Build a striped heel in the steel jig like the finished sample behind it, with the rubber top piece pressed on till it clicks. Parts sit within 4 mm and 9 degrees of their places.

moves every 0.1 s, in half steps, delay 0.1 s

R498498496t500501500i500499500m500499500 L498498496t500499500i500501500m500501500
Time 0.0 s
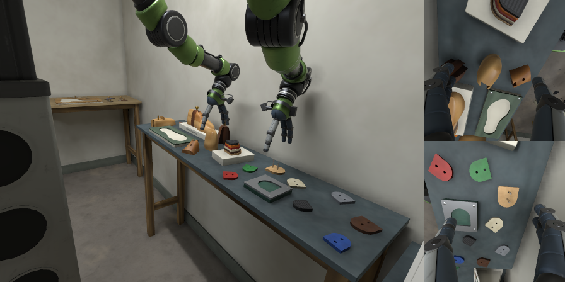C519 R560564433500600500568500573126t500425646i512574647m488574647e531479375 L506564489500600500432500427126t500575645i512426647m488426647e462478442

R502500506506500498500t500509500i500491500m500491500 L502496504504500498500t500491500i500509500m500509500
R509504517512502493500t500512500i500488500m500488500 L509494517509500491500t500488500i500512500m500512500
R514508525519492489500t500511499i500489499m500489499 L517486537517502485500t500489500i500511500m500511500
R512512523521478484500t500510499i500490499m500490499 L522476557525504478500t500489500i500511500m500511500
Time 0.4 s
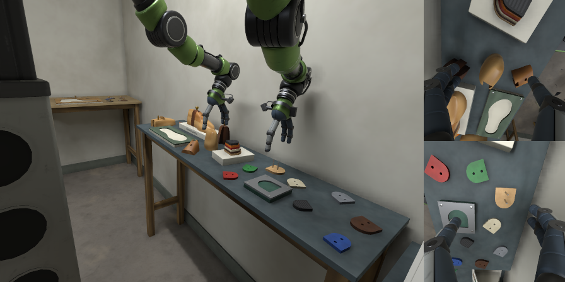C519 R562564435503600505568495573108t500437646i512562647m488562647e530479375 L507564492503600504432505427109t500564646i512438647m488438647e461478442

R505510514519454485500t500511500i500489500m500489500 L523462575532508476500t500489500i500511500m500511500
R496508500513434485500t500512500i500488500m500488500 L522448587536512473500t500489500i500511500m500511500
R489506489505418488500t500506501i500495501m500495501 L508436590537520477500t500489500i500511500m500511500
R484504479499412488500t500520499i500485500m500485500 L488426581533532486500t500489500i500511500m500511500
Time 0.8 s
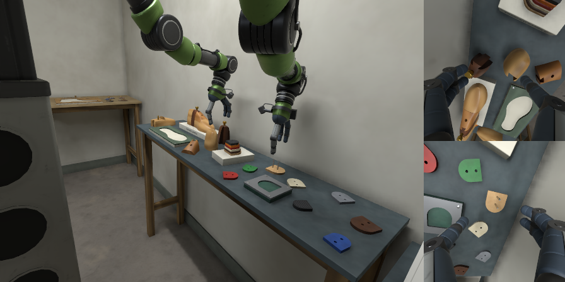C519 R562566437507599514547484587084t500449646i512550647m488550647e527483372 L511558503516597518430524433085t500552646i512449647m488449647e459481441

R482502473495410490500t500503500i500498500m500498500 L465422571530542498500t500489500i500511500m500511500
R478502465491410491500t500519498i500485499m500485499 L446418560527552508500t500489500i500511500m500511500
R473502460487410493500t500494500i500503500m500503500 L427422551523556518500t500489498i500509499m500509499
R470502450483410493500 L415426544522560525500t500497500i500503500m500503500
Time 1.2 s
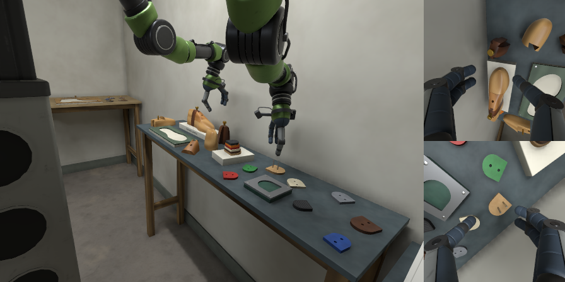C519 R559567433505599514493486599059t500463645i512539647m488539647e519490365 L505544517524593529415534459055t500536645i512464647m488464647e452485439

R466502440480412497500i500507500m500507500 L402436533518560529500t500489498i500508499m500508499
R463502428476412500500 L393446520514558531500t500501500i500501500m500501500
R463504430478414502500 L388458504508554532500i500499500m500499500
R470508442484414501500 L385470488502548532500t500505501
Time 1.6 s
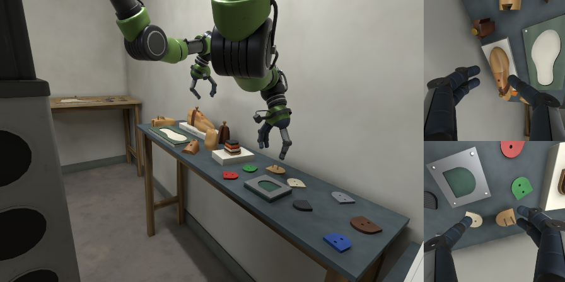C519 R553567423501600504447497585076t500453646i512546647m488546647e512496355 L488535521519593530403522492049t500534645i512467646m488467646e446490435

R477510458490426501500 L386482470498542530500
R484514469496444500500 L389494456492536529500
R491512481498464500500 L392506443490528523500
L397516437487518519500
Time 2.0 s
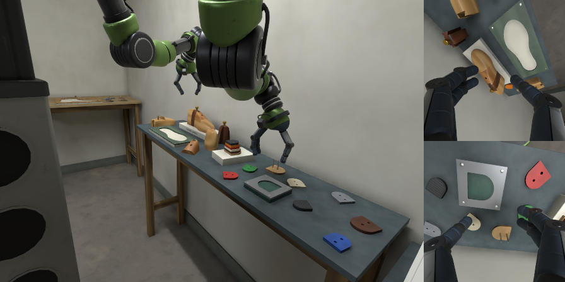C519 R550570417499600500421500561076t500453646i512546647m488546647e508500347 L470533516510596524401507513053t500536646i512466646m488466646e438496428

R498502496 L401524431487506513500
L405530428486498507500
L412536424488492505500
L420538421492490503500
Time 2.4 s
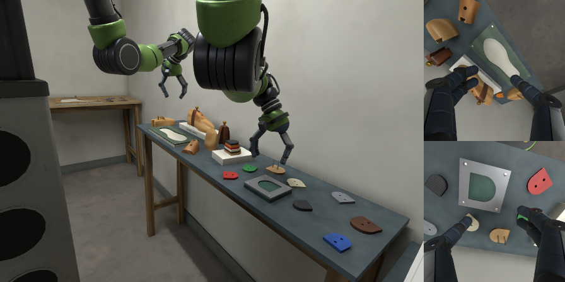C519 R550570417499600500419500558076t500453646i512546647m488546647e507500346 L454538505506598517401503514053t500536646i512465646m488465646e429501418

L435536428
L452528443498494500500
L471518462
hold
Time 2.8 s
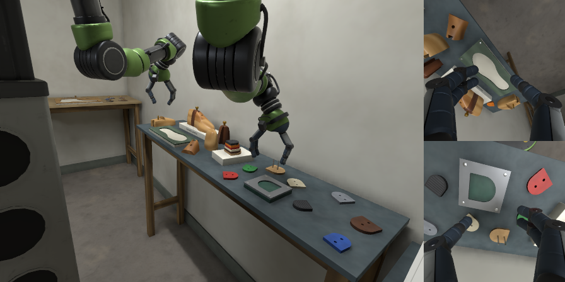C519 R550570417500600500419500559076t500453646i512546647m488546647e507500346 L445543495505599516401503511053t500536646i512465646m488465646e424504408

hold
hold
L500500498
hold
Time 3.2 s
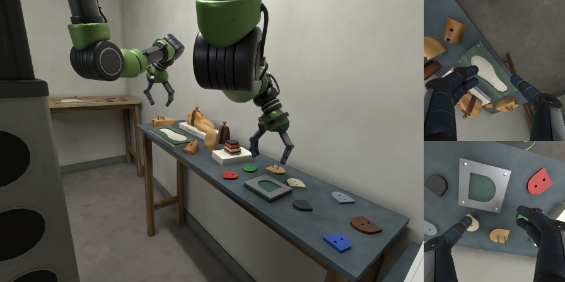C519 R550570417499600500419500559076t500453646i512546647m488546647e507500346 L445544494505599515401503510053t500536646i512465646m488465646e423504407

hold
hold
R500498496 L500498496
R500498494 L500496496
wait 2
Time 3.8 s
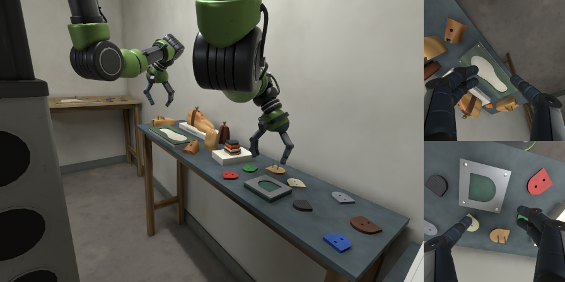C519 R550570416499600500419500559076t500453646i512546647m488546647e507500346 L445544494505599515401503510053t500536646i512465646m488465646e423504407

hold
hold
B502503497
B509511490
B518522480
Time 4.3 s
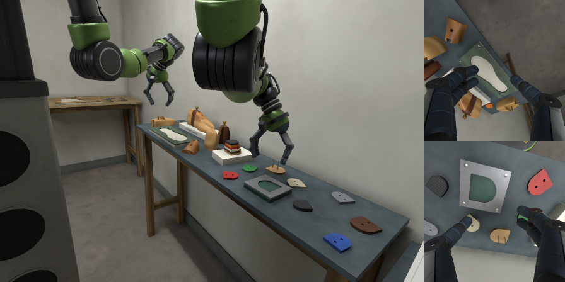C519 R550570416499600500419500559076t500453646i512546647m488546647e507500347 L446543494505599515401503511053t500536646i512465646m488465646e424504409

B527533471
B533541464
B538546459
B541548456
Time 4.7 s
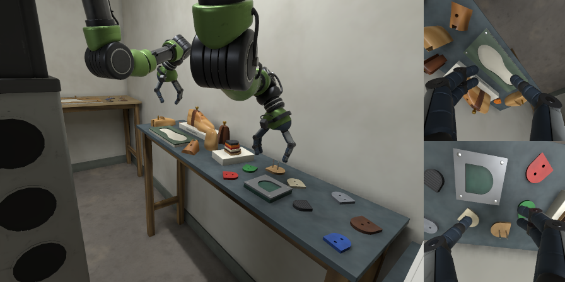C519 R554570425500600500425499566076t500453646i512546647m488546647e505500362 L457543512506599515402503520053t500536646i512465646m488465646e428504432

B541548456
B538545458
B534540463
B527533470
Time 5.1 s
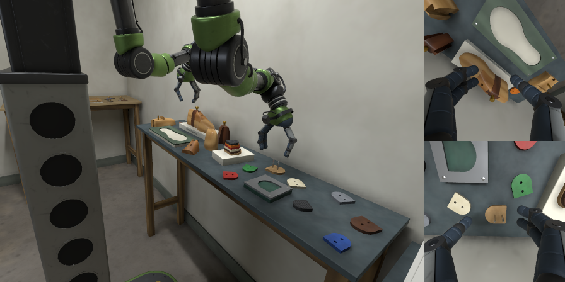C519 R561570437499600500434500575076t500453646i512546647m488546647e504500378 L476544536508599514405503532053t500536646i512465646m488465646e437504457

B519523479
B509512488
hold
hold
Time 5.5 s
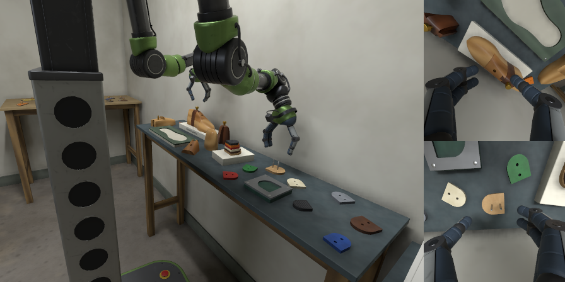C519 R565570441499600500438500578076t500453646i512546647m488546647e504501384 L485544545508599513407503537053t500536646i512465646m488465646e440504465

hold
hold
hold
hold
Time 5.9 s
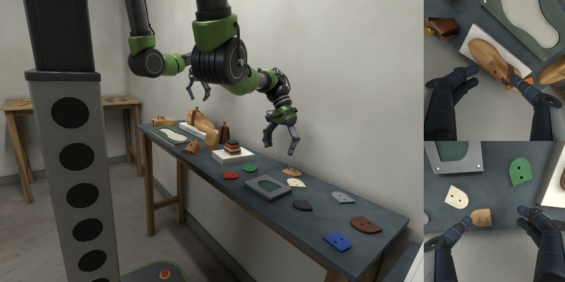C519 R564570439500600500438499578076t500453646i512546647m488546647e505500384 L484543543509599514407503537053t500536646i512465646m488465646e440504466

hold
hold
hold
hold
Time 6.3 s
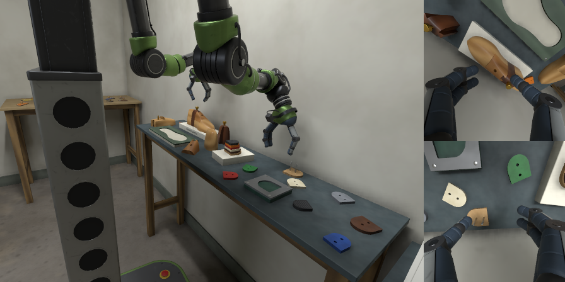C519 R565570441499600500438500578076t500453646i512546647m488546647e505500384 L485544544508599513407503537053t500536646i512465646m488465646e440504466

hold
hold
R502500500
R516502495
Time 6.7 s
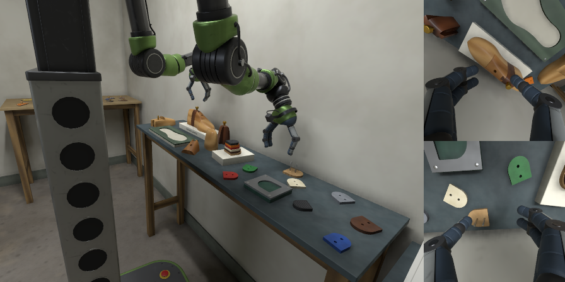C519 R565570440499600500438500578076t500453646i512546647m488546647e505500384 L485544543508599514407503537053t500536646i512465646m488465646e440504466

R533506490
R565522483500502500500
R587536478
R585544480500502498500
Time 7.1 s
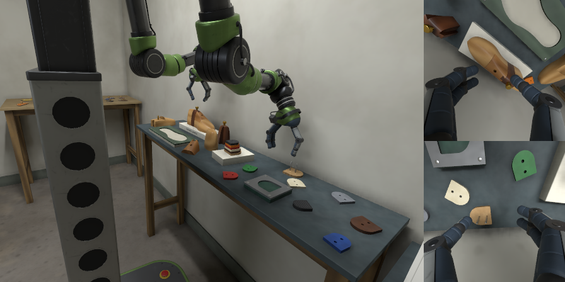C519 R569571439499600500438500578076t500453646i512546647m488546647e507500385 L485544544509599514407503537053t500536646i512465646m488465646e440504466

R565540483
R537526489
hold
hold
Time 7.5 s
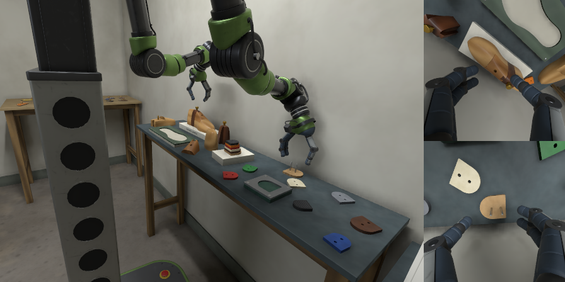C519 R581578437500600500439500579076t500453646i512546647m488546647e515496390 L485544544508599514407503537053t500536646i512465646m488465646e440504466

hold
hold
hold
hold
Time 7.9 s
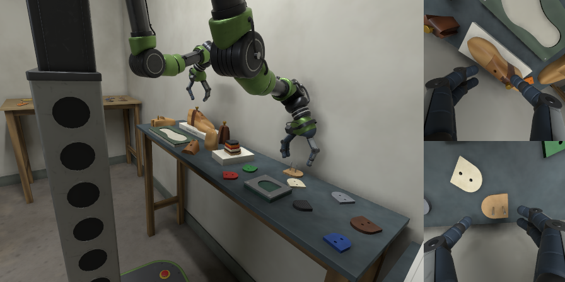C519 R581578436500600500439500579076t500453646i512546647m488546647e515496390 L484544543509599514407503537053t500536646i512465646m488465646e440504466

hold
R500500500
hold
hold
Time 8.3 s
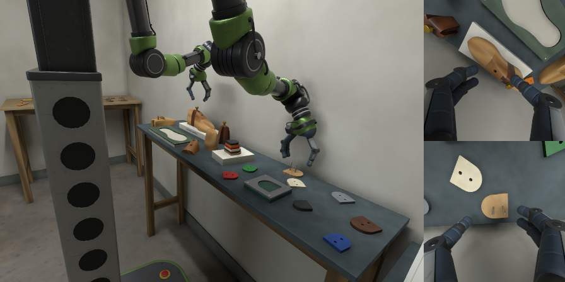C519 R582578437500600500439500579076t500453646i512546647m488546647e515496390 L485544544508599514407503537053t500536646i512465646m488465646e440504466

hold
R498516498t500504500i500496500m500496500
R496536498t500505500i500495500m500495500
R496552496t500505500
R496556496t500505500i500495500m500495500
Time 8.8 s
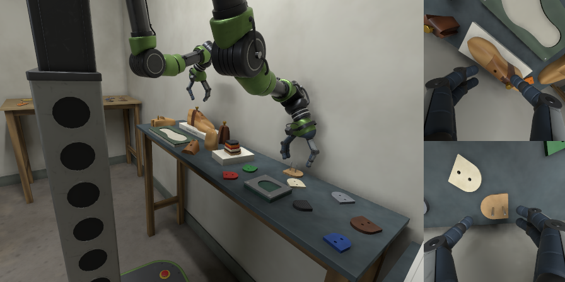C519 R581582437500600500439500579069t500457646i512542647m488542647e516495391 L485544544508599514407503537053t500536646i512465646m488465646e440504466

R498546498t500505500i500495500m500495500
R498532498t500505500i500495500m500495500
Rt500505500i500495500m500495500
Rt500505500i500495500m500495500
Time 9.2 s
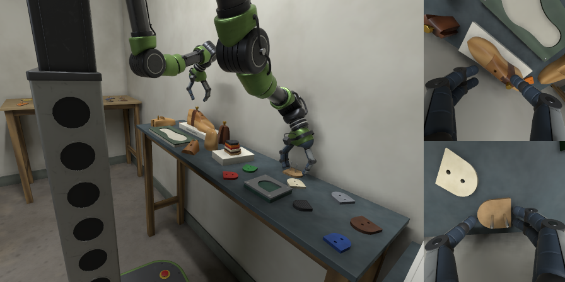C519 R581589437500600500439500579058t500462646i512537647m488537647e518493394 L485544544508599514407503537053t500536646i512465646m488465646e440504466

Rt500505500i500495500m500495500
R500500498t500505500i500495500m500495500
Rt500505500i500495500m500495500
Rt500505500i500495500m500495500
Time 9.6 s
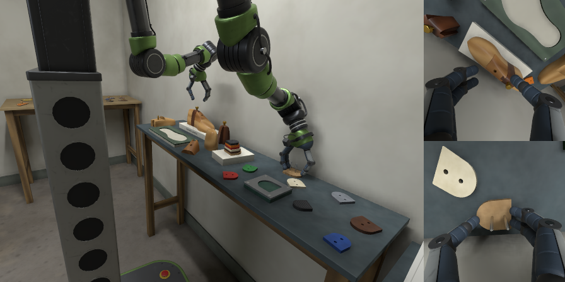C519 R581589437500600500439500579048t500467646i512532647m488532647e519493394 L485544544509599514407503537053t500536646i512465646m488465646e440504466

Rt500505500i500494500m500494500
Rt500506500i500494500m500494500
Rt500501500i500498500m500499500
Rt500505499i500496499m500496499
Rt500509497i500493498m500493498
Rt500513496i500490497m500490497
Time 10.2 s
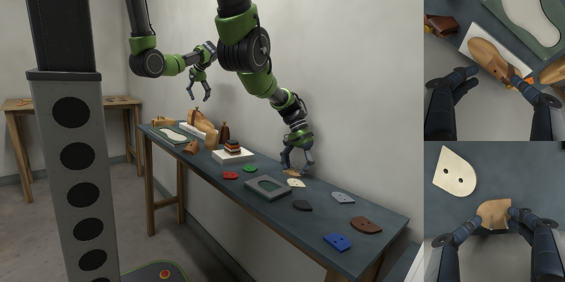C519 R581589437500600500439500579043t500470646i512530647m488530647e519493394 L485544544509599514407503537053t500536646i512465646m488465646e440504466

R498496494
R495482492i500490498m500490498
R487466485500516500500
R476452476500546500500
R468452468502580500500
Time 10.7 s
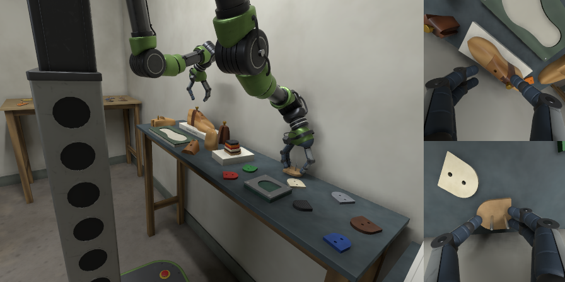C519 R580585435500600500445500583043t500471645i512530647m488530647e516495391 L485544544508599514407503537053t500536646i512465646m488465646e440504466

R470460470506606498500
R478472477514620497500
R491484487522624492500
R499490490525624490500
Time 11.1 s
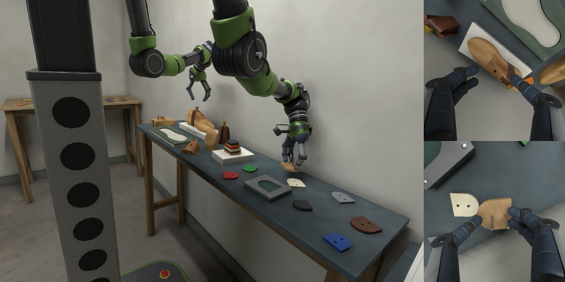C519 R576580432504600506503494600043t500471645i512530647m488530647e516496388 L485544544509599514407503537053t500536646i512465646m488465646e440504466

R497494486526624492500
R490494477524626496500
R480496467522626500500
R471494460518628505500
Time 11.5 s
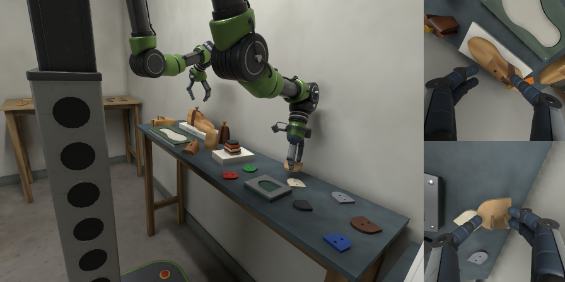C519 R576579429515598513565480574043t500471645i512530647m488530647e514499382 L485544544508599514407503537053t500536646i512465646m488465646e440504466

R463494454517628511500
R456494447513628515500
R448494442509626519500
R433496435506626524500
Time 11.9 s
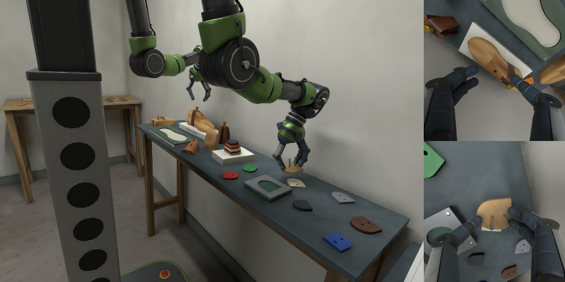C519 R570579423517598510596481520043t500471645i512530647m488530647e509501375 L485544543508599514407503537053t500536646i512465646m488465646e440504466

R417496426500624530500
R408500424498624530500
R411506428498622526500
R426514441497606520500
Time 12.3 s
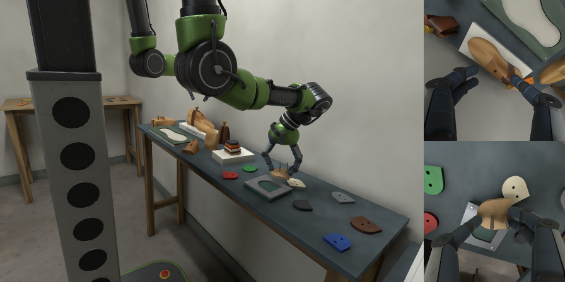C519 R556579410505600501584496447043t500471645i512530647m488530647e492505362 L485544543508599514407503537053t500536646i512465646m488465646e440504466

R445520456499580512500
R466520470500550506500
hold
hold
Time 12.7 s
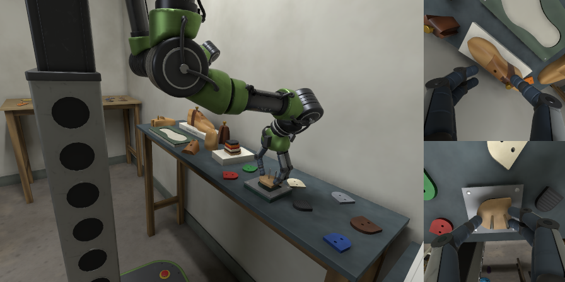C519 R549582404500600500560500420043t500471645i512530647m488530647e482505358 L485544543509599514407503537053t500536646i512465646m488465646e440504466

hold
hold
hold
R498502500
R498504502500500498500
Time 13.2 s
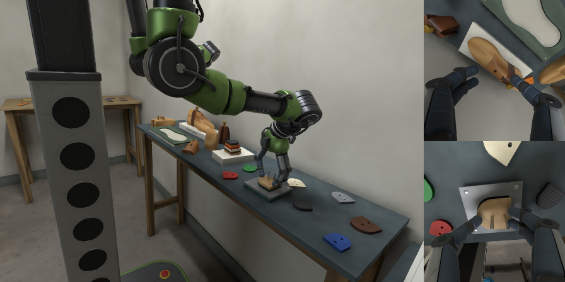C519 R549582404500600500559500419043t500471645i512530647m488530647e482505358 L485544544508599514407503537053t500536646i512465646m488465646e440504466

R500508502
R500512500
R500516498
R498516498
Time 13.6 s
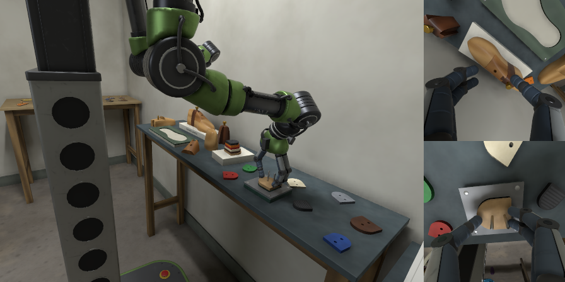C519 R549584405501600500559500419043t500471645i512530647m488530647e482505358 L485544543508599514407503537053t500536646i512465646m488465646e440504466

R498512498
hold
hold
hold
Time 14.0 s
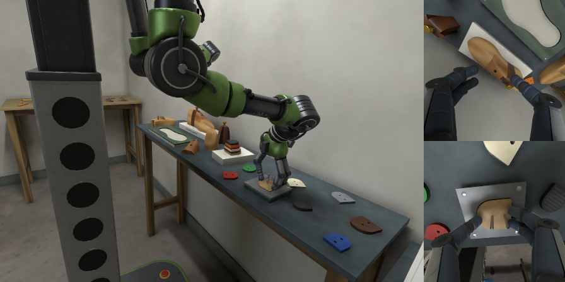C519 R549586405501600500559500419043t500471645i512530647m488531647e483505358 L485544543508599514407503537053t500536646i512465646m488465646e440504466

R498498498t500510497i500491498m500491498
R500494498t500501499i500499499m500499499
R504484500t500491500i500508500m500508500
R516472501t500487500i500511500m500511500
R550462493
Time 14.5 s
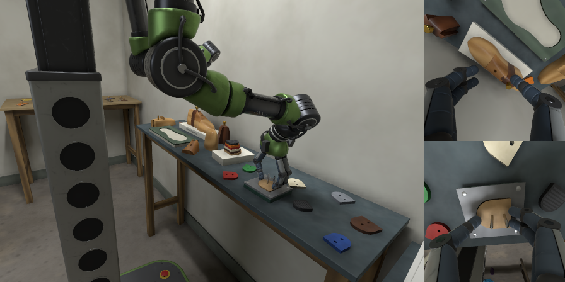C519 R549584405501600500559500419056t500464645i512536647m488536647e483505358 L485544543508599514407503537053t500536646i512465646m488465646e440504466

R585460480500498500500
R618468462500486500500
R635480448498472498500
R642492440498450494500
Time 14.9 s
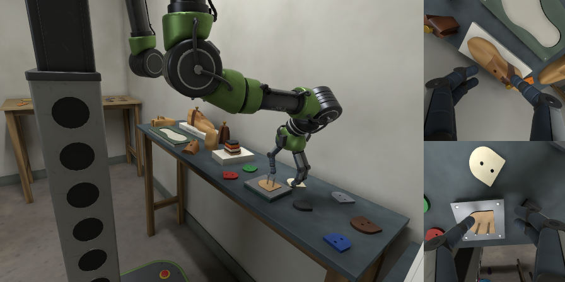C519 R565579400501600500564500423066t500458645i512541647m488541647e495505363 L485544544509599514407503537053t500536646i512465646m488465646e440504466

R644502436497432490500
R640508432497414486500
R631512427497404486500
R617512418495396490500
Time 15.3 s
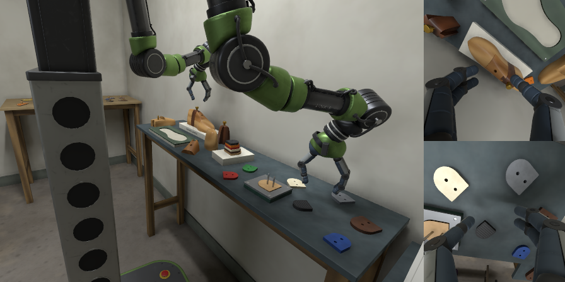C519 R586580391506600500586495450066t500458645i512541647m488541647e512502365 L485544543508599514407503537053t500536646i512465646m488465646e440504466

R598512411492390497500
R567510403492390505500
R537506399493396513500
R512504411493422515500
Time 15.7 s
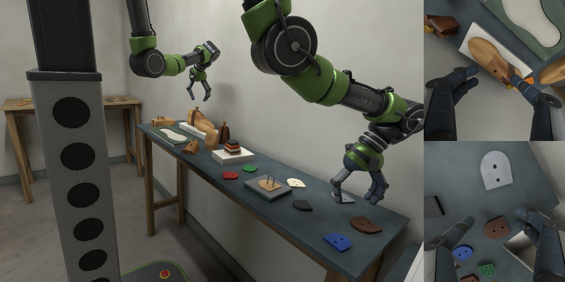C519 R602582375506600502599494513066t500458645i512541647m488541647e537491366 L485544543508599514407503537053t500536646i512465646m488465646e440504466

R497502430495450512500
R491502457
hold
hold
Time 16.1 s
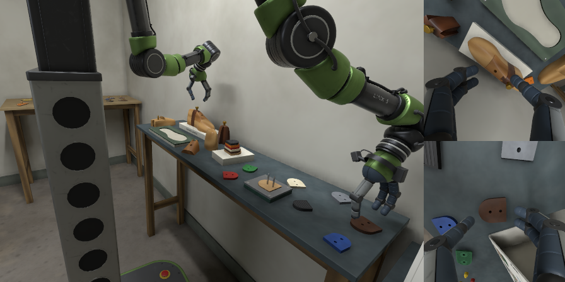C519 R601583366500600501594499534066t500458645i512541647m488541647e540489365 L485543543508599514407503537053t500536646i512465646m488465646e440504466

hold
hold
hold
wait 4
R496518500t500505500i500495500m500495500
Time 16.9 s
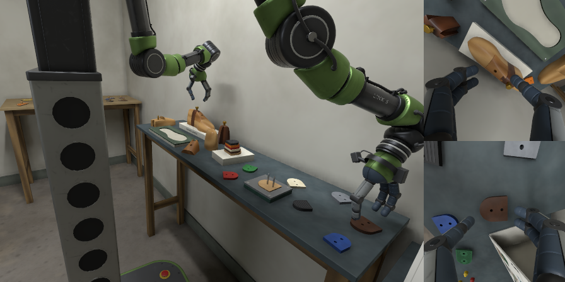C519 R601583366500600501594500535066t500458645i512541647m488541647e540489365 L485543543508599514407503537053t500536646i512465646m488465646e440504466

R494536500500502500500
R492540501t500505500i500495500m500495500
R494532500t500505500i500495500m500495500
Rt500505500i500495500m500495500
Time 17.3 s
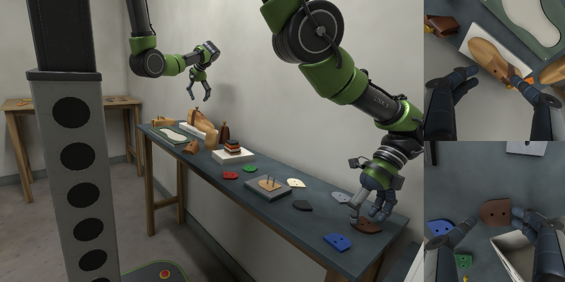C519 R601588366500600500594500534055t500464645i512536647m488536647e544486365 L485544543508599514407503537053t500536646i512465646m488465646e440504466

Rt500505500i500495500m500495500
Rt500505500i500495500m500495500
Rt500505500i500495500m500495500
Rt500505500i500495500m500500499
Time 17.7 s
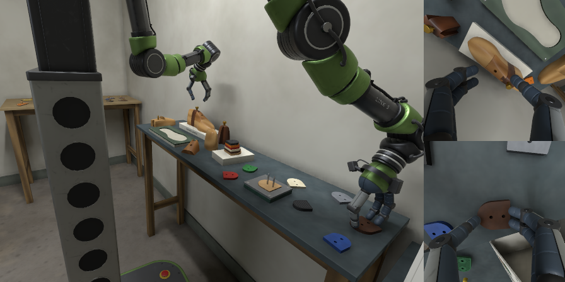C519 R601589366500600501594500534045t500469645i512531647m488531647e546485365 L485543543508599514407503537053t500536646i512465646m488465646e440504466

Rt500505500i500494500m500501500
Rt500505500i500494500
Rt500499500i500494500
Rt500503499i500497499m500498499
Rt500507498i500494498m500494499
Rt500512497i500491497m500491498
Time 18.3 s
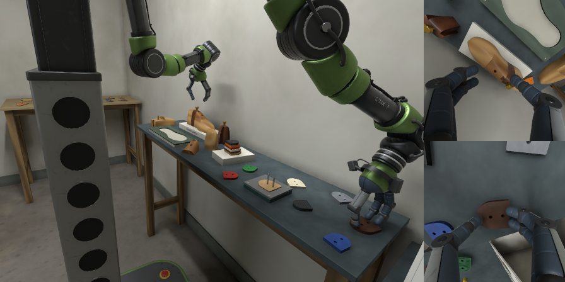C519 R601589366500600501594499534041t500471645i512528647m488530646e545485365 L485544543508599514407503537053t500536646i512465646m488465646e440504466

hold
R496496500
R496488500
R500476506500500496500
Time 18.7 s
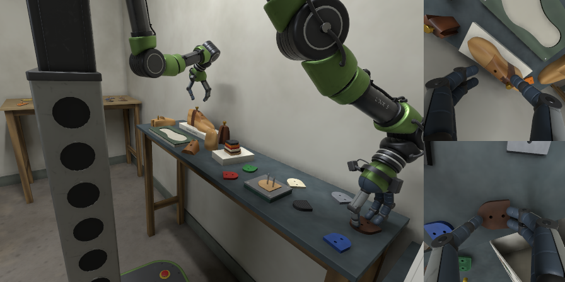C519 R601589366500600501594500534040t500472645i512528647m488529646e545486365 L485544543508599514407503537053t500536646i512465646m488465646e440504466

R507464514501502486500
R508456530504516476500
R505450548508536467500
R485446567512562467500
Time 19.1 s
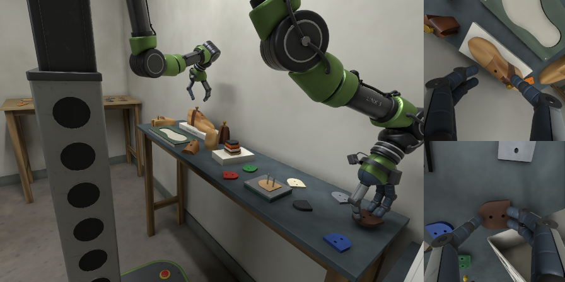C519 R603583370511599502596489527040t500472645i512528647m488529646e533493365 L485543543508599514407503537053t500536646i512465646m488465646e440504466

R456444581516584475500
R422448590521594486500
R398452591522596498500
R380460589521590509500
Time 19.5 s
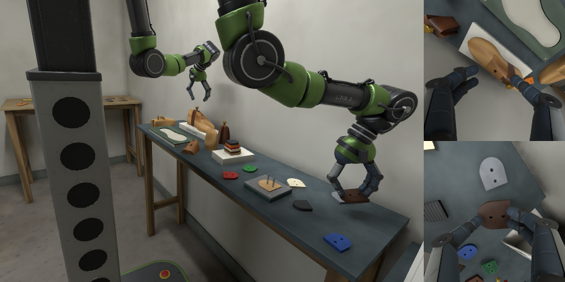C519 R594575383523597502595478479040t500472645i512528647m488529646e514501365 L485544543508599514407503537053t500536646i512465646m488465646e440504466

R369468581519580517500
R363476572514570523500
R356482560508560528500
R355492550504556530500
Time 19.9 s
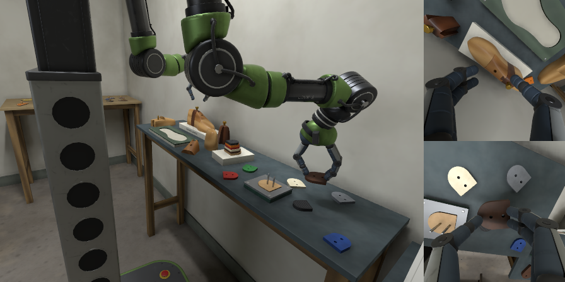C519 R576570394515599502582488444040t500472645i512528647m488529646e500504363 L485544543508599514407503537053t500536646i512465646m488465646e440504466

R359502544502552528500
R378510539500546522500
R410518534499534514500
R444518524500522506500
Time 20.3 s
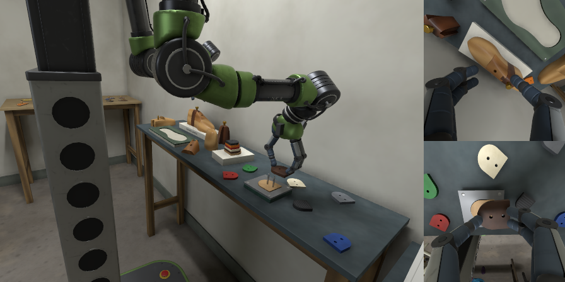C519 R552571402501600499562499422040t500472645i512528647m488529646e483505358 L485544543508599514407503537053t500536646i512465646m488465646e440504466

R473514514
hold
hold
hold
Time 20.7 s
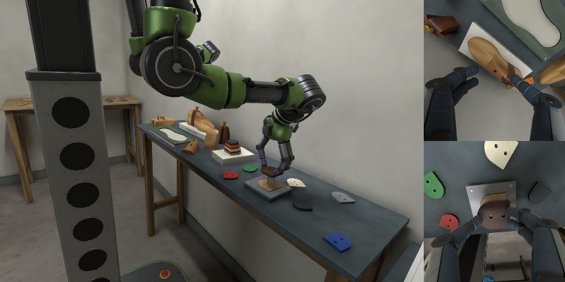C519 R549573404500600500559500419040t500472645i512528647m488529646e480505357 L485544544508599514407503537053t500536646i512465646m488465646e440504466

hold
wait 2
R498502498500498500500
R500504498
R500508498
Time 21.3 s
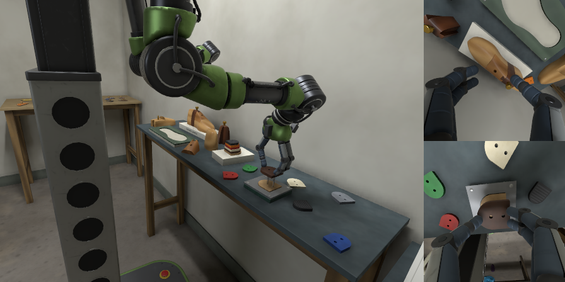C519 R549573404500600500559500419040t500472645i512528647m488529646e481505357 L485544543508599514407503537053t500536646i512465646m488465646e440504466

R500512498
R498520498
R498526498
R498532498
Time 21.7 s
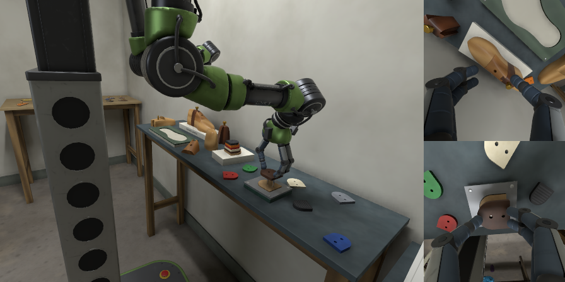C519 R549576404500600500559500419040t500472645i512528647m488529646e481505358 L485544543508599514407503537053t500536646i512465646m488465646e440504466

R498534500
R500534500
R500534500
R500524498
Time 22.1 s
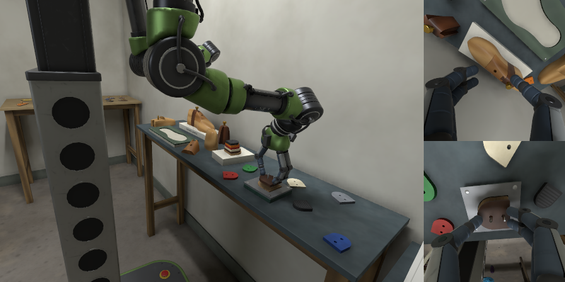C519 R549582404500600500559500419040t500472645i512528647m488529646e482505358 L485544543508599514407503537053t500536646i512465646m488465646e440504466

hold
R498504498
hold
hold
hold
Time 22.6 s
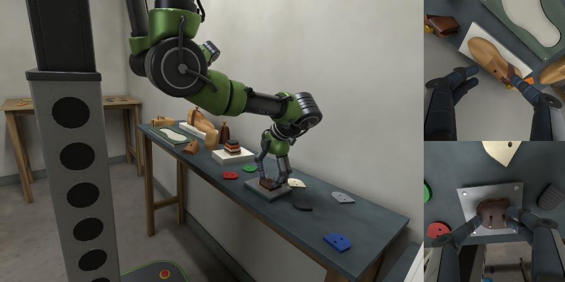C519 R549584404500600500559500419040t500472645i512528647m488529646e483505358 L485544543508599514407503537053t500536646i512465646m488465646e440504466

hold
R500502498
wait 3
R498500498t500509497i500492498m500495499
R500496498t500501499i500500499m500502500
R502484500t500491500i500508500m500509500
R515470507500506500500t500487500i500511500m500511500
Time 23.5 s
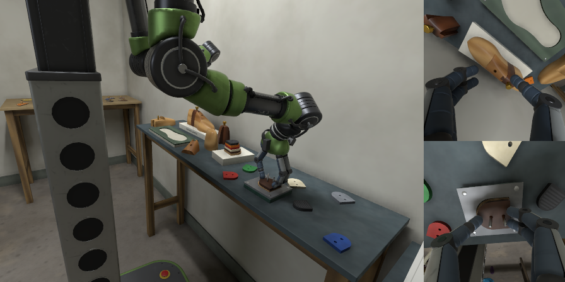C519 R549583404500600500559500419041t500472645i512529646m488530646e483505358 L485544544508599514407503537053t500536646i512465646m488465646e440504466

R548462525500532500500t500488501
R585466542500562500500t500494500
R614488556500586500500
R623512562502592500500
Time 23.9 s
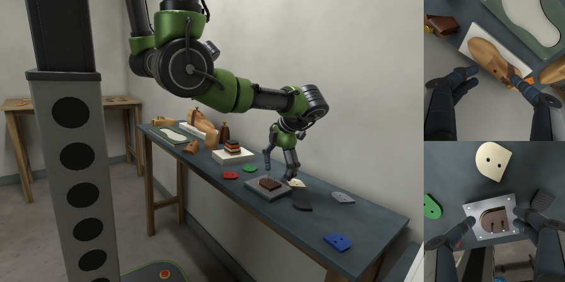C519 R560578409500600499537499407063t500459645i512539646m488539646e489505361 L485543543509599514407503537053t500536646i512465646m488465646e440504466

R604526553502576500500
R575526537502554498500
R542518521502530498500
hold
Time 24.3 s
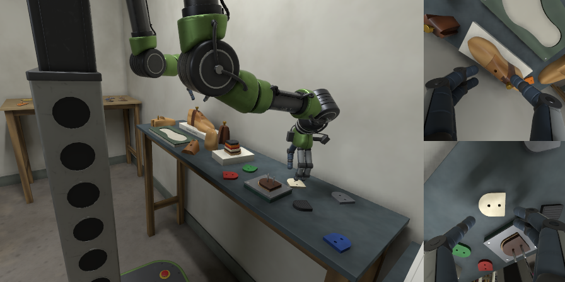C519 R574582417499600500502500400064t500459645i512539646m488540646e498504365 L485544544508599514407503537053t500536646i512465646m488465646e440504466

hold
hold
hold
hold
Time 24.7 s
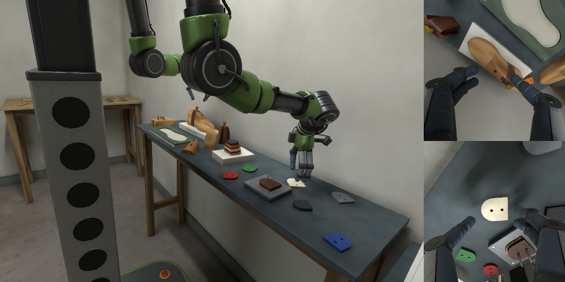C519 R575583417500600500500500400064t500459645i512539646m488540646e499504365 L485544543509599514407503537053t500536646i512465646m488465646e440504466

R500520498500502500500t500505500i500495500m500495500
R502538498
R500544498t500505500i500495500
R500534498t500505500i500495500m500495500
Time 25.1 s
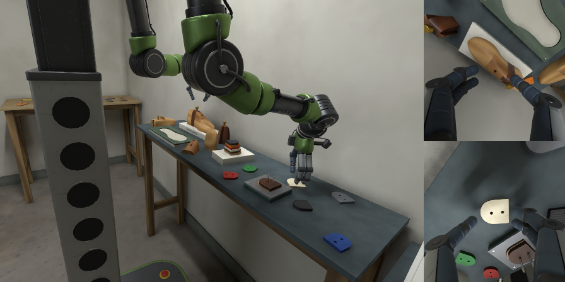C519 R575586417500600500499500400056t500463645i512536646m488536646e500504366 L485544544508599514407503537053t500536646i512465646m488465646e440504466

R500518498500500498500t500505500i500495500
Rt500505500i500495500m500496500
Rt500504500i500495500m500496500
Rt500499500i500501500m500496500
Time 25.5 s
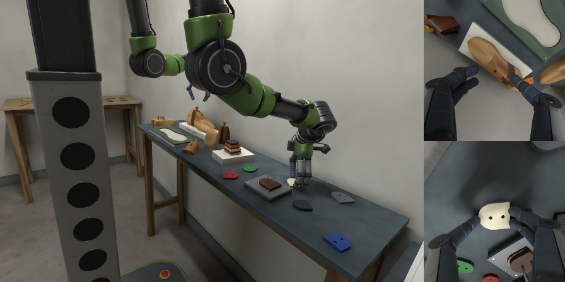C519 R575590417500600500499500400046t500468645i512531647m488531646e501504366 L485544543508599514407503537053t500536646i512465646m488465646e440504466

Rt500500501i500499500m500500501
Rt500505499i500497499m500498500
Rt500506499i500495499m500497499
Rt500506498m500496499
Rt500505499i500495499
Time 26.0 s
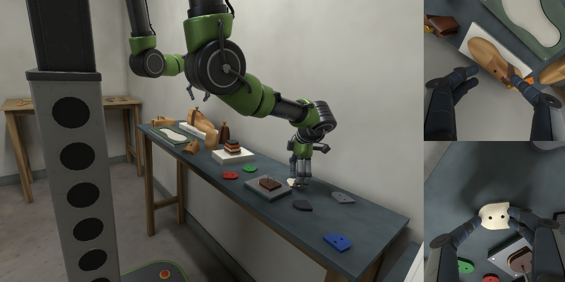C519 R575589417500600500499500400040t500472644i512528646m488529646e501504366 L485544543508599514407503537053t500536646i512465646m488465646e440504466

Rt500505500i500495500m500496500
Rt500505500i500496500m500496500
Rt500506499i500495500m500495500
R498494498t500507498m500495499
R496480498t500508498i500494499
R485458493500492500500m500494499
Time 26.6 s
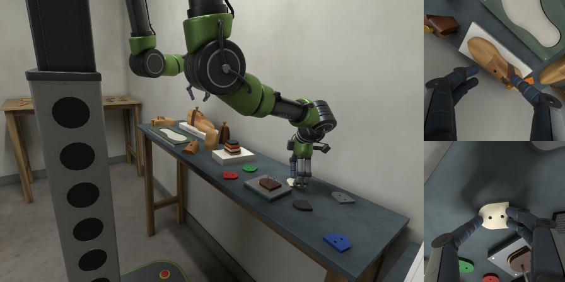C519 R575589417500600500499500400038t500473645i512527647m488528646e500504366 L485544544508599514407503537053t500536646i512465646m488465646e440504466

R469430484500480500500
R444420470500462500500
R419422458500444500500
R402440449500430500500
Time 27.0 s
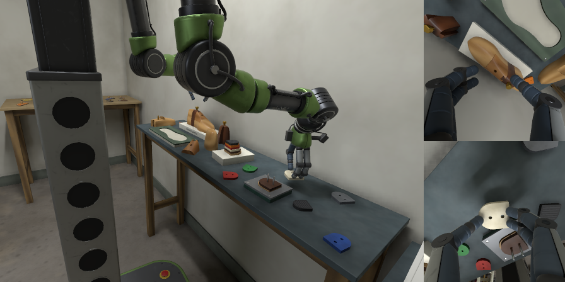C519 R568578414501600500516500401038t500473645i512527647m488528646e493505362 L485544543508599514407503537053t500536646i512465646m488465646e440504466

R394460443500422500500
R402480449498428502500
R423496459498446502500
R450504473498466502500
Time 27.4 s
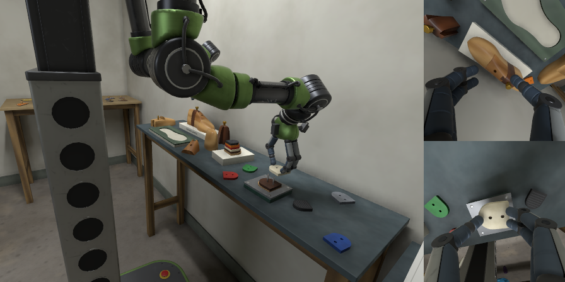C519 R553573406501600500552499415038t500473645i512527647m488528646e482505358 L485543543508599514407503537053t500536646i512465646m488465646e440504466

R473506486500482502500
hold
hold
hold
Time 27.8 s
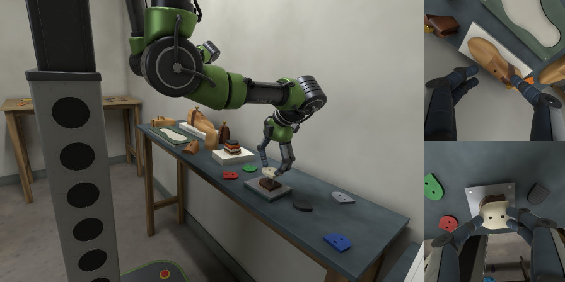C519 R550574404500600500559500419038t500473645i512527647m488528646e481505358 L485544544508599514407503537053t500536646i512465646m488465646e440504466

hold
R498502498500502500500
R496504498
R496508498
R498512498
R498518498
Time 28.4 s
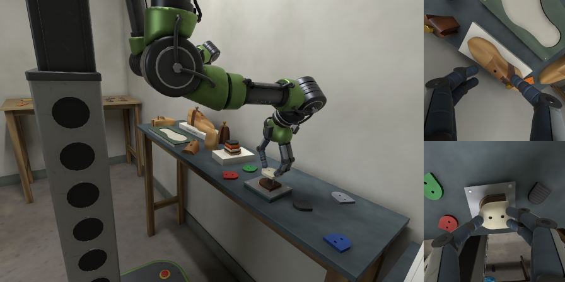C519 R549574404500600500558500418038t500473645i512527647m488528646e481505357 L485544543508599514407503537053t500536646i512465646m488465646e440504466

R500522498
R498524498
R498524498
R498524500
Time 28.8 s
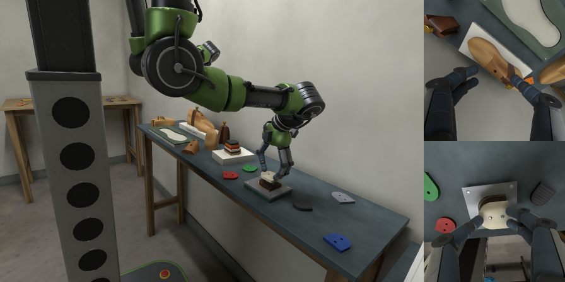C519 R549578404500600500558500418038t500473645i512527647m488528646e481505358 L485544543508599514407503537053t500536646i512465646m488465646e440504466

R500524500
hold
R500508498
hold
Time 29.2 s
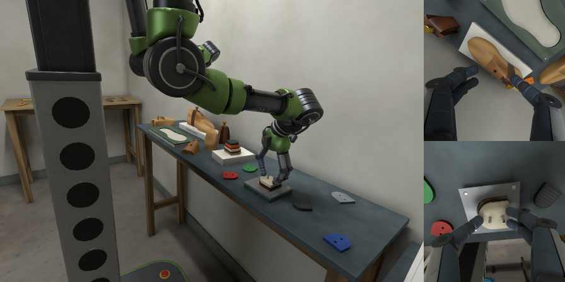C519 R550582404500600500558500418038t500473645i512527647m488527646e482505358 L485544543508599514407503537053t500536646i512465646m488465646e440504466

hold
R498498498t500508498i500493498
R498494498t500503499i500497499m500498499
R498480498t500495500i500505500m500505500
R500466502500496500500t500489501i500511500m500510500
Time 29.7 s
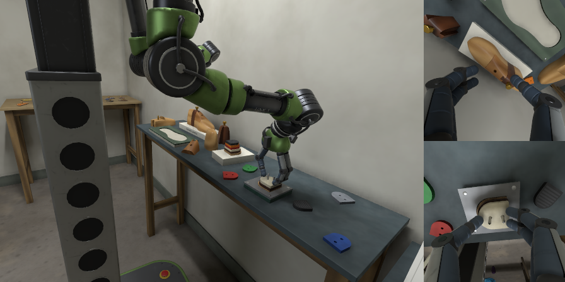C519 R550581404500600500558500418038t500472645i512527646m488528646e482505358 L485544543508599514407503537053t500536646i512465646m488465646e440504466

R501460512502474494500t500488501i500511500m500510500
R504462528503446488500m500507500
R513476543504416478500
R524488556504396470500
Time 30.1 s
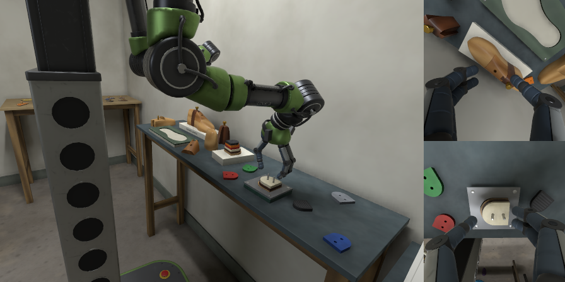C519 R551575407506600502575497434060t500461646i512538646m488538646e483505358 L485543543508599514407503537053t500536646i512465646m488465646e440504466

R524500560504384468500
R518506561502380468500
R504508554498380470500
R491508549494378472500
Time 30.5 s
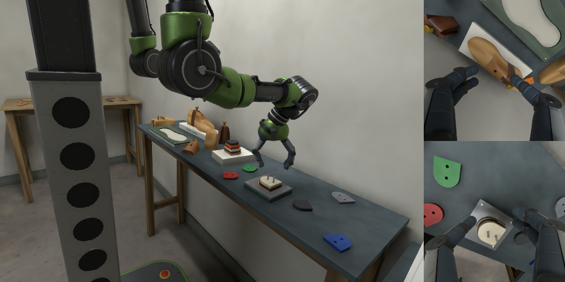C519 R554576417520597511598481492061t500461645i512538646m488538646e490505362 L485544544508599514407503537053t500536646i512465646m488465646e440504466

R479506542490378477500
R473504538486378479500
R466504532485378481500
R462504531485376483500
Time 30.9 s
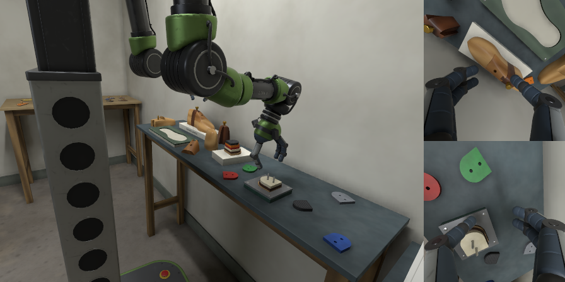C519 R551577424522596520578471555061t500461645i512538646m488538646e491505363 L485544543508599514407503537053t500536646i512465646m488465646e440504466

R458504527483376485500
R453504521481376485500
R449502514479378487500
R442500506475378490500
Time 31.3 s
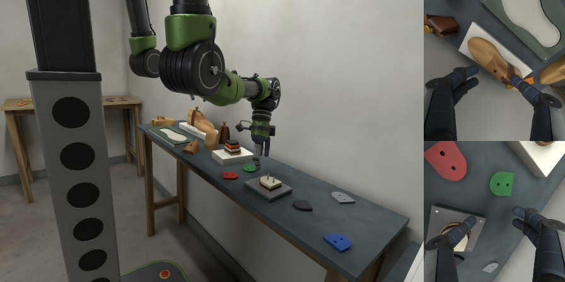C519 R544577428515596523522474594061t500461645i512538646m488538646e490505363 L485544544508599514407503537053t500536646i512465646m488465646e440504466

R438500496472378494500
R433500487468380496500
R432502475468380500500
R434504469468380500500
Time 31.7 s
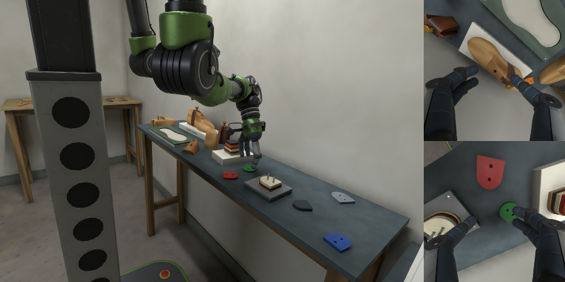C519 R534578427505599513457490590061t500461645i512538646m488538646e487505359 L485544544508599514407503537053t500536646i512465646m488465646e440504466

R442506472472378500500
R450508479480378499500
R459514493486378499500
R464518503494384500500
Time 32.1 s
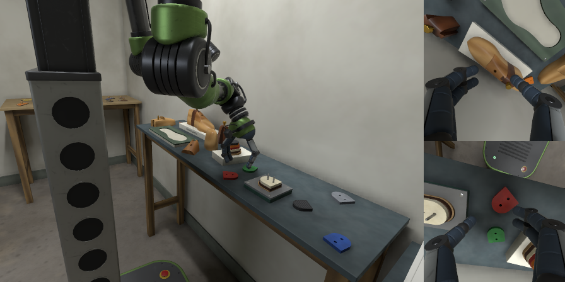C519 R525579423500600501410499544061t500461645i512538646m488538646e485504350 L485544544508599514407503537053t500536646i512465646m488465646e440504466

R471520510498408500500
R477520510500436500500
R484514507500464500500
hold
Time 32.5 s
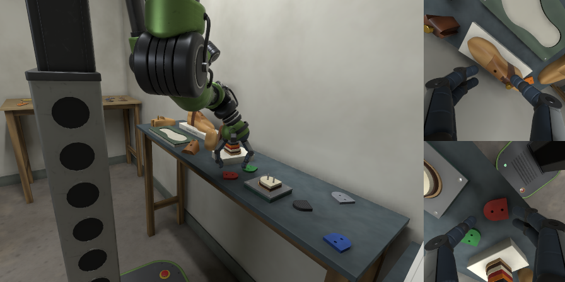C519 R521582425500600499400500502061t500461645i512538646m488538646e484504345 L485544543508599514407503537053t500536646i512465646m488465646e440504466

hold
hold
hold
R502520498502498498500t500505500i500495500m500495500
R502540498
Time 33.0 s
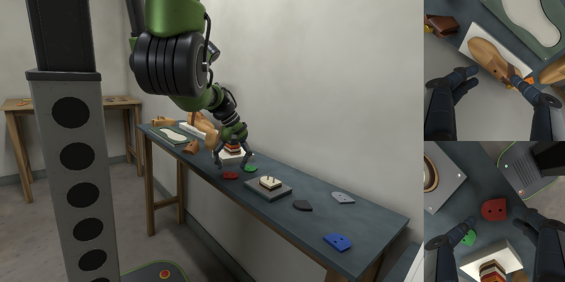C519 R521583425500600499400500500061t500461645i512538646m488538646e484503345 L485544544508599514407503537053t500536646i512465646m488465646e440504466

R502544498t500505500i500495500m500495500
R500534498502498500500t500505500i500495500m500495500
R500518498t500505500i500495500m500495500
Rt500505500i500495500m500495500
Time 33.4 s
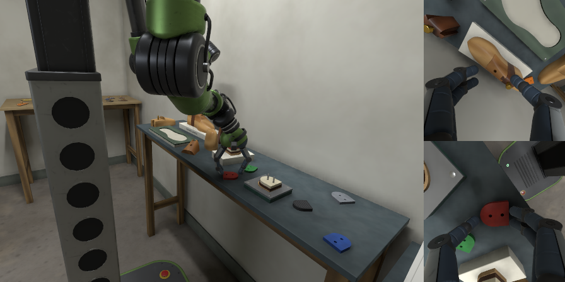C519 R521589425500600500400500498048t500467646i512532646m488532646e485504346 L485544544508599514407503537053t500536646i512465646m488465646e440504466

Rt500505500i500495500m500495500
Rt500501500i500499500m500499500
Rt500505499i500497500m500497500
Rt500508498i500495499m500495499
Rt500508498i500494499m500494499
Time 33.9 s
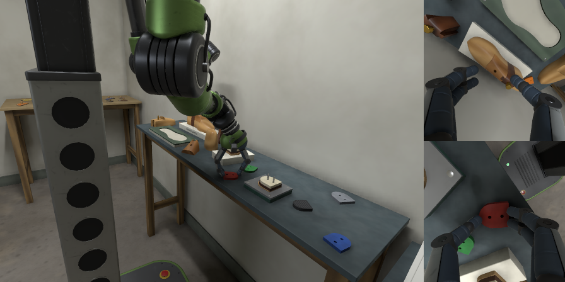C519 R521589425500600501400500498040t500471645i512529647m488529647e485504346 L485544543508599514407503537053t500536646i512465646m488465646e440504466

Rt500507499i500493499m500493499
Rt500507498i500494499m500494499
Rt500508498
Rt500509498i500493499m500493499
hold
R500494498
R502476496
R507456491500518500500
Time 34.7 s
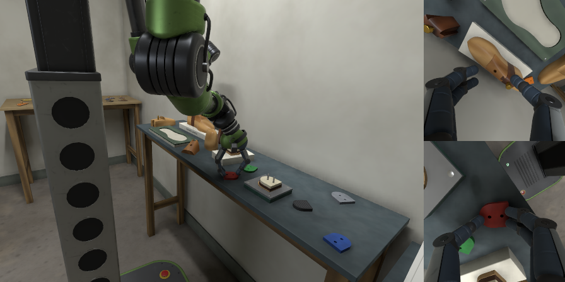C519 R521589425500600501400500498035t500475645i512526646m488526646e484504346 L485544544508599514407503537053t500536646i512465646m488465646e440504466

R517442485500550500500
R523442482500584500500
R527450484502608500500
R534460496506618500500
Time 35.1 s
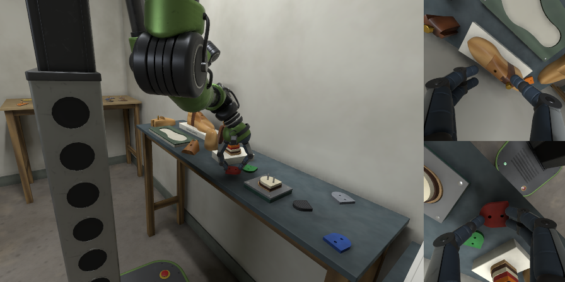C519 R524581423500600501403500526035t500475645i512526647m488526647e484504348 L485543543509599514407503537053t500536646i512465646m488465646e440504466

R541470509514622501500
R552476524522620500500
R563482534532618500500
R571486535536616499500
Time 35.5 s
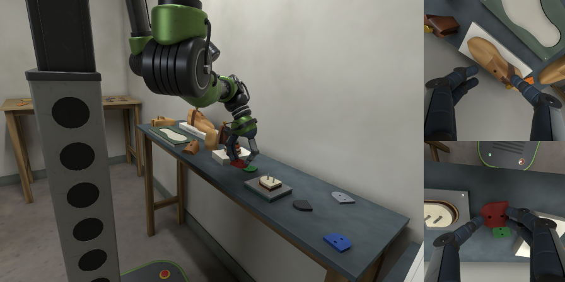C519 R531576425502600509440494580035t500475645i512526647m488526647e486505357 L485544544508599514407503537053t500536646i512465646m488465646e440504466

R572488527536618501500
R571488515534618504500
R564488502531620508500
R557490490527620510500
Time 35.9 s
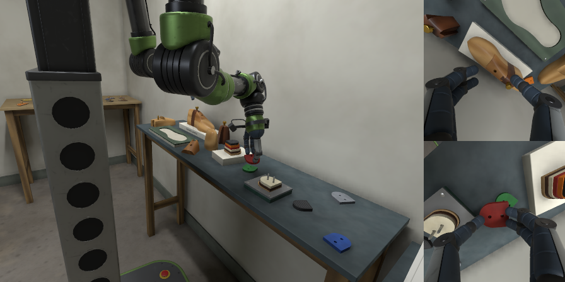C519 R542574430513596524500475597035t500475645i512526647m488526647e489505362 L485544544508599514407503537053t500536646i512465646m488465646e440504466

R551490480523620514500
R544492475521620517500
R538492469519622521500
R534492466517622521500
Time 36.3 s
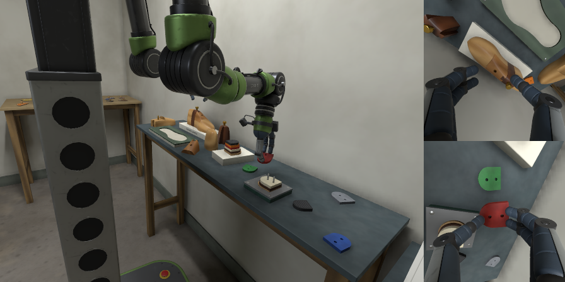C519 R551573428522594525561466572035t500475645i512526647m488526647e491505363 L485544544508599514407503537053t500536646i512465646m488465646e440504466

R529490462518622523500
R521490456514620525500
R511490451512620529500
R498492442508620533500
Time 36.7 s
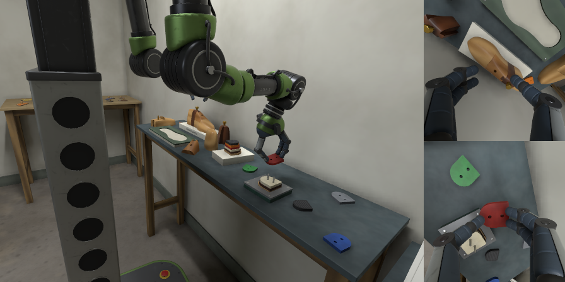C519 R556571422525595518595473514035t500475645i512526647m488526647e490505362 L485544544508599514407503537053t500536646i512465646m488465646e440504466

R485494435503618538500
R473496430499616540500
R461500427493612541500
R463506434492596535500
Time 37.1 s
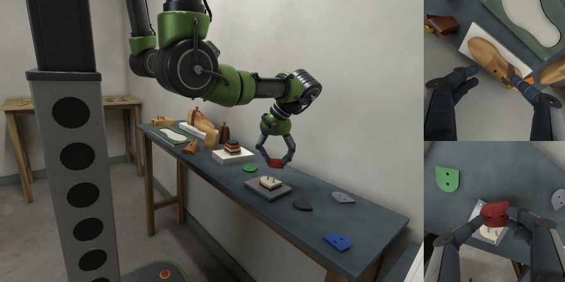C519 R553571411513599506587492451035t500475645i512526647m488526647e485505359 L485544543508599514407503537053t500536646i512465646m488465646e440504466

R475514452494572525500
R490516471497546514500
R499512486498524506500
hold
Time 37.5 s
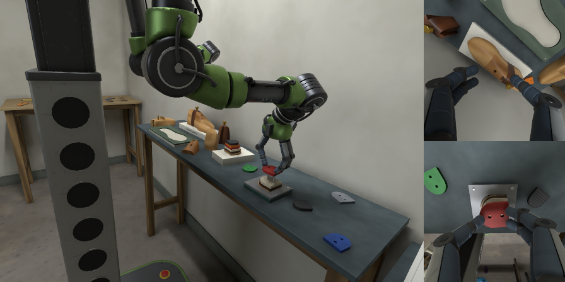C519 R549573404500600501562501421035t500475645i512526647m488526647e481505358 L485543543509599514407503537053t500536646i512465646m488465646e440504466

hold
hold
hold
R498500498500500498500
R496504498498502498500
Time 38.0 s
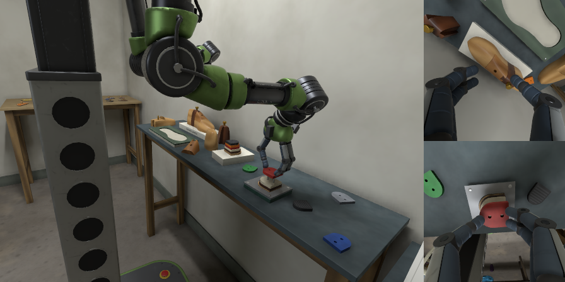C519 R550573403499600501560501420035t500475645i512526647m488526647e481505358 L485544543508599514407503537053t500536646i512465646m488465646e440504466

R496508498
R498512500
R498518500500500498500
R498522500
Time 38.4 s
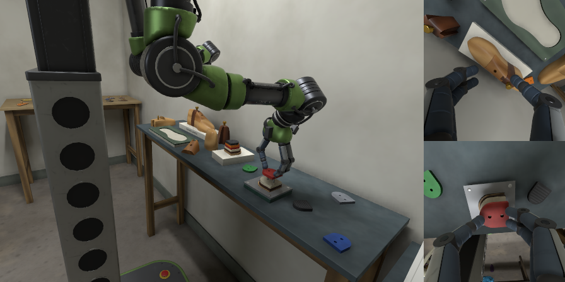C519 R549575403500600500559500419035t500475645i512526647m488526647e481505358 L485544543508599514407503537053t500536646i512465646m488465646e440504466

R498526498
R498526498
R500518498
hold
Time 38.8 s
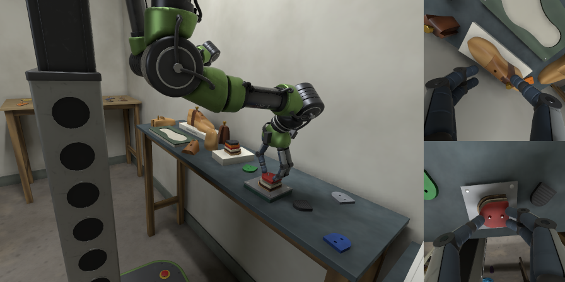C519 R549579404501600500559499420035t500475645i512526647m488526647e481505358 L485544543508599514407503537053t500536646i512465646m488465646e440504466

hold
hold
R498498498i500493498m500493498 L482498503500502500500
R498494498500500498500t500504499i500496499m500496499 L465498512498508502500
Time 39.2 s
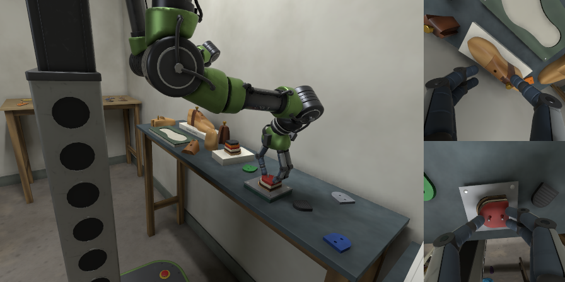C519 R549580403501600500559499420035t500475645i512526647m488526647e481505358 L485544544508599514407503537053t500536646i512465646m488465646e440504466

R502482496500500494500t500496500i500503500m500503500 L432498531498528506500
R511466489499498490500t500490501i500507500m500507500 L405498551499550510500
R536448473499488484500t500490501i500508500m500508500 L389502574499574512500
R567434455498476478500 L386506592499590514500
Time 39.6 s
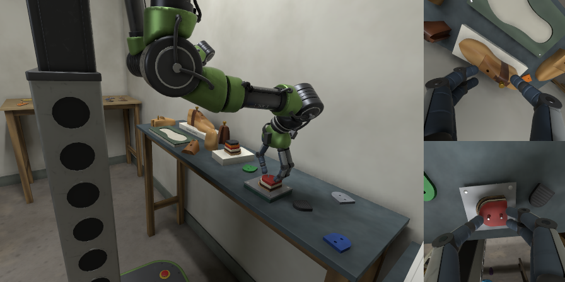C519 R550578403503600499560498420041t500471645i512529647m488529647e480504357 L477543548508599511412501548053t500536646i512465646m488465646e438504464

R600434439496462474500 L395518610499598514500
R621442429494456474500 L410530621501600514500
R635456426492456472500 L429550625501594512500
R639468426492458472500 L447566626501582510500
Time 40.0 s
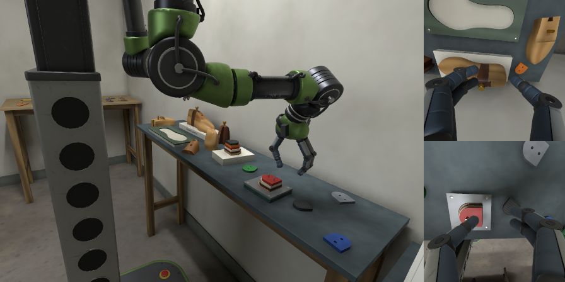C519 R563568395516599500571488431052t500465646i512534647m488534647e484505359 L460546563506600505447498585053t500536646i512465646m488465646e435504466

R641476424488458471500 L464586619499558508500
R639482420486456473500 L479600608498534506500
R634488416482452473500 L494608593498514504500
R625494417480450477500 L507610578498504502500
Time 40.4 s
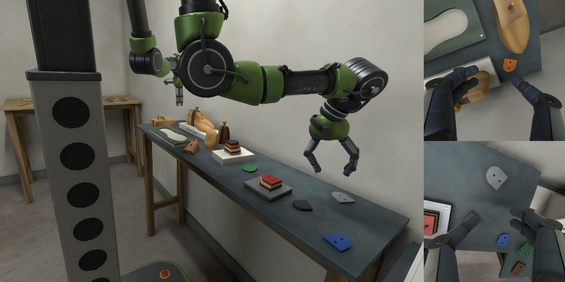C519 R589563382533595501584472453052t500465646i512534647m488534647e502504362 L453561585502600502482498598053t500536646i512465646m488465646e437500484

R597502427483458483500 L514604561498502502500
R566508443487470489500 L517594547498500502500
R534508466492482495500 L516574533
R513504481496492496500 L511550519
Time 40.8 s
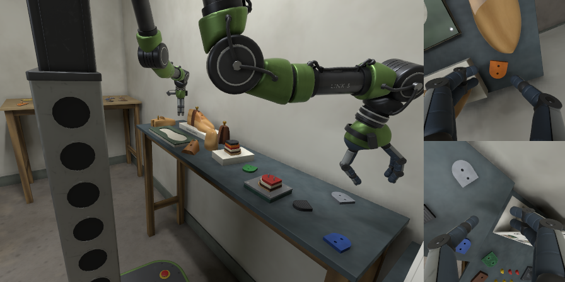C519 R605563371541591501589461475052t500465646i512534647m488534647e512502361 L455578595500600500483500599053t500536646i512465646m488465646e440493499

L507528510500500500500
hold
hold
hold
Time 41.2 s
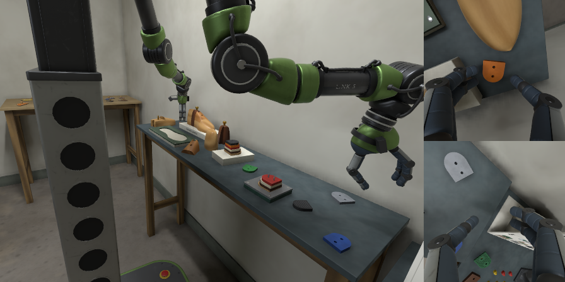C519 R606564369542591501589460478052t500465646i512534647m488534647e512502361 L456583597500600500483500599053t500536646i512465646m488465646e442491503

hold
hold
hold
L500518496500502500500t500495500i500505500m500505500
L500536496
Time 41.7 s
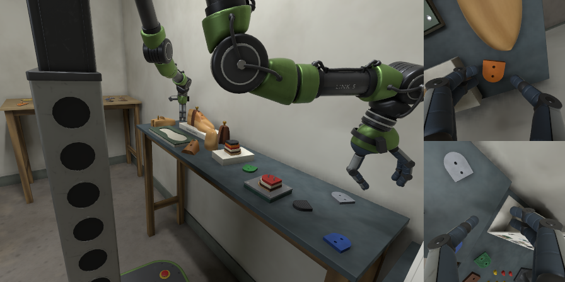C519 R606564369542591501589460478052t500465646i512534647m488534647e512502361 L456583597500600500484500599052t500535646i512466646m488466646e442491503

L500540494t500495500i500505500m500505500
L500530496500502498500t500495500i500505500m500505500
L500516496t500495500i500505500m500505500
Lt500495500i500505500m500505500
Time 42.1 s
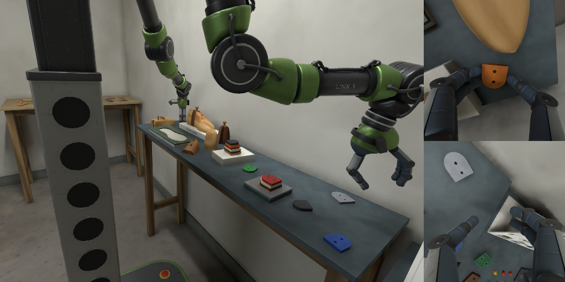C519 R606564369542591501589460478052t500465646i512534647m488534647e512502361 L456589597500600500485500599039t500528646i512473646m488473646e442488508

Lt500495500i500505500m500505500
Lt500495500i500505500m500505500
Lt500495500i500505500m500505500
Lt500495500i500505500m500505500
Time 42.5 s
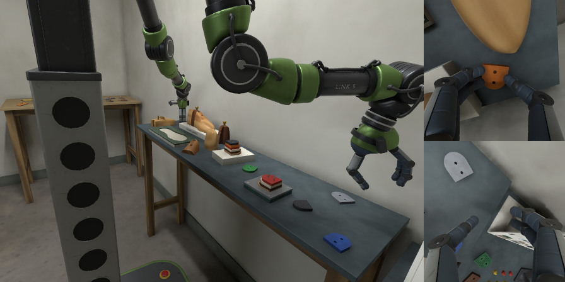C519 R606564369542591501589460478052t500465646i512534647m488534647e512502361 L456589597501600500485500599028t500523646i512478647m488478647e442488508

Lt500495500i500505500m500499500
Lt500497499i500502499m500502499
Lt500493497i500505498m500506498
Lt500489496i500509497m500509498
Lm500509497
hold
L498494496
L498482498
L498456498
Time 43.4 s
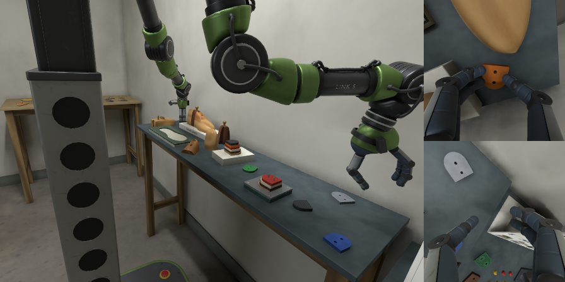C519 R606564369542591501589460478052t500465646i512534647m488534647e512502361 L456589597500600500485500599027t500522646i512478647m488478647e442488507

L498424500
L498392498
L500366496
L503354488
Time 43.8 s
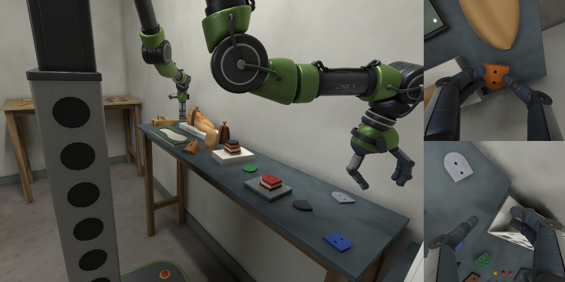C519 R606564369542591501589460478052t500465646i512534647m488534647e512502361 L456577597500600500485500599027t500522646i512478647m488478647e441492501

L510350477500500502500
L523366450500494502500
L540392415500484500500
L556422382500470500500
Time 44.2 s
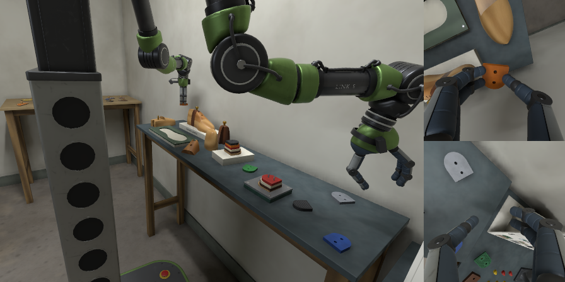C519 R606564369542591501589460478052t500465646i512534647m488534647e512502361 L459553591500600501482499598027t500522646i512478647m488478647e440498490

L566446361500458500500
L572462353500448500500
L574474350500444500500
L578482354502444498500
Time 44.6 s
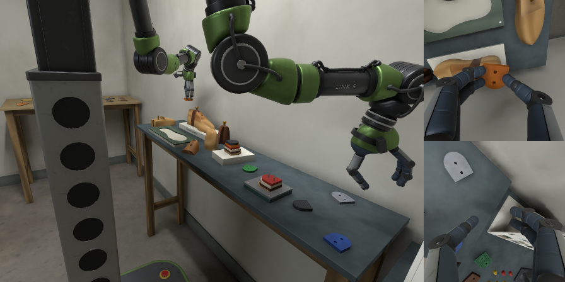C519 R606564369542591501589460478052t500465646i512534647m488534647e512502361 L470545568500600501458499591027t500522646i512478647m488478647e440502475

L584488360506448496500
L595492367509454491500
L606494378513462485500
L617496390517470481500
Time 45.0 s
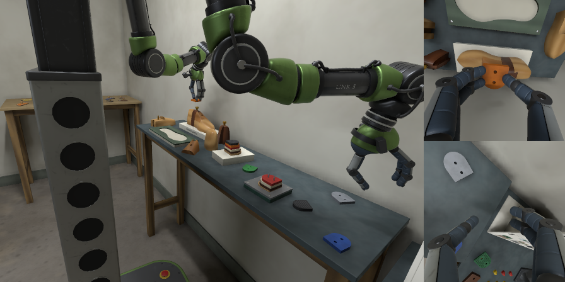C519 R606564369542591501589460478052t500465646i512534647m488534647e512502361 L485543547503600506436497577027t500522646i512478647m488478647e439504465

L625500397516478475500
L629504401514482471500
L629506401512484467500
L627508397505482464500
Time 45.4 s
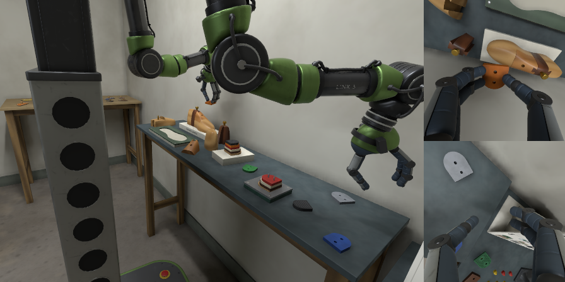C519 R606564369542591501589460478052t500465646i512534647m488534647e512502361 L505543531516597516428501569027t500522646i512478647m488478647e440504461

L623512389499480464500
R498498500 L616516384491478465500
L610518376486474465500
L603520370478470465500
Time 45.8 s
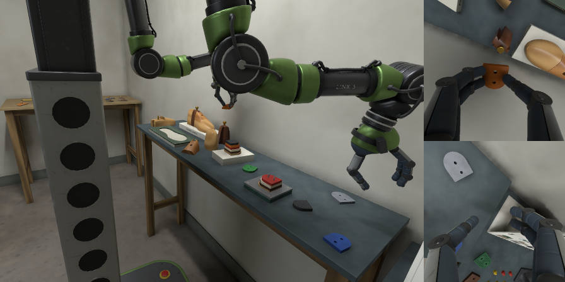C519 R606564369542591501589460478052t500465646i512534647m488534647e512502361 L524545513532593517421516560027t500522646i512478647m488478647e442504460

L597522367474466468500
L589524361468462472500
L582524358464458476500
L576524354460454479500
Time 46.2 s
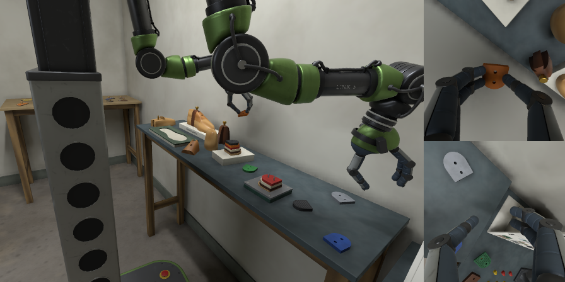C519 R606564369542591501589460478052t500465646i512534647m488534647e512502361 L540549491544589511416537539027t500522646i512478647m488478647e446503459

L572524351459452483500
L565524347457448487500
L559524345455446491500
L553524344456444497500
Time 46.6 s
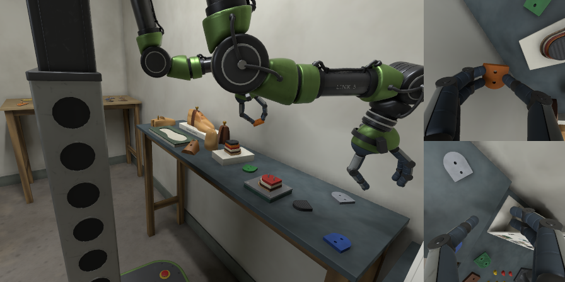C519 R606564369542591501589460478052t500465646i512534647m488534647e512502361 L551553467549587505413549505027t500522646i512478647m488478647e453502457

L547526342456442503500
L541528341457442511500
L531532339459442519500
L519536340464442527500
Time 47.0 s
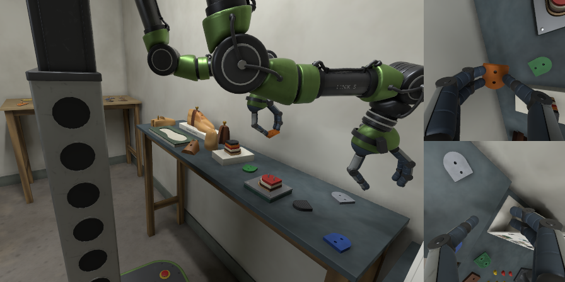C519 R606564369542591501589460478052t500465646i512534647m488534647e512502361 L558557442545589500416543467027t500522646i512478647m488478647e461500453

L503540343470446536500
L482544351479456548500
L456548363490470557500
L448548381498482558500
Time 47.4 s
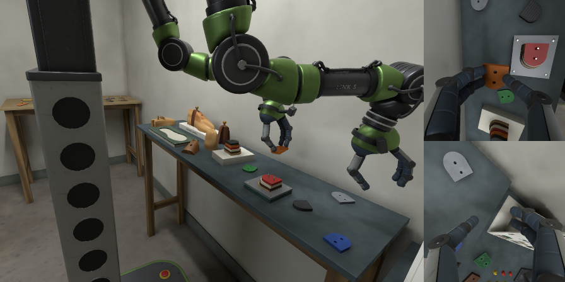C519 R606564369542591501589460478052t500465646i512534647m488534647e512502361 L557563421528596498420522444027t500522646i512478647m488478647e470496448

L457548399502492550500
L474540422502498534500
L488530447501500520500
L494518468
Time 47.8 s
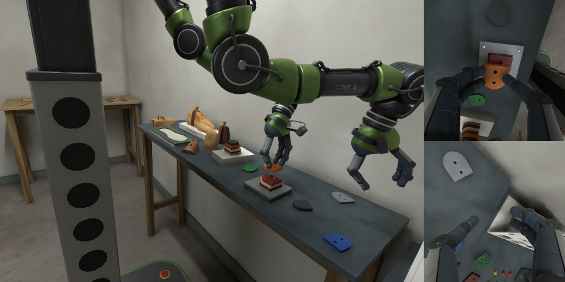C519 R606564369542591501589460478052t500465646i512534647m488534647e512502361 L551572404501600500420501440027t500522646i512478647m488478647e487485438

hold
hold
hold
L498498500
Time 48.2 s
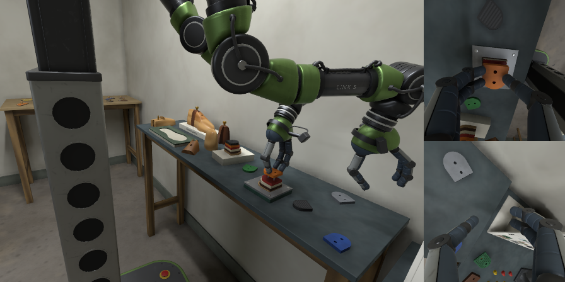C519 R606564369542591501589460478052t500465646i512534647m488534647e512502361 L551573402500600499420499440027t500522646i512478647m488478647e489482437

hold
hold
L498500502
L496500504502500498500
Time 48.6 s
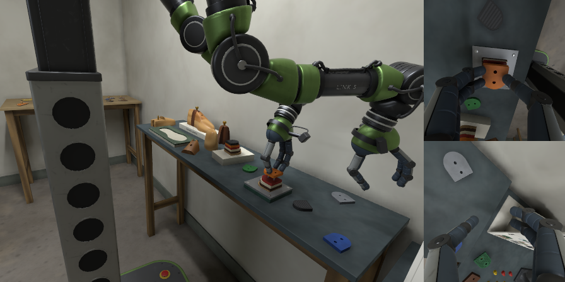C519 R606564369542591501589460478052t500465646i512534647m488534647e512502361 L551573402500600499420499440027t500522646i512478647m488478647e489482436

L496502506
L496504504
L496506502
L498510500
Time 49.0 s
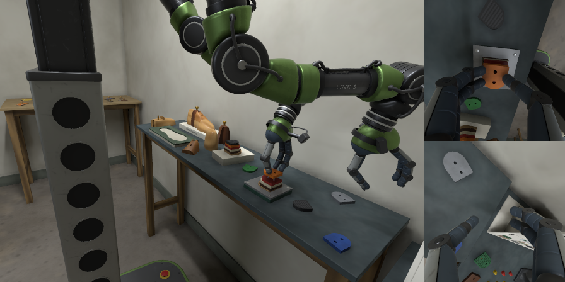C519 R606564369542591501589460478052t500465646i512534647m488534647e512502361 L551574403500600500420500440027t500522646i512478647m488478647e489482437

L498518500
L498522500
L496518500
hold
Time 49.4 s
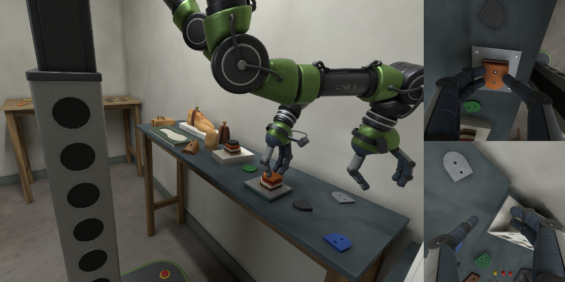C519 R606564369542591501589460478052t500465646i512534647m488534647e512502361 L551577402500600500420500440027t500522646i512478647m488478647e492479435

hold
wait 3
L496498502
L494498504
hold
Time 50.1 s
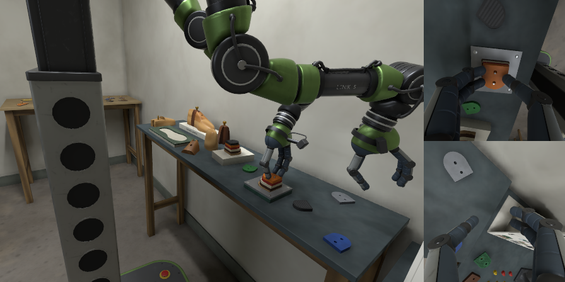C519 R606564369542591501589460478052t500465646i512534647m488534647e512502361 L551578402500600500420500440027t500522646i512478647m488478647e492479436

hold
hold
hold
L496498502t500489496
R496498502500498500500 L496496502t500494497i500505498m500505498
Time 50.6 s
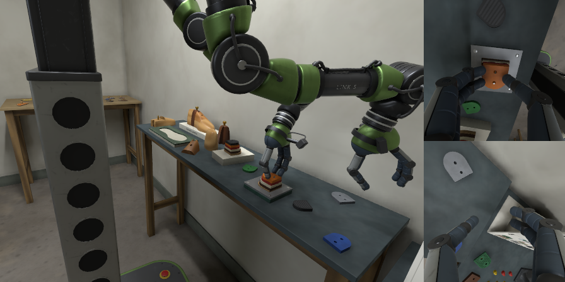C519 R606564369542591501589460478052t500465646i512534647m488534647e512502361 L550578403500600500420500440027t500522646i512478647m488478647e492480436

R494498506496490500500 L496490504t500505500i500495500m500495500
R489498513490478501500 L496480504500500498500t500513500i500488500m500488500
R481502517480454501500 L492462507t500515500i500487500m500487500
R475504522470428502500 L489444513502498496500t500510500m500491500
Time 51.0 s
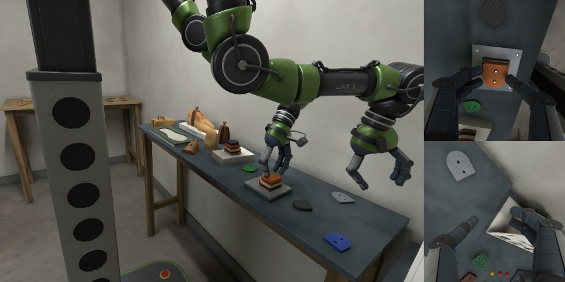C519 R605564371541591501591459489052t500465646i512534647m488534647e511502362 L550575403501600500420501440047t500532645i512469647m488469647e489483437

R467508522462406505500 L482424525502494494500
R461510521458396507500 L475414542503488492500
R451512519457390511500 L466410563501476488500
R445512518457390515500 L460410581501464486500
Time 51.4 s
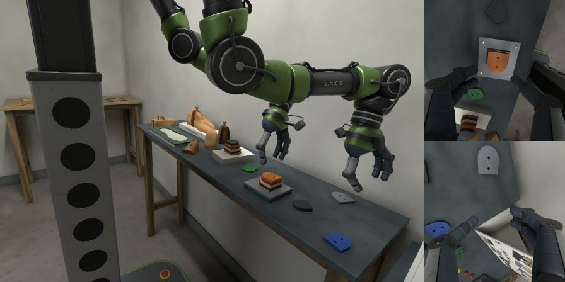C519 R600566374537593503582466545052t500465646i512534647m488534647e508503364 L548563409505600501424505435055t500536645i512465646m488465646e476492442

R437514514459388519500 L449416604499452484500
R435514515461390519500 L440422620497444484500
R439518512463388519500 L429434635497442486500
R445518514467386514500 L422444644497442486500
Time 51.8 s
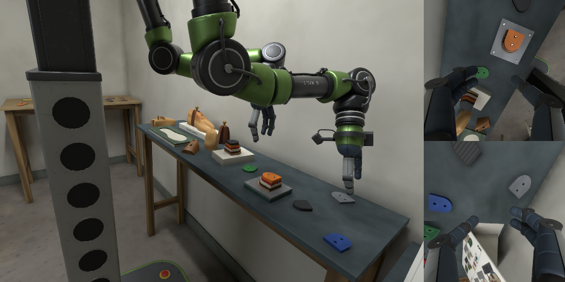C519 R590569376526597502541487590052t500465646i512534647m488534647e501504365 L540550426513599502445509417055t500536645i512464646m488465646e457501451

R451520515471384512500 L416454648497444488500
R453520515473384512500 L414464648497446490500
R455522517477384512500 L410474649495446490500
R457522515479384512500 L408484647495446492500
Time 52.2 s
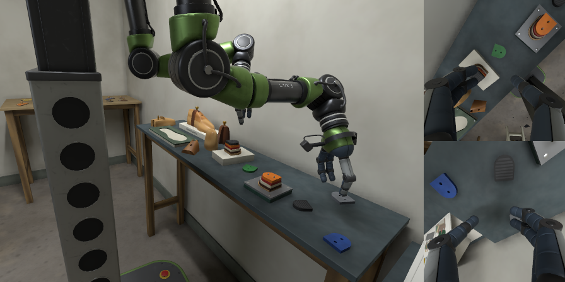C519 R583572379518598501479503598052t500465646i512534647m488534647e491505362 L527544450518598505473510404055t500536645i512464646m488465646e437505455

R459522515481382509500 L408492643495446492500
R461522515483382509500 L411500635495450492500
R463524513485382509500 L427506609497460492500
R465524512487382511500 L447508580499474492500
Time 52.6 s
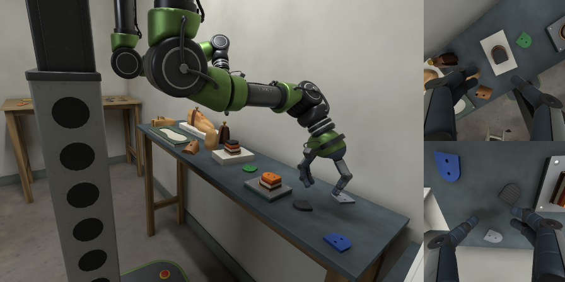C519 R576576382511599500424508564052t500465646i512534647m488534647e480504357 L513543472521598507500507400055t500536645i512464646m488465646e424505452

R467526512491386511500 L471506546
R469526512493394513500
R471526510497418512500
R476522508499444510500 L498500502502498500500
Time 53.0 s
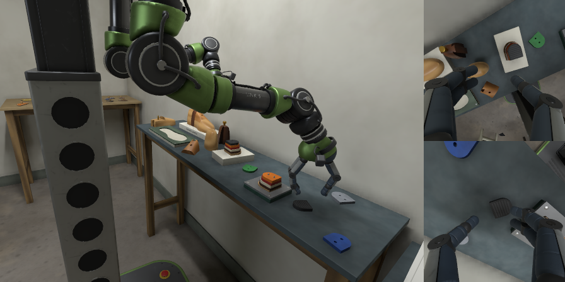C519 R571580384503600500401503510052t500465646i512534647m488534647e474504355 L510544477523597508506507400055t500536645i512464646m488465646e422504450

R484516505 L498500500
hold
R494502500500496502500
hold
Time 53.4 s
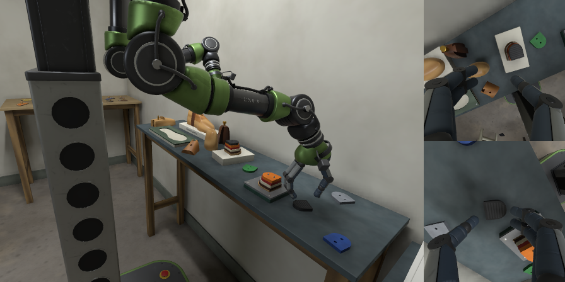C519 R569583385500600500400500498052t500465646i512534647m488534647e473504355 L510544478523597509507507400055t500536645i512464646m488465646e421504450

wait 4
L500500498
hold
hold
hold
R498520498500498500500t500505500i500496500m500496500
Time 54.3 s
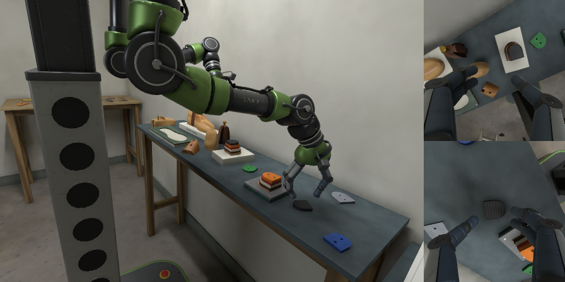C519 R569583385500600500400500497052t500465646i512534647m488534647e473504355 L510544477523597509507507400055t500536645i512464646m488465646e422504450

R498538496i500495500m500495500
R498544496t500506500i500495500m500495500
R498534498t500506500i500495500m500495500
Rt500506500i500495500m500495500
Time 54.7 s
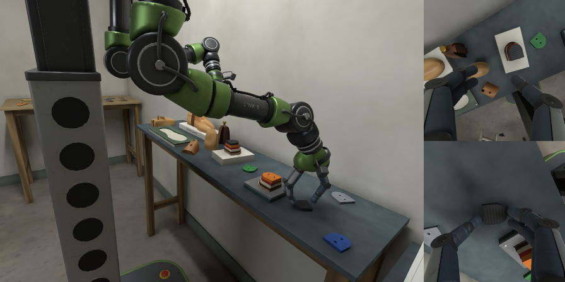C519 R569588384499600500400499496041t500471646i512529647m488529647e475504356 L510544477523597509507507400055t500536645i512464646m488465646e422504450

R498508500t500506500i500495500m500495500
Rt500506500i500495500m500495500
Rt500502499i500499500m500499500
Rt500507498i500495499m500495499
Rt500509497i500493498m500494498
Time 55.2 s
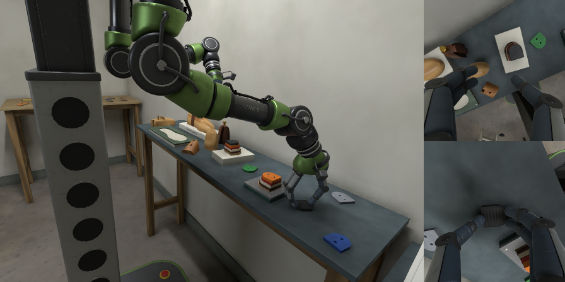C519 R569589384500600500400500496032t500476646i512525647m488525647e475504356 L510544477523597509507507400055t500536645i512464646m488465646e422504450

Rt500509497m500493498
R498502498t500507498i500494498
Ri500493499m500493499
Rt500508497i500493498m500493498
Rt500509497i500492498m500492498
hold
R496492498
R496474500
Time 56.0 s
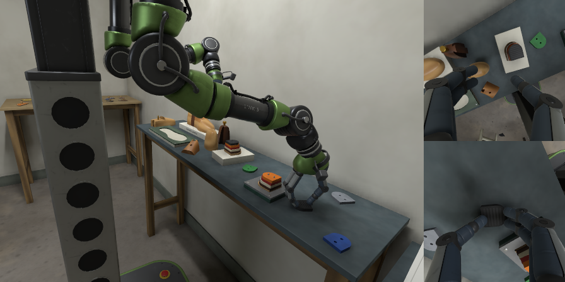C519 R569589384500600500400500496027t500479644i512523646m488523646e475504356 L510544478523597509507507400055t500536645i512464646m488465646e422504450

R487446511500512498500
R474418526500536498500
R453406543500566500500
R438408558500594500500
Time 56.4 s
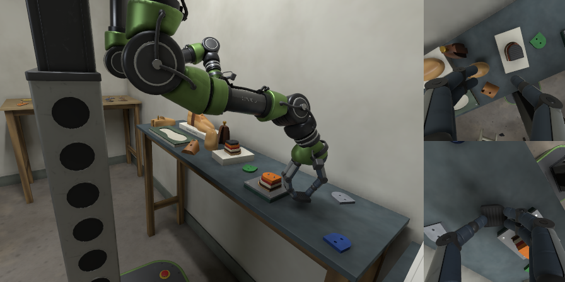C519 R565579388500600500401500511027t500479644i512523646m488523646e472503353 L510544477523597509507507400055t500536645i512464646m488465646e422504450

R429430569500612498500
R427458573500620498500
R434486565498606498500
R449510550498578500500
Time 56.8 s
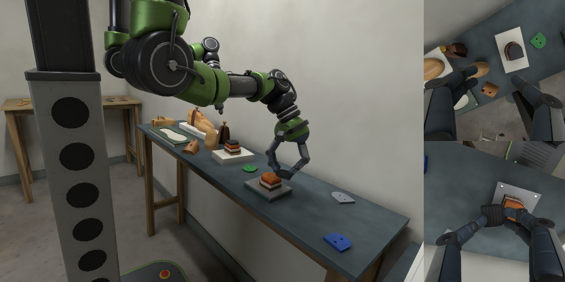C519 R555570397500600500421500561027t500479644i512523646m488523646e476504351 L510544477523597509507507401055t500536645i512464646m488465646e422504450

R466520530498548500500
R481518515
hold
hold
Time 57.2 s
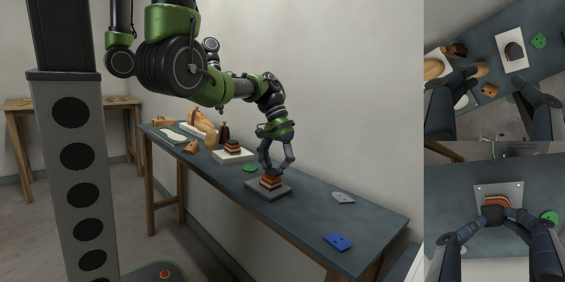C519 R550573403501600499440501580027t500479644i512523646m488523646e482504354 L510544478523597509507507400055t500536645i512464646m488465646e422504450

R498500500
hold
hold
R498502502502500502500
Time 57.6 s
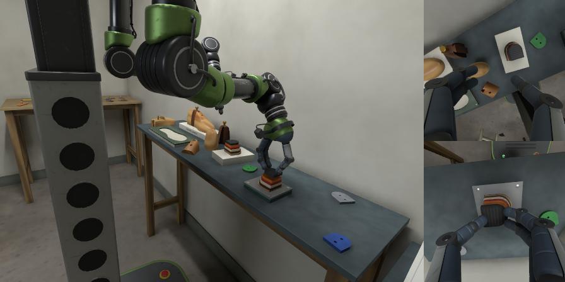C519 R550573403501600499441501580028t500479644i512524646m488524646e482504354 L510544477523597509507507400055t500536645i512464646m488465646e422504450

R498504502502502502500
R498508502
R498510500
R498510500
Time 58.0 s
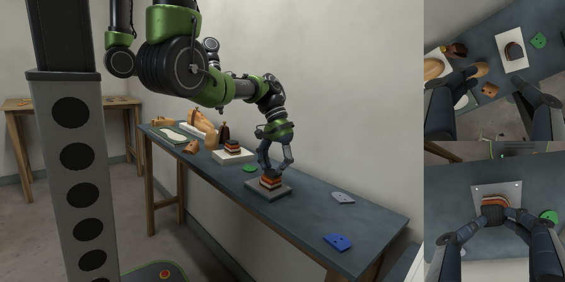C519 R550574403500600500441500581028t500479645i512524646m488524646e483505354 L510544478523597509507507400055t500536645i512464646m488465646e422504450

hold
hold
R498500498
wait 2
R498508498t500515494i500488496m500488496
R498514498t500519492i500484495m500484495
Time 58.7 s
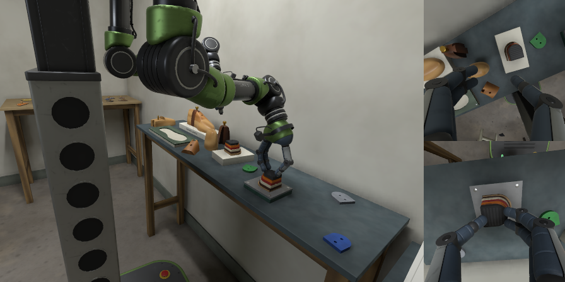C519 R550575403500600500441500581028t500479644i512524646m488524646e483505355 L510544478523597509507507400055t500536645i512464646m488465646e422504450

R498522498
R498528498t500520492
R498534498
R498540498
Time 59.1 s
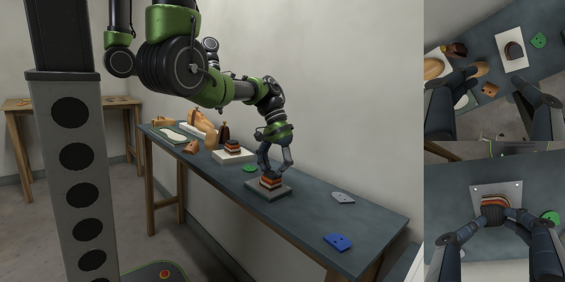C519 R550576403500600500441500581028t500479644i512524646m488523646e483504355 L509544477523597509507507400055t500536645i512464646m488465646e422504450

hold
hold
hold
hold
R500528498
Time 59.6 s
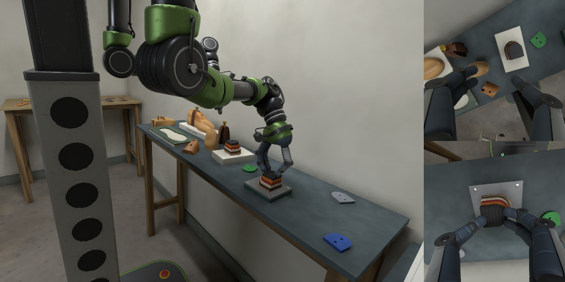C519 R550576404501600500441500581028t500478644i512523645m488523646e483505355 L509544477523597509507507401055t500536645i512464646m488465646e422504450

R500518496
R500508496
R498500498
R498494498
R498492498
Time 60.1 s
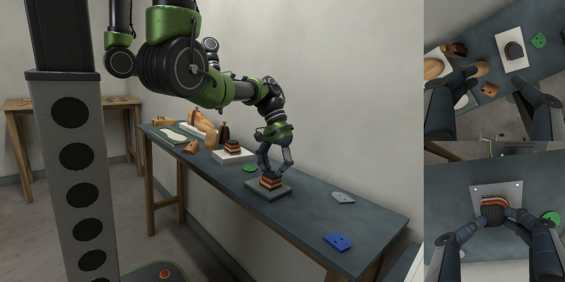C519 R550576403500600500441500581028t500479644i512524646m488523646e483505355 L510544478523597509507507400055t500536645i512464646m488465646e422505450

R498492498
hold
hold
hold
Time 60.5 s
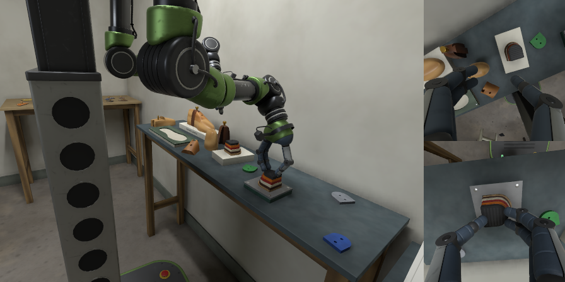C519 R550575403500600500441500581028t500480644i512524646m488524647e483505354 L510544478523597509507507400055t500536645i512464646m488465646e422504450

hold
R500502500
R498506500
hold
hold
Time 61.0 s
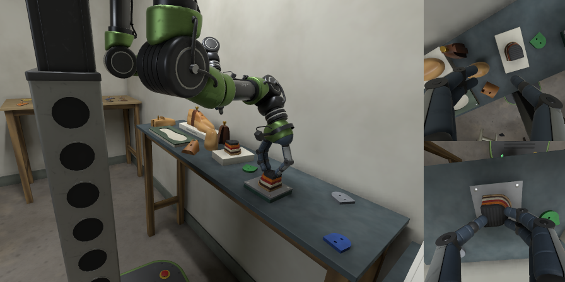C519 R550575403500600500441500581028t500480644i512524646m488524647e483505355 L510544478523597509507507400055t500536645i512464646m488465646e422504450

hold
R500498498t500519493
R500494500t500510496i500490497m500491497
R500480500t500494500i500504499m500504499
R498458498t500483501i500513500m500513500
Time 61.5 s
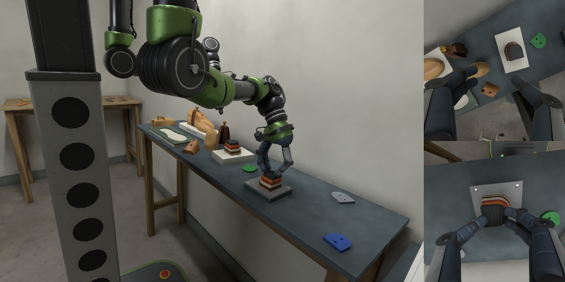C519 R550575403500600500441500581028t500479644i512524646m488524647e483505355 L510544478523597509507507400055t500536645i512464646m488465646e422504450

R492420497t500480501i500516500m500516500
R485388491502500500500t500486501i500511500m500511500
R471366484502498498500t500495500i500505500
R458368475m500501500
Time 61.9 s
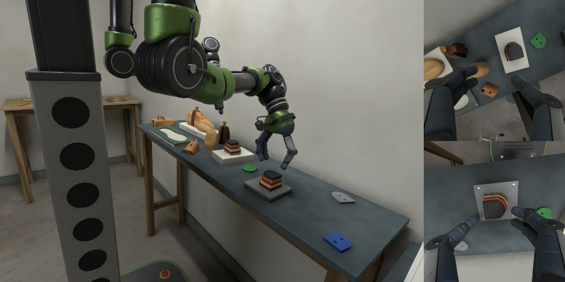C519 R549562403500600501441499581060t500461645i512538646m488538646e480504352 L510544478523597509507507400055t500536645i512464646m488465646e421504450

R450406471502498498500
R454448473502498498500
R467482480
hold
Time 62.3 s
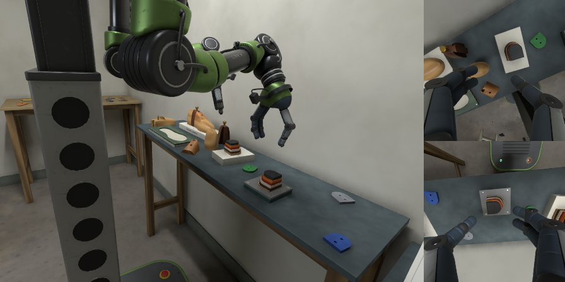C519 R542548399502600502440499580061t500461645i512538646m488538646e476503346 L510544477523597509507507400055t500536645i512464646m488465646e422504450

hold
hold
hold
hold
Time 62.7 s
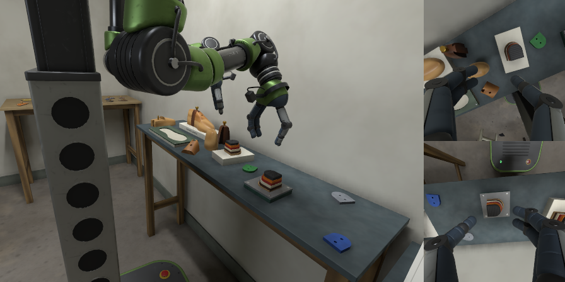C519 R541548398502600502440499580061t500461645i512538646m488538646e475503345 L510544478523597509507507400055t500536645i512464646m488465646e422504450

hold
hold
hold
hold
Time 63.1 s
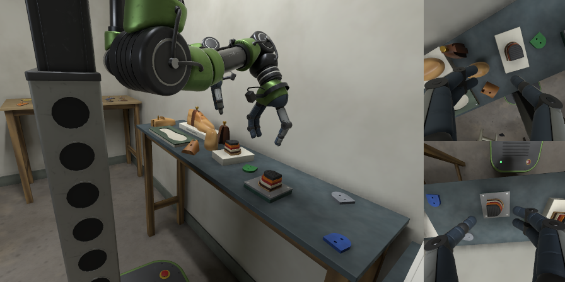C519 R541548398502600502440499580061t500461645i512538646m488538646e475503345 L510544477523597509507507400055t500536645i512464646m488465646e422504450

hold
hold
hold
hold
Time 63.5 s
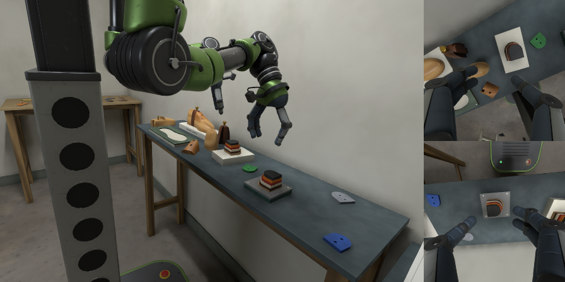C519 R541548398502600502440499580061t500461645i512538646m488538646e475503345 L510544477523597509507507400055t500536645i512464646m488465646e422504450

done
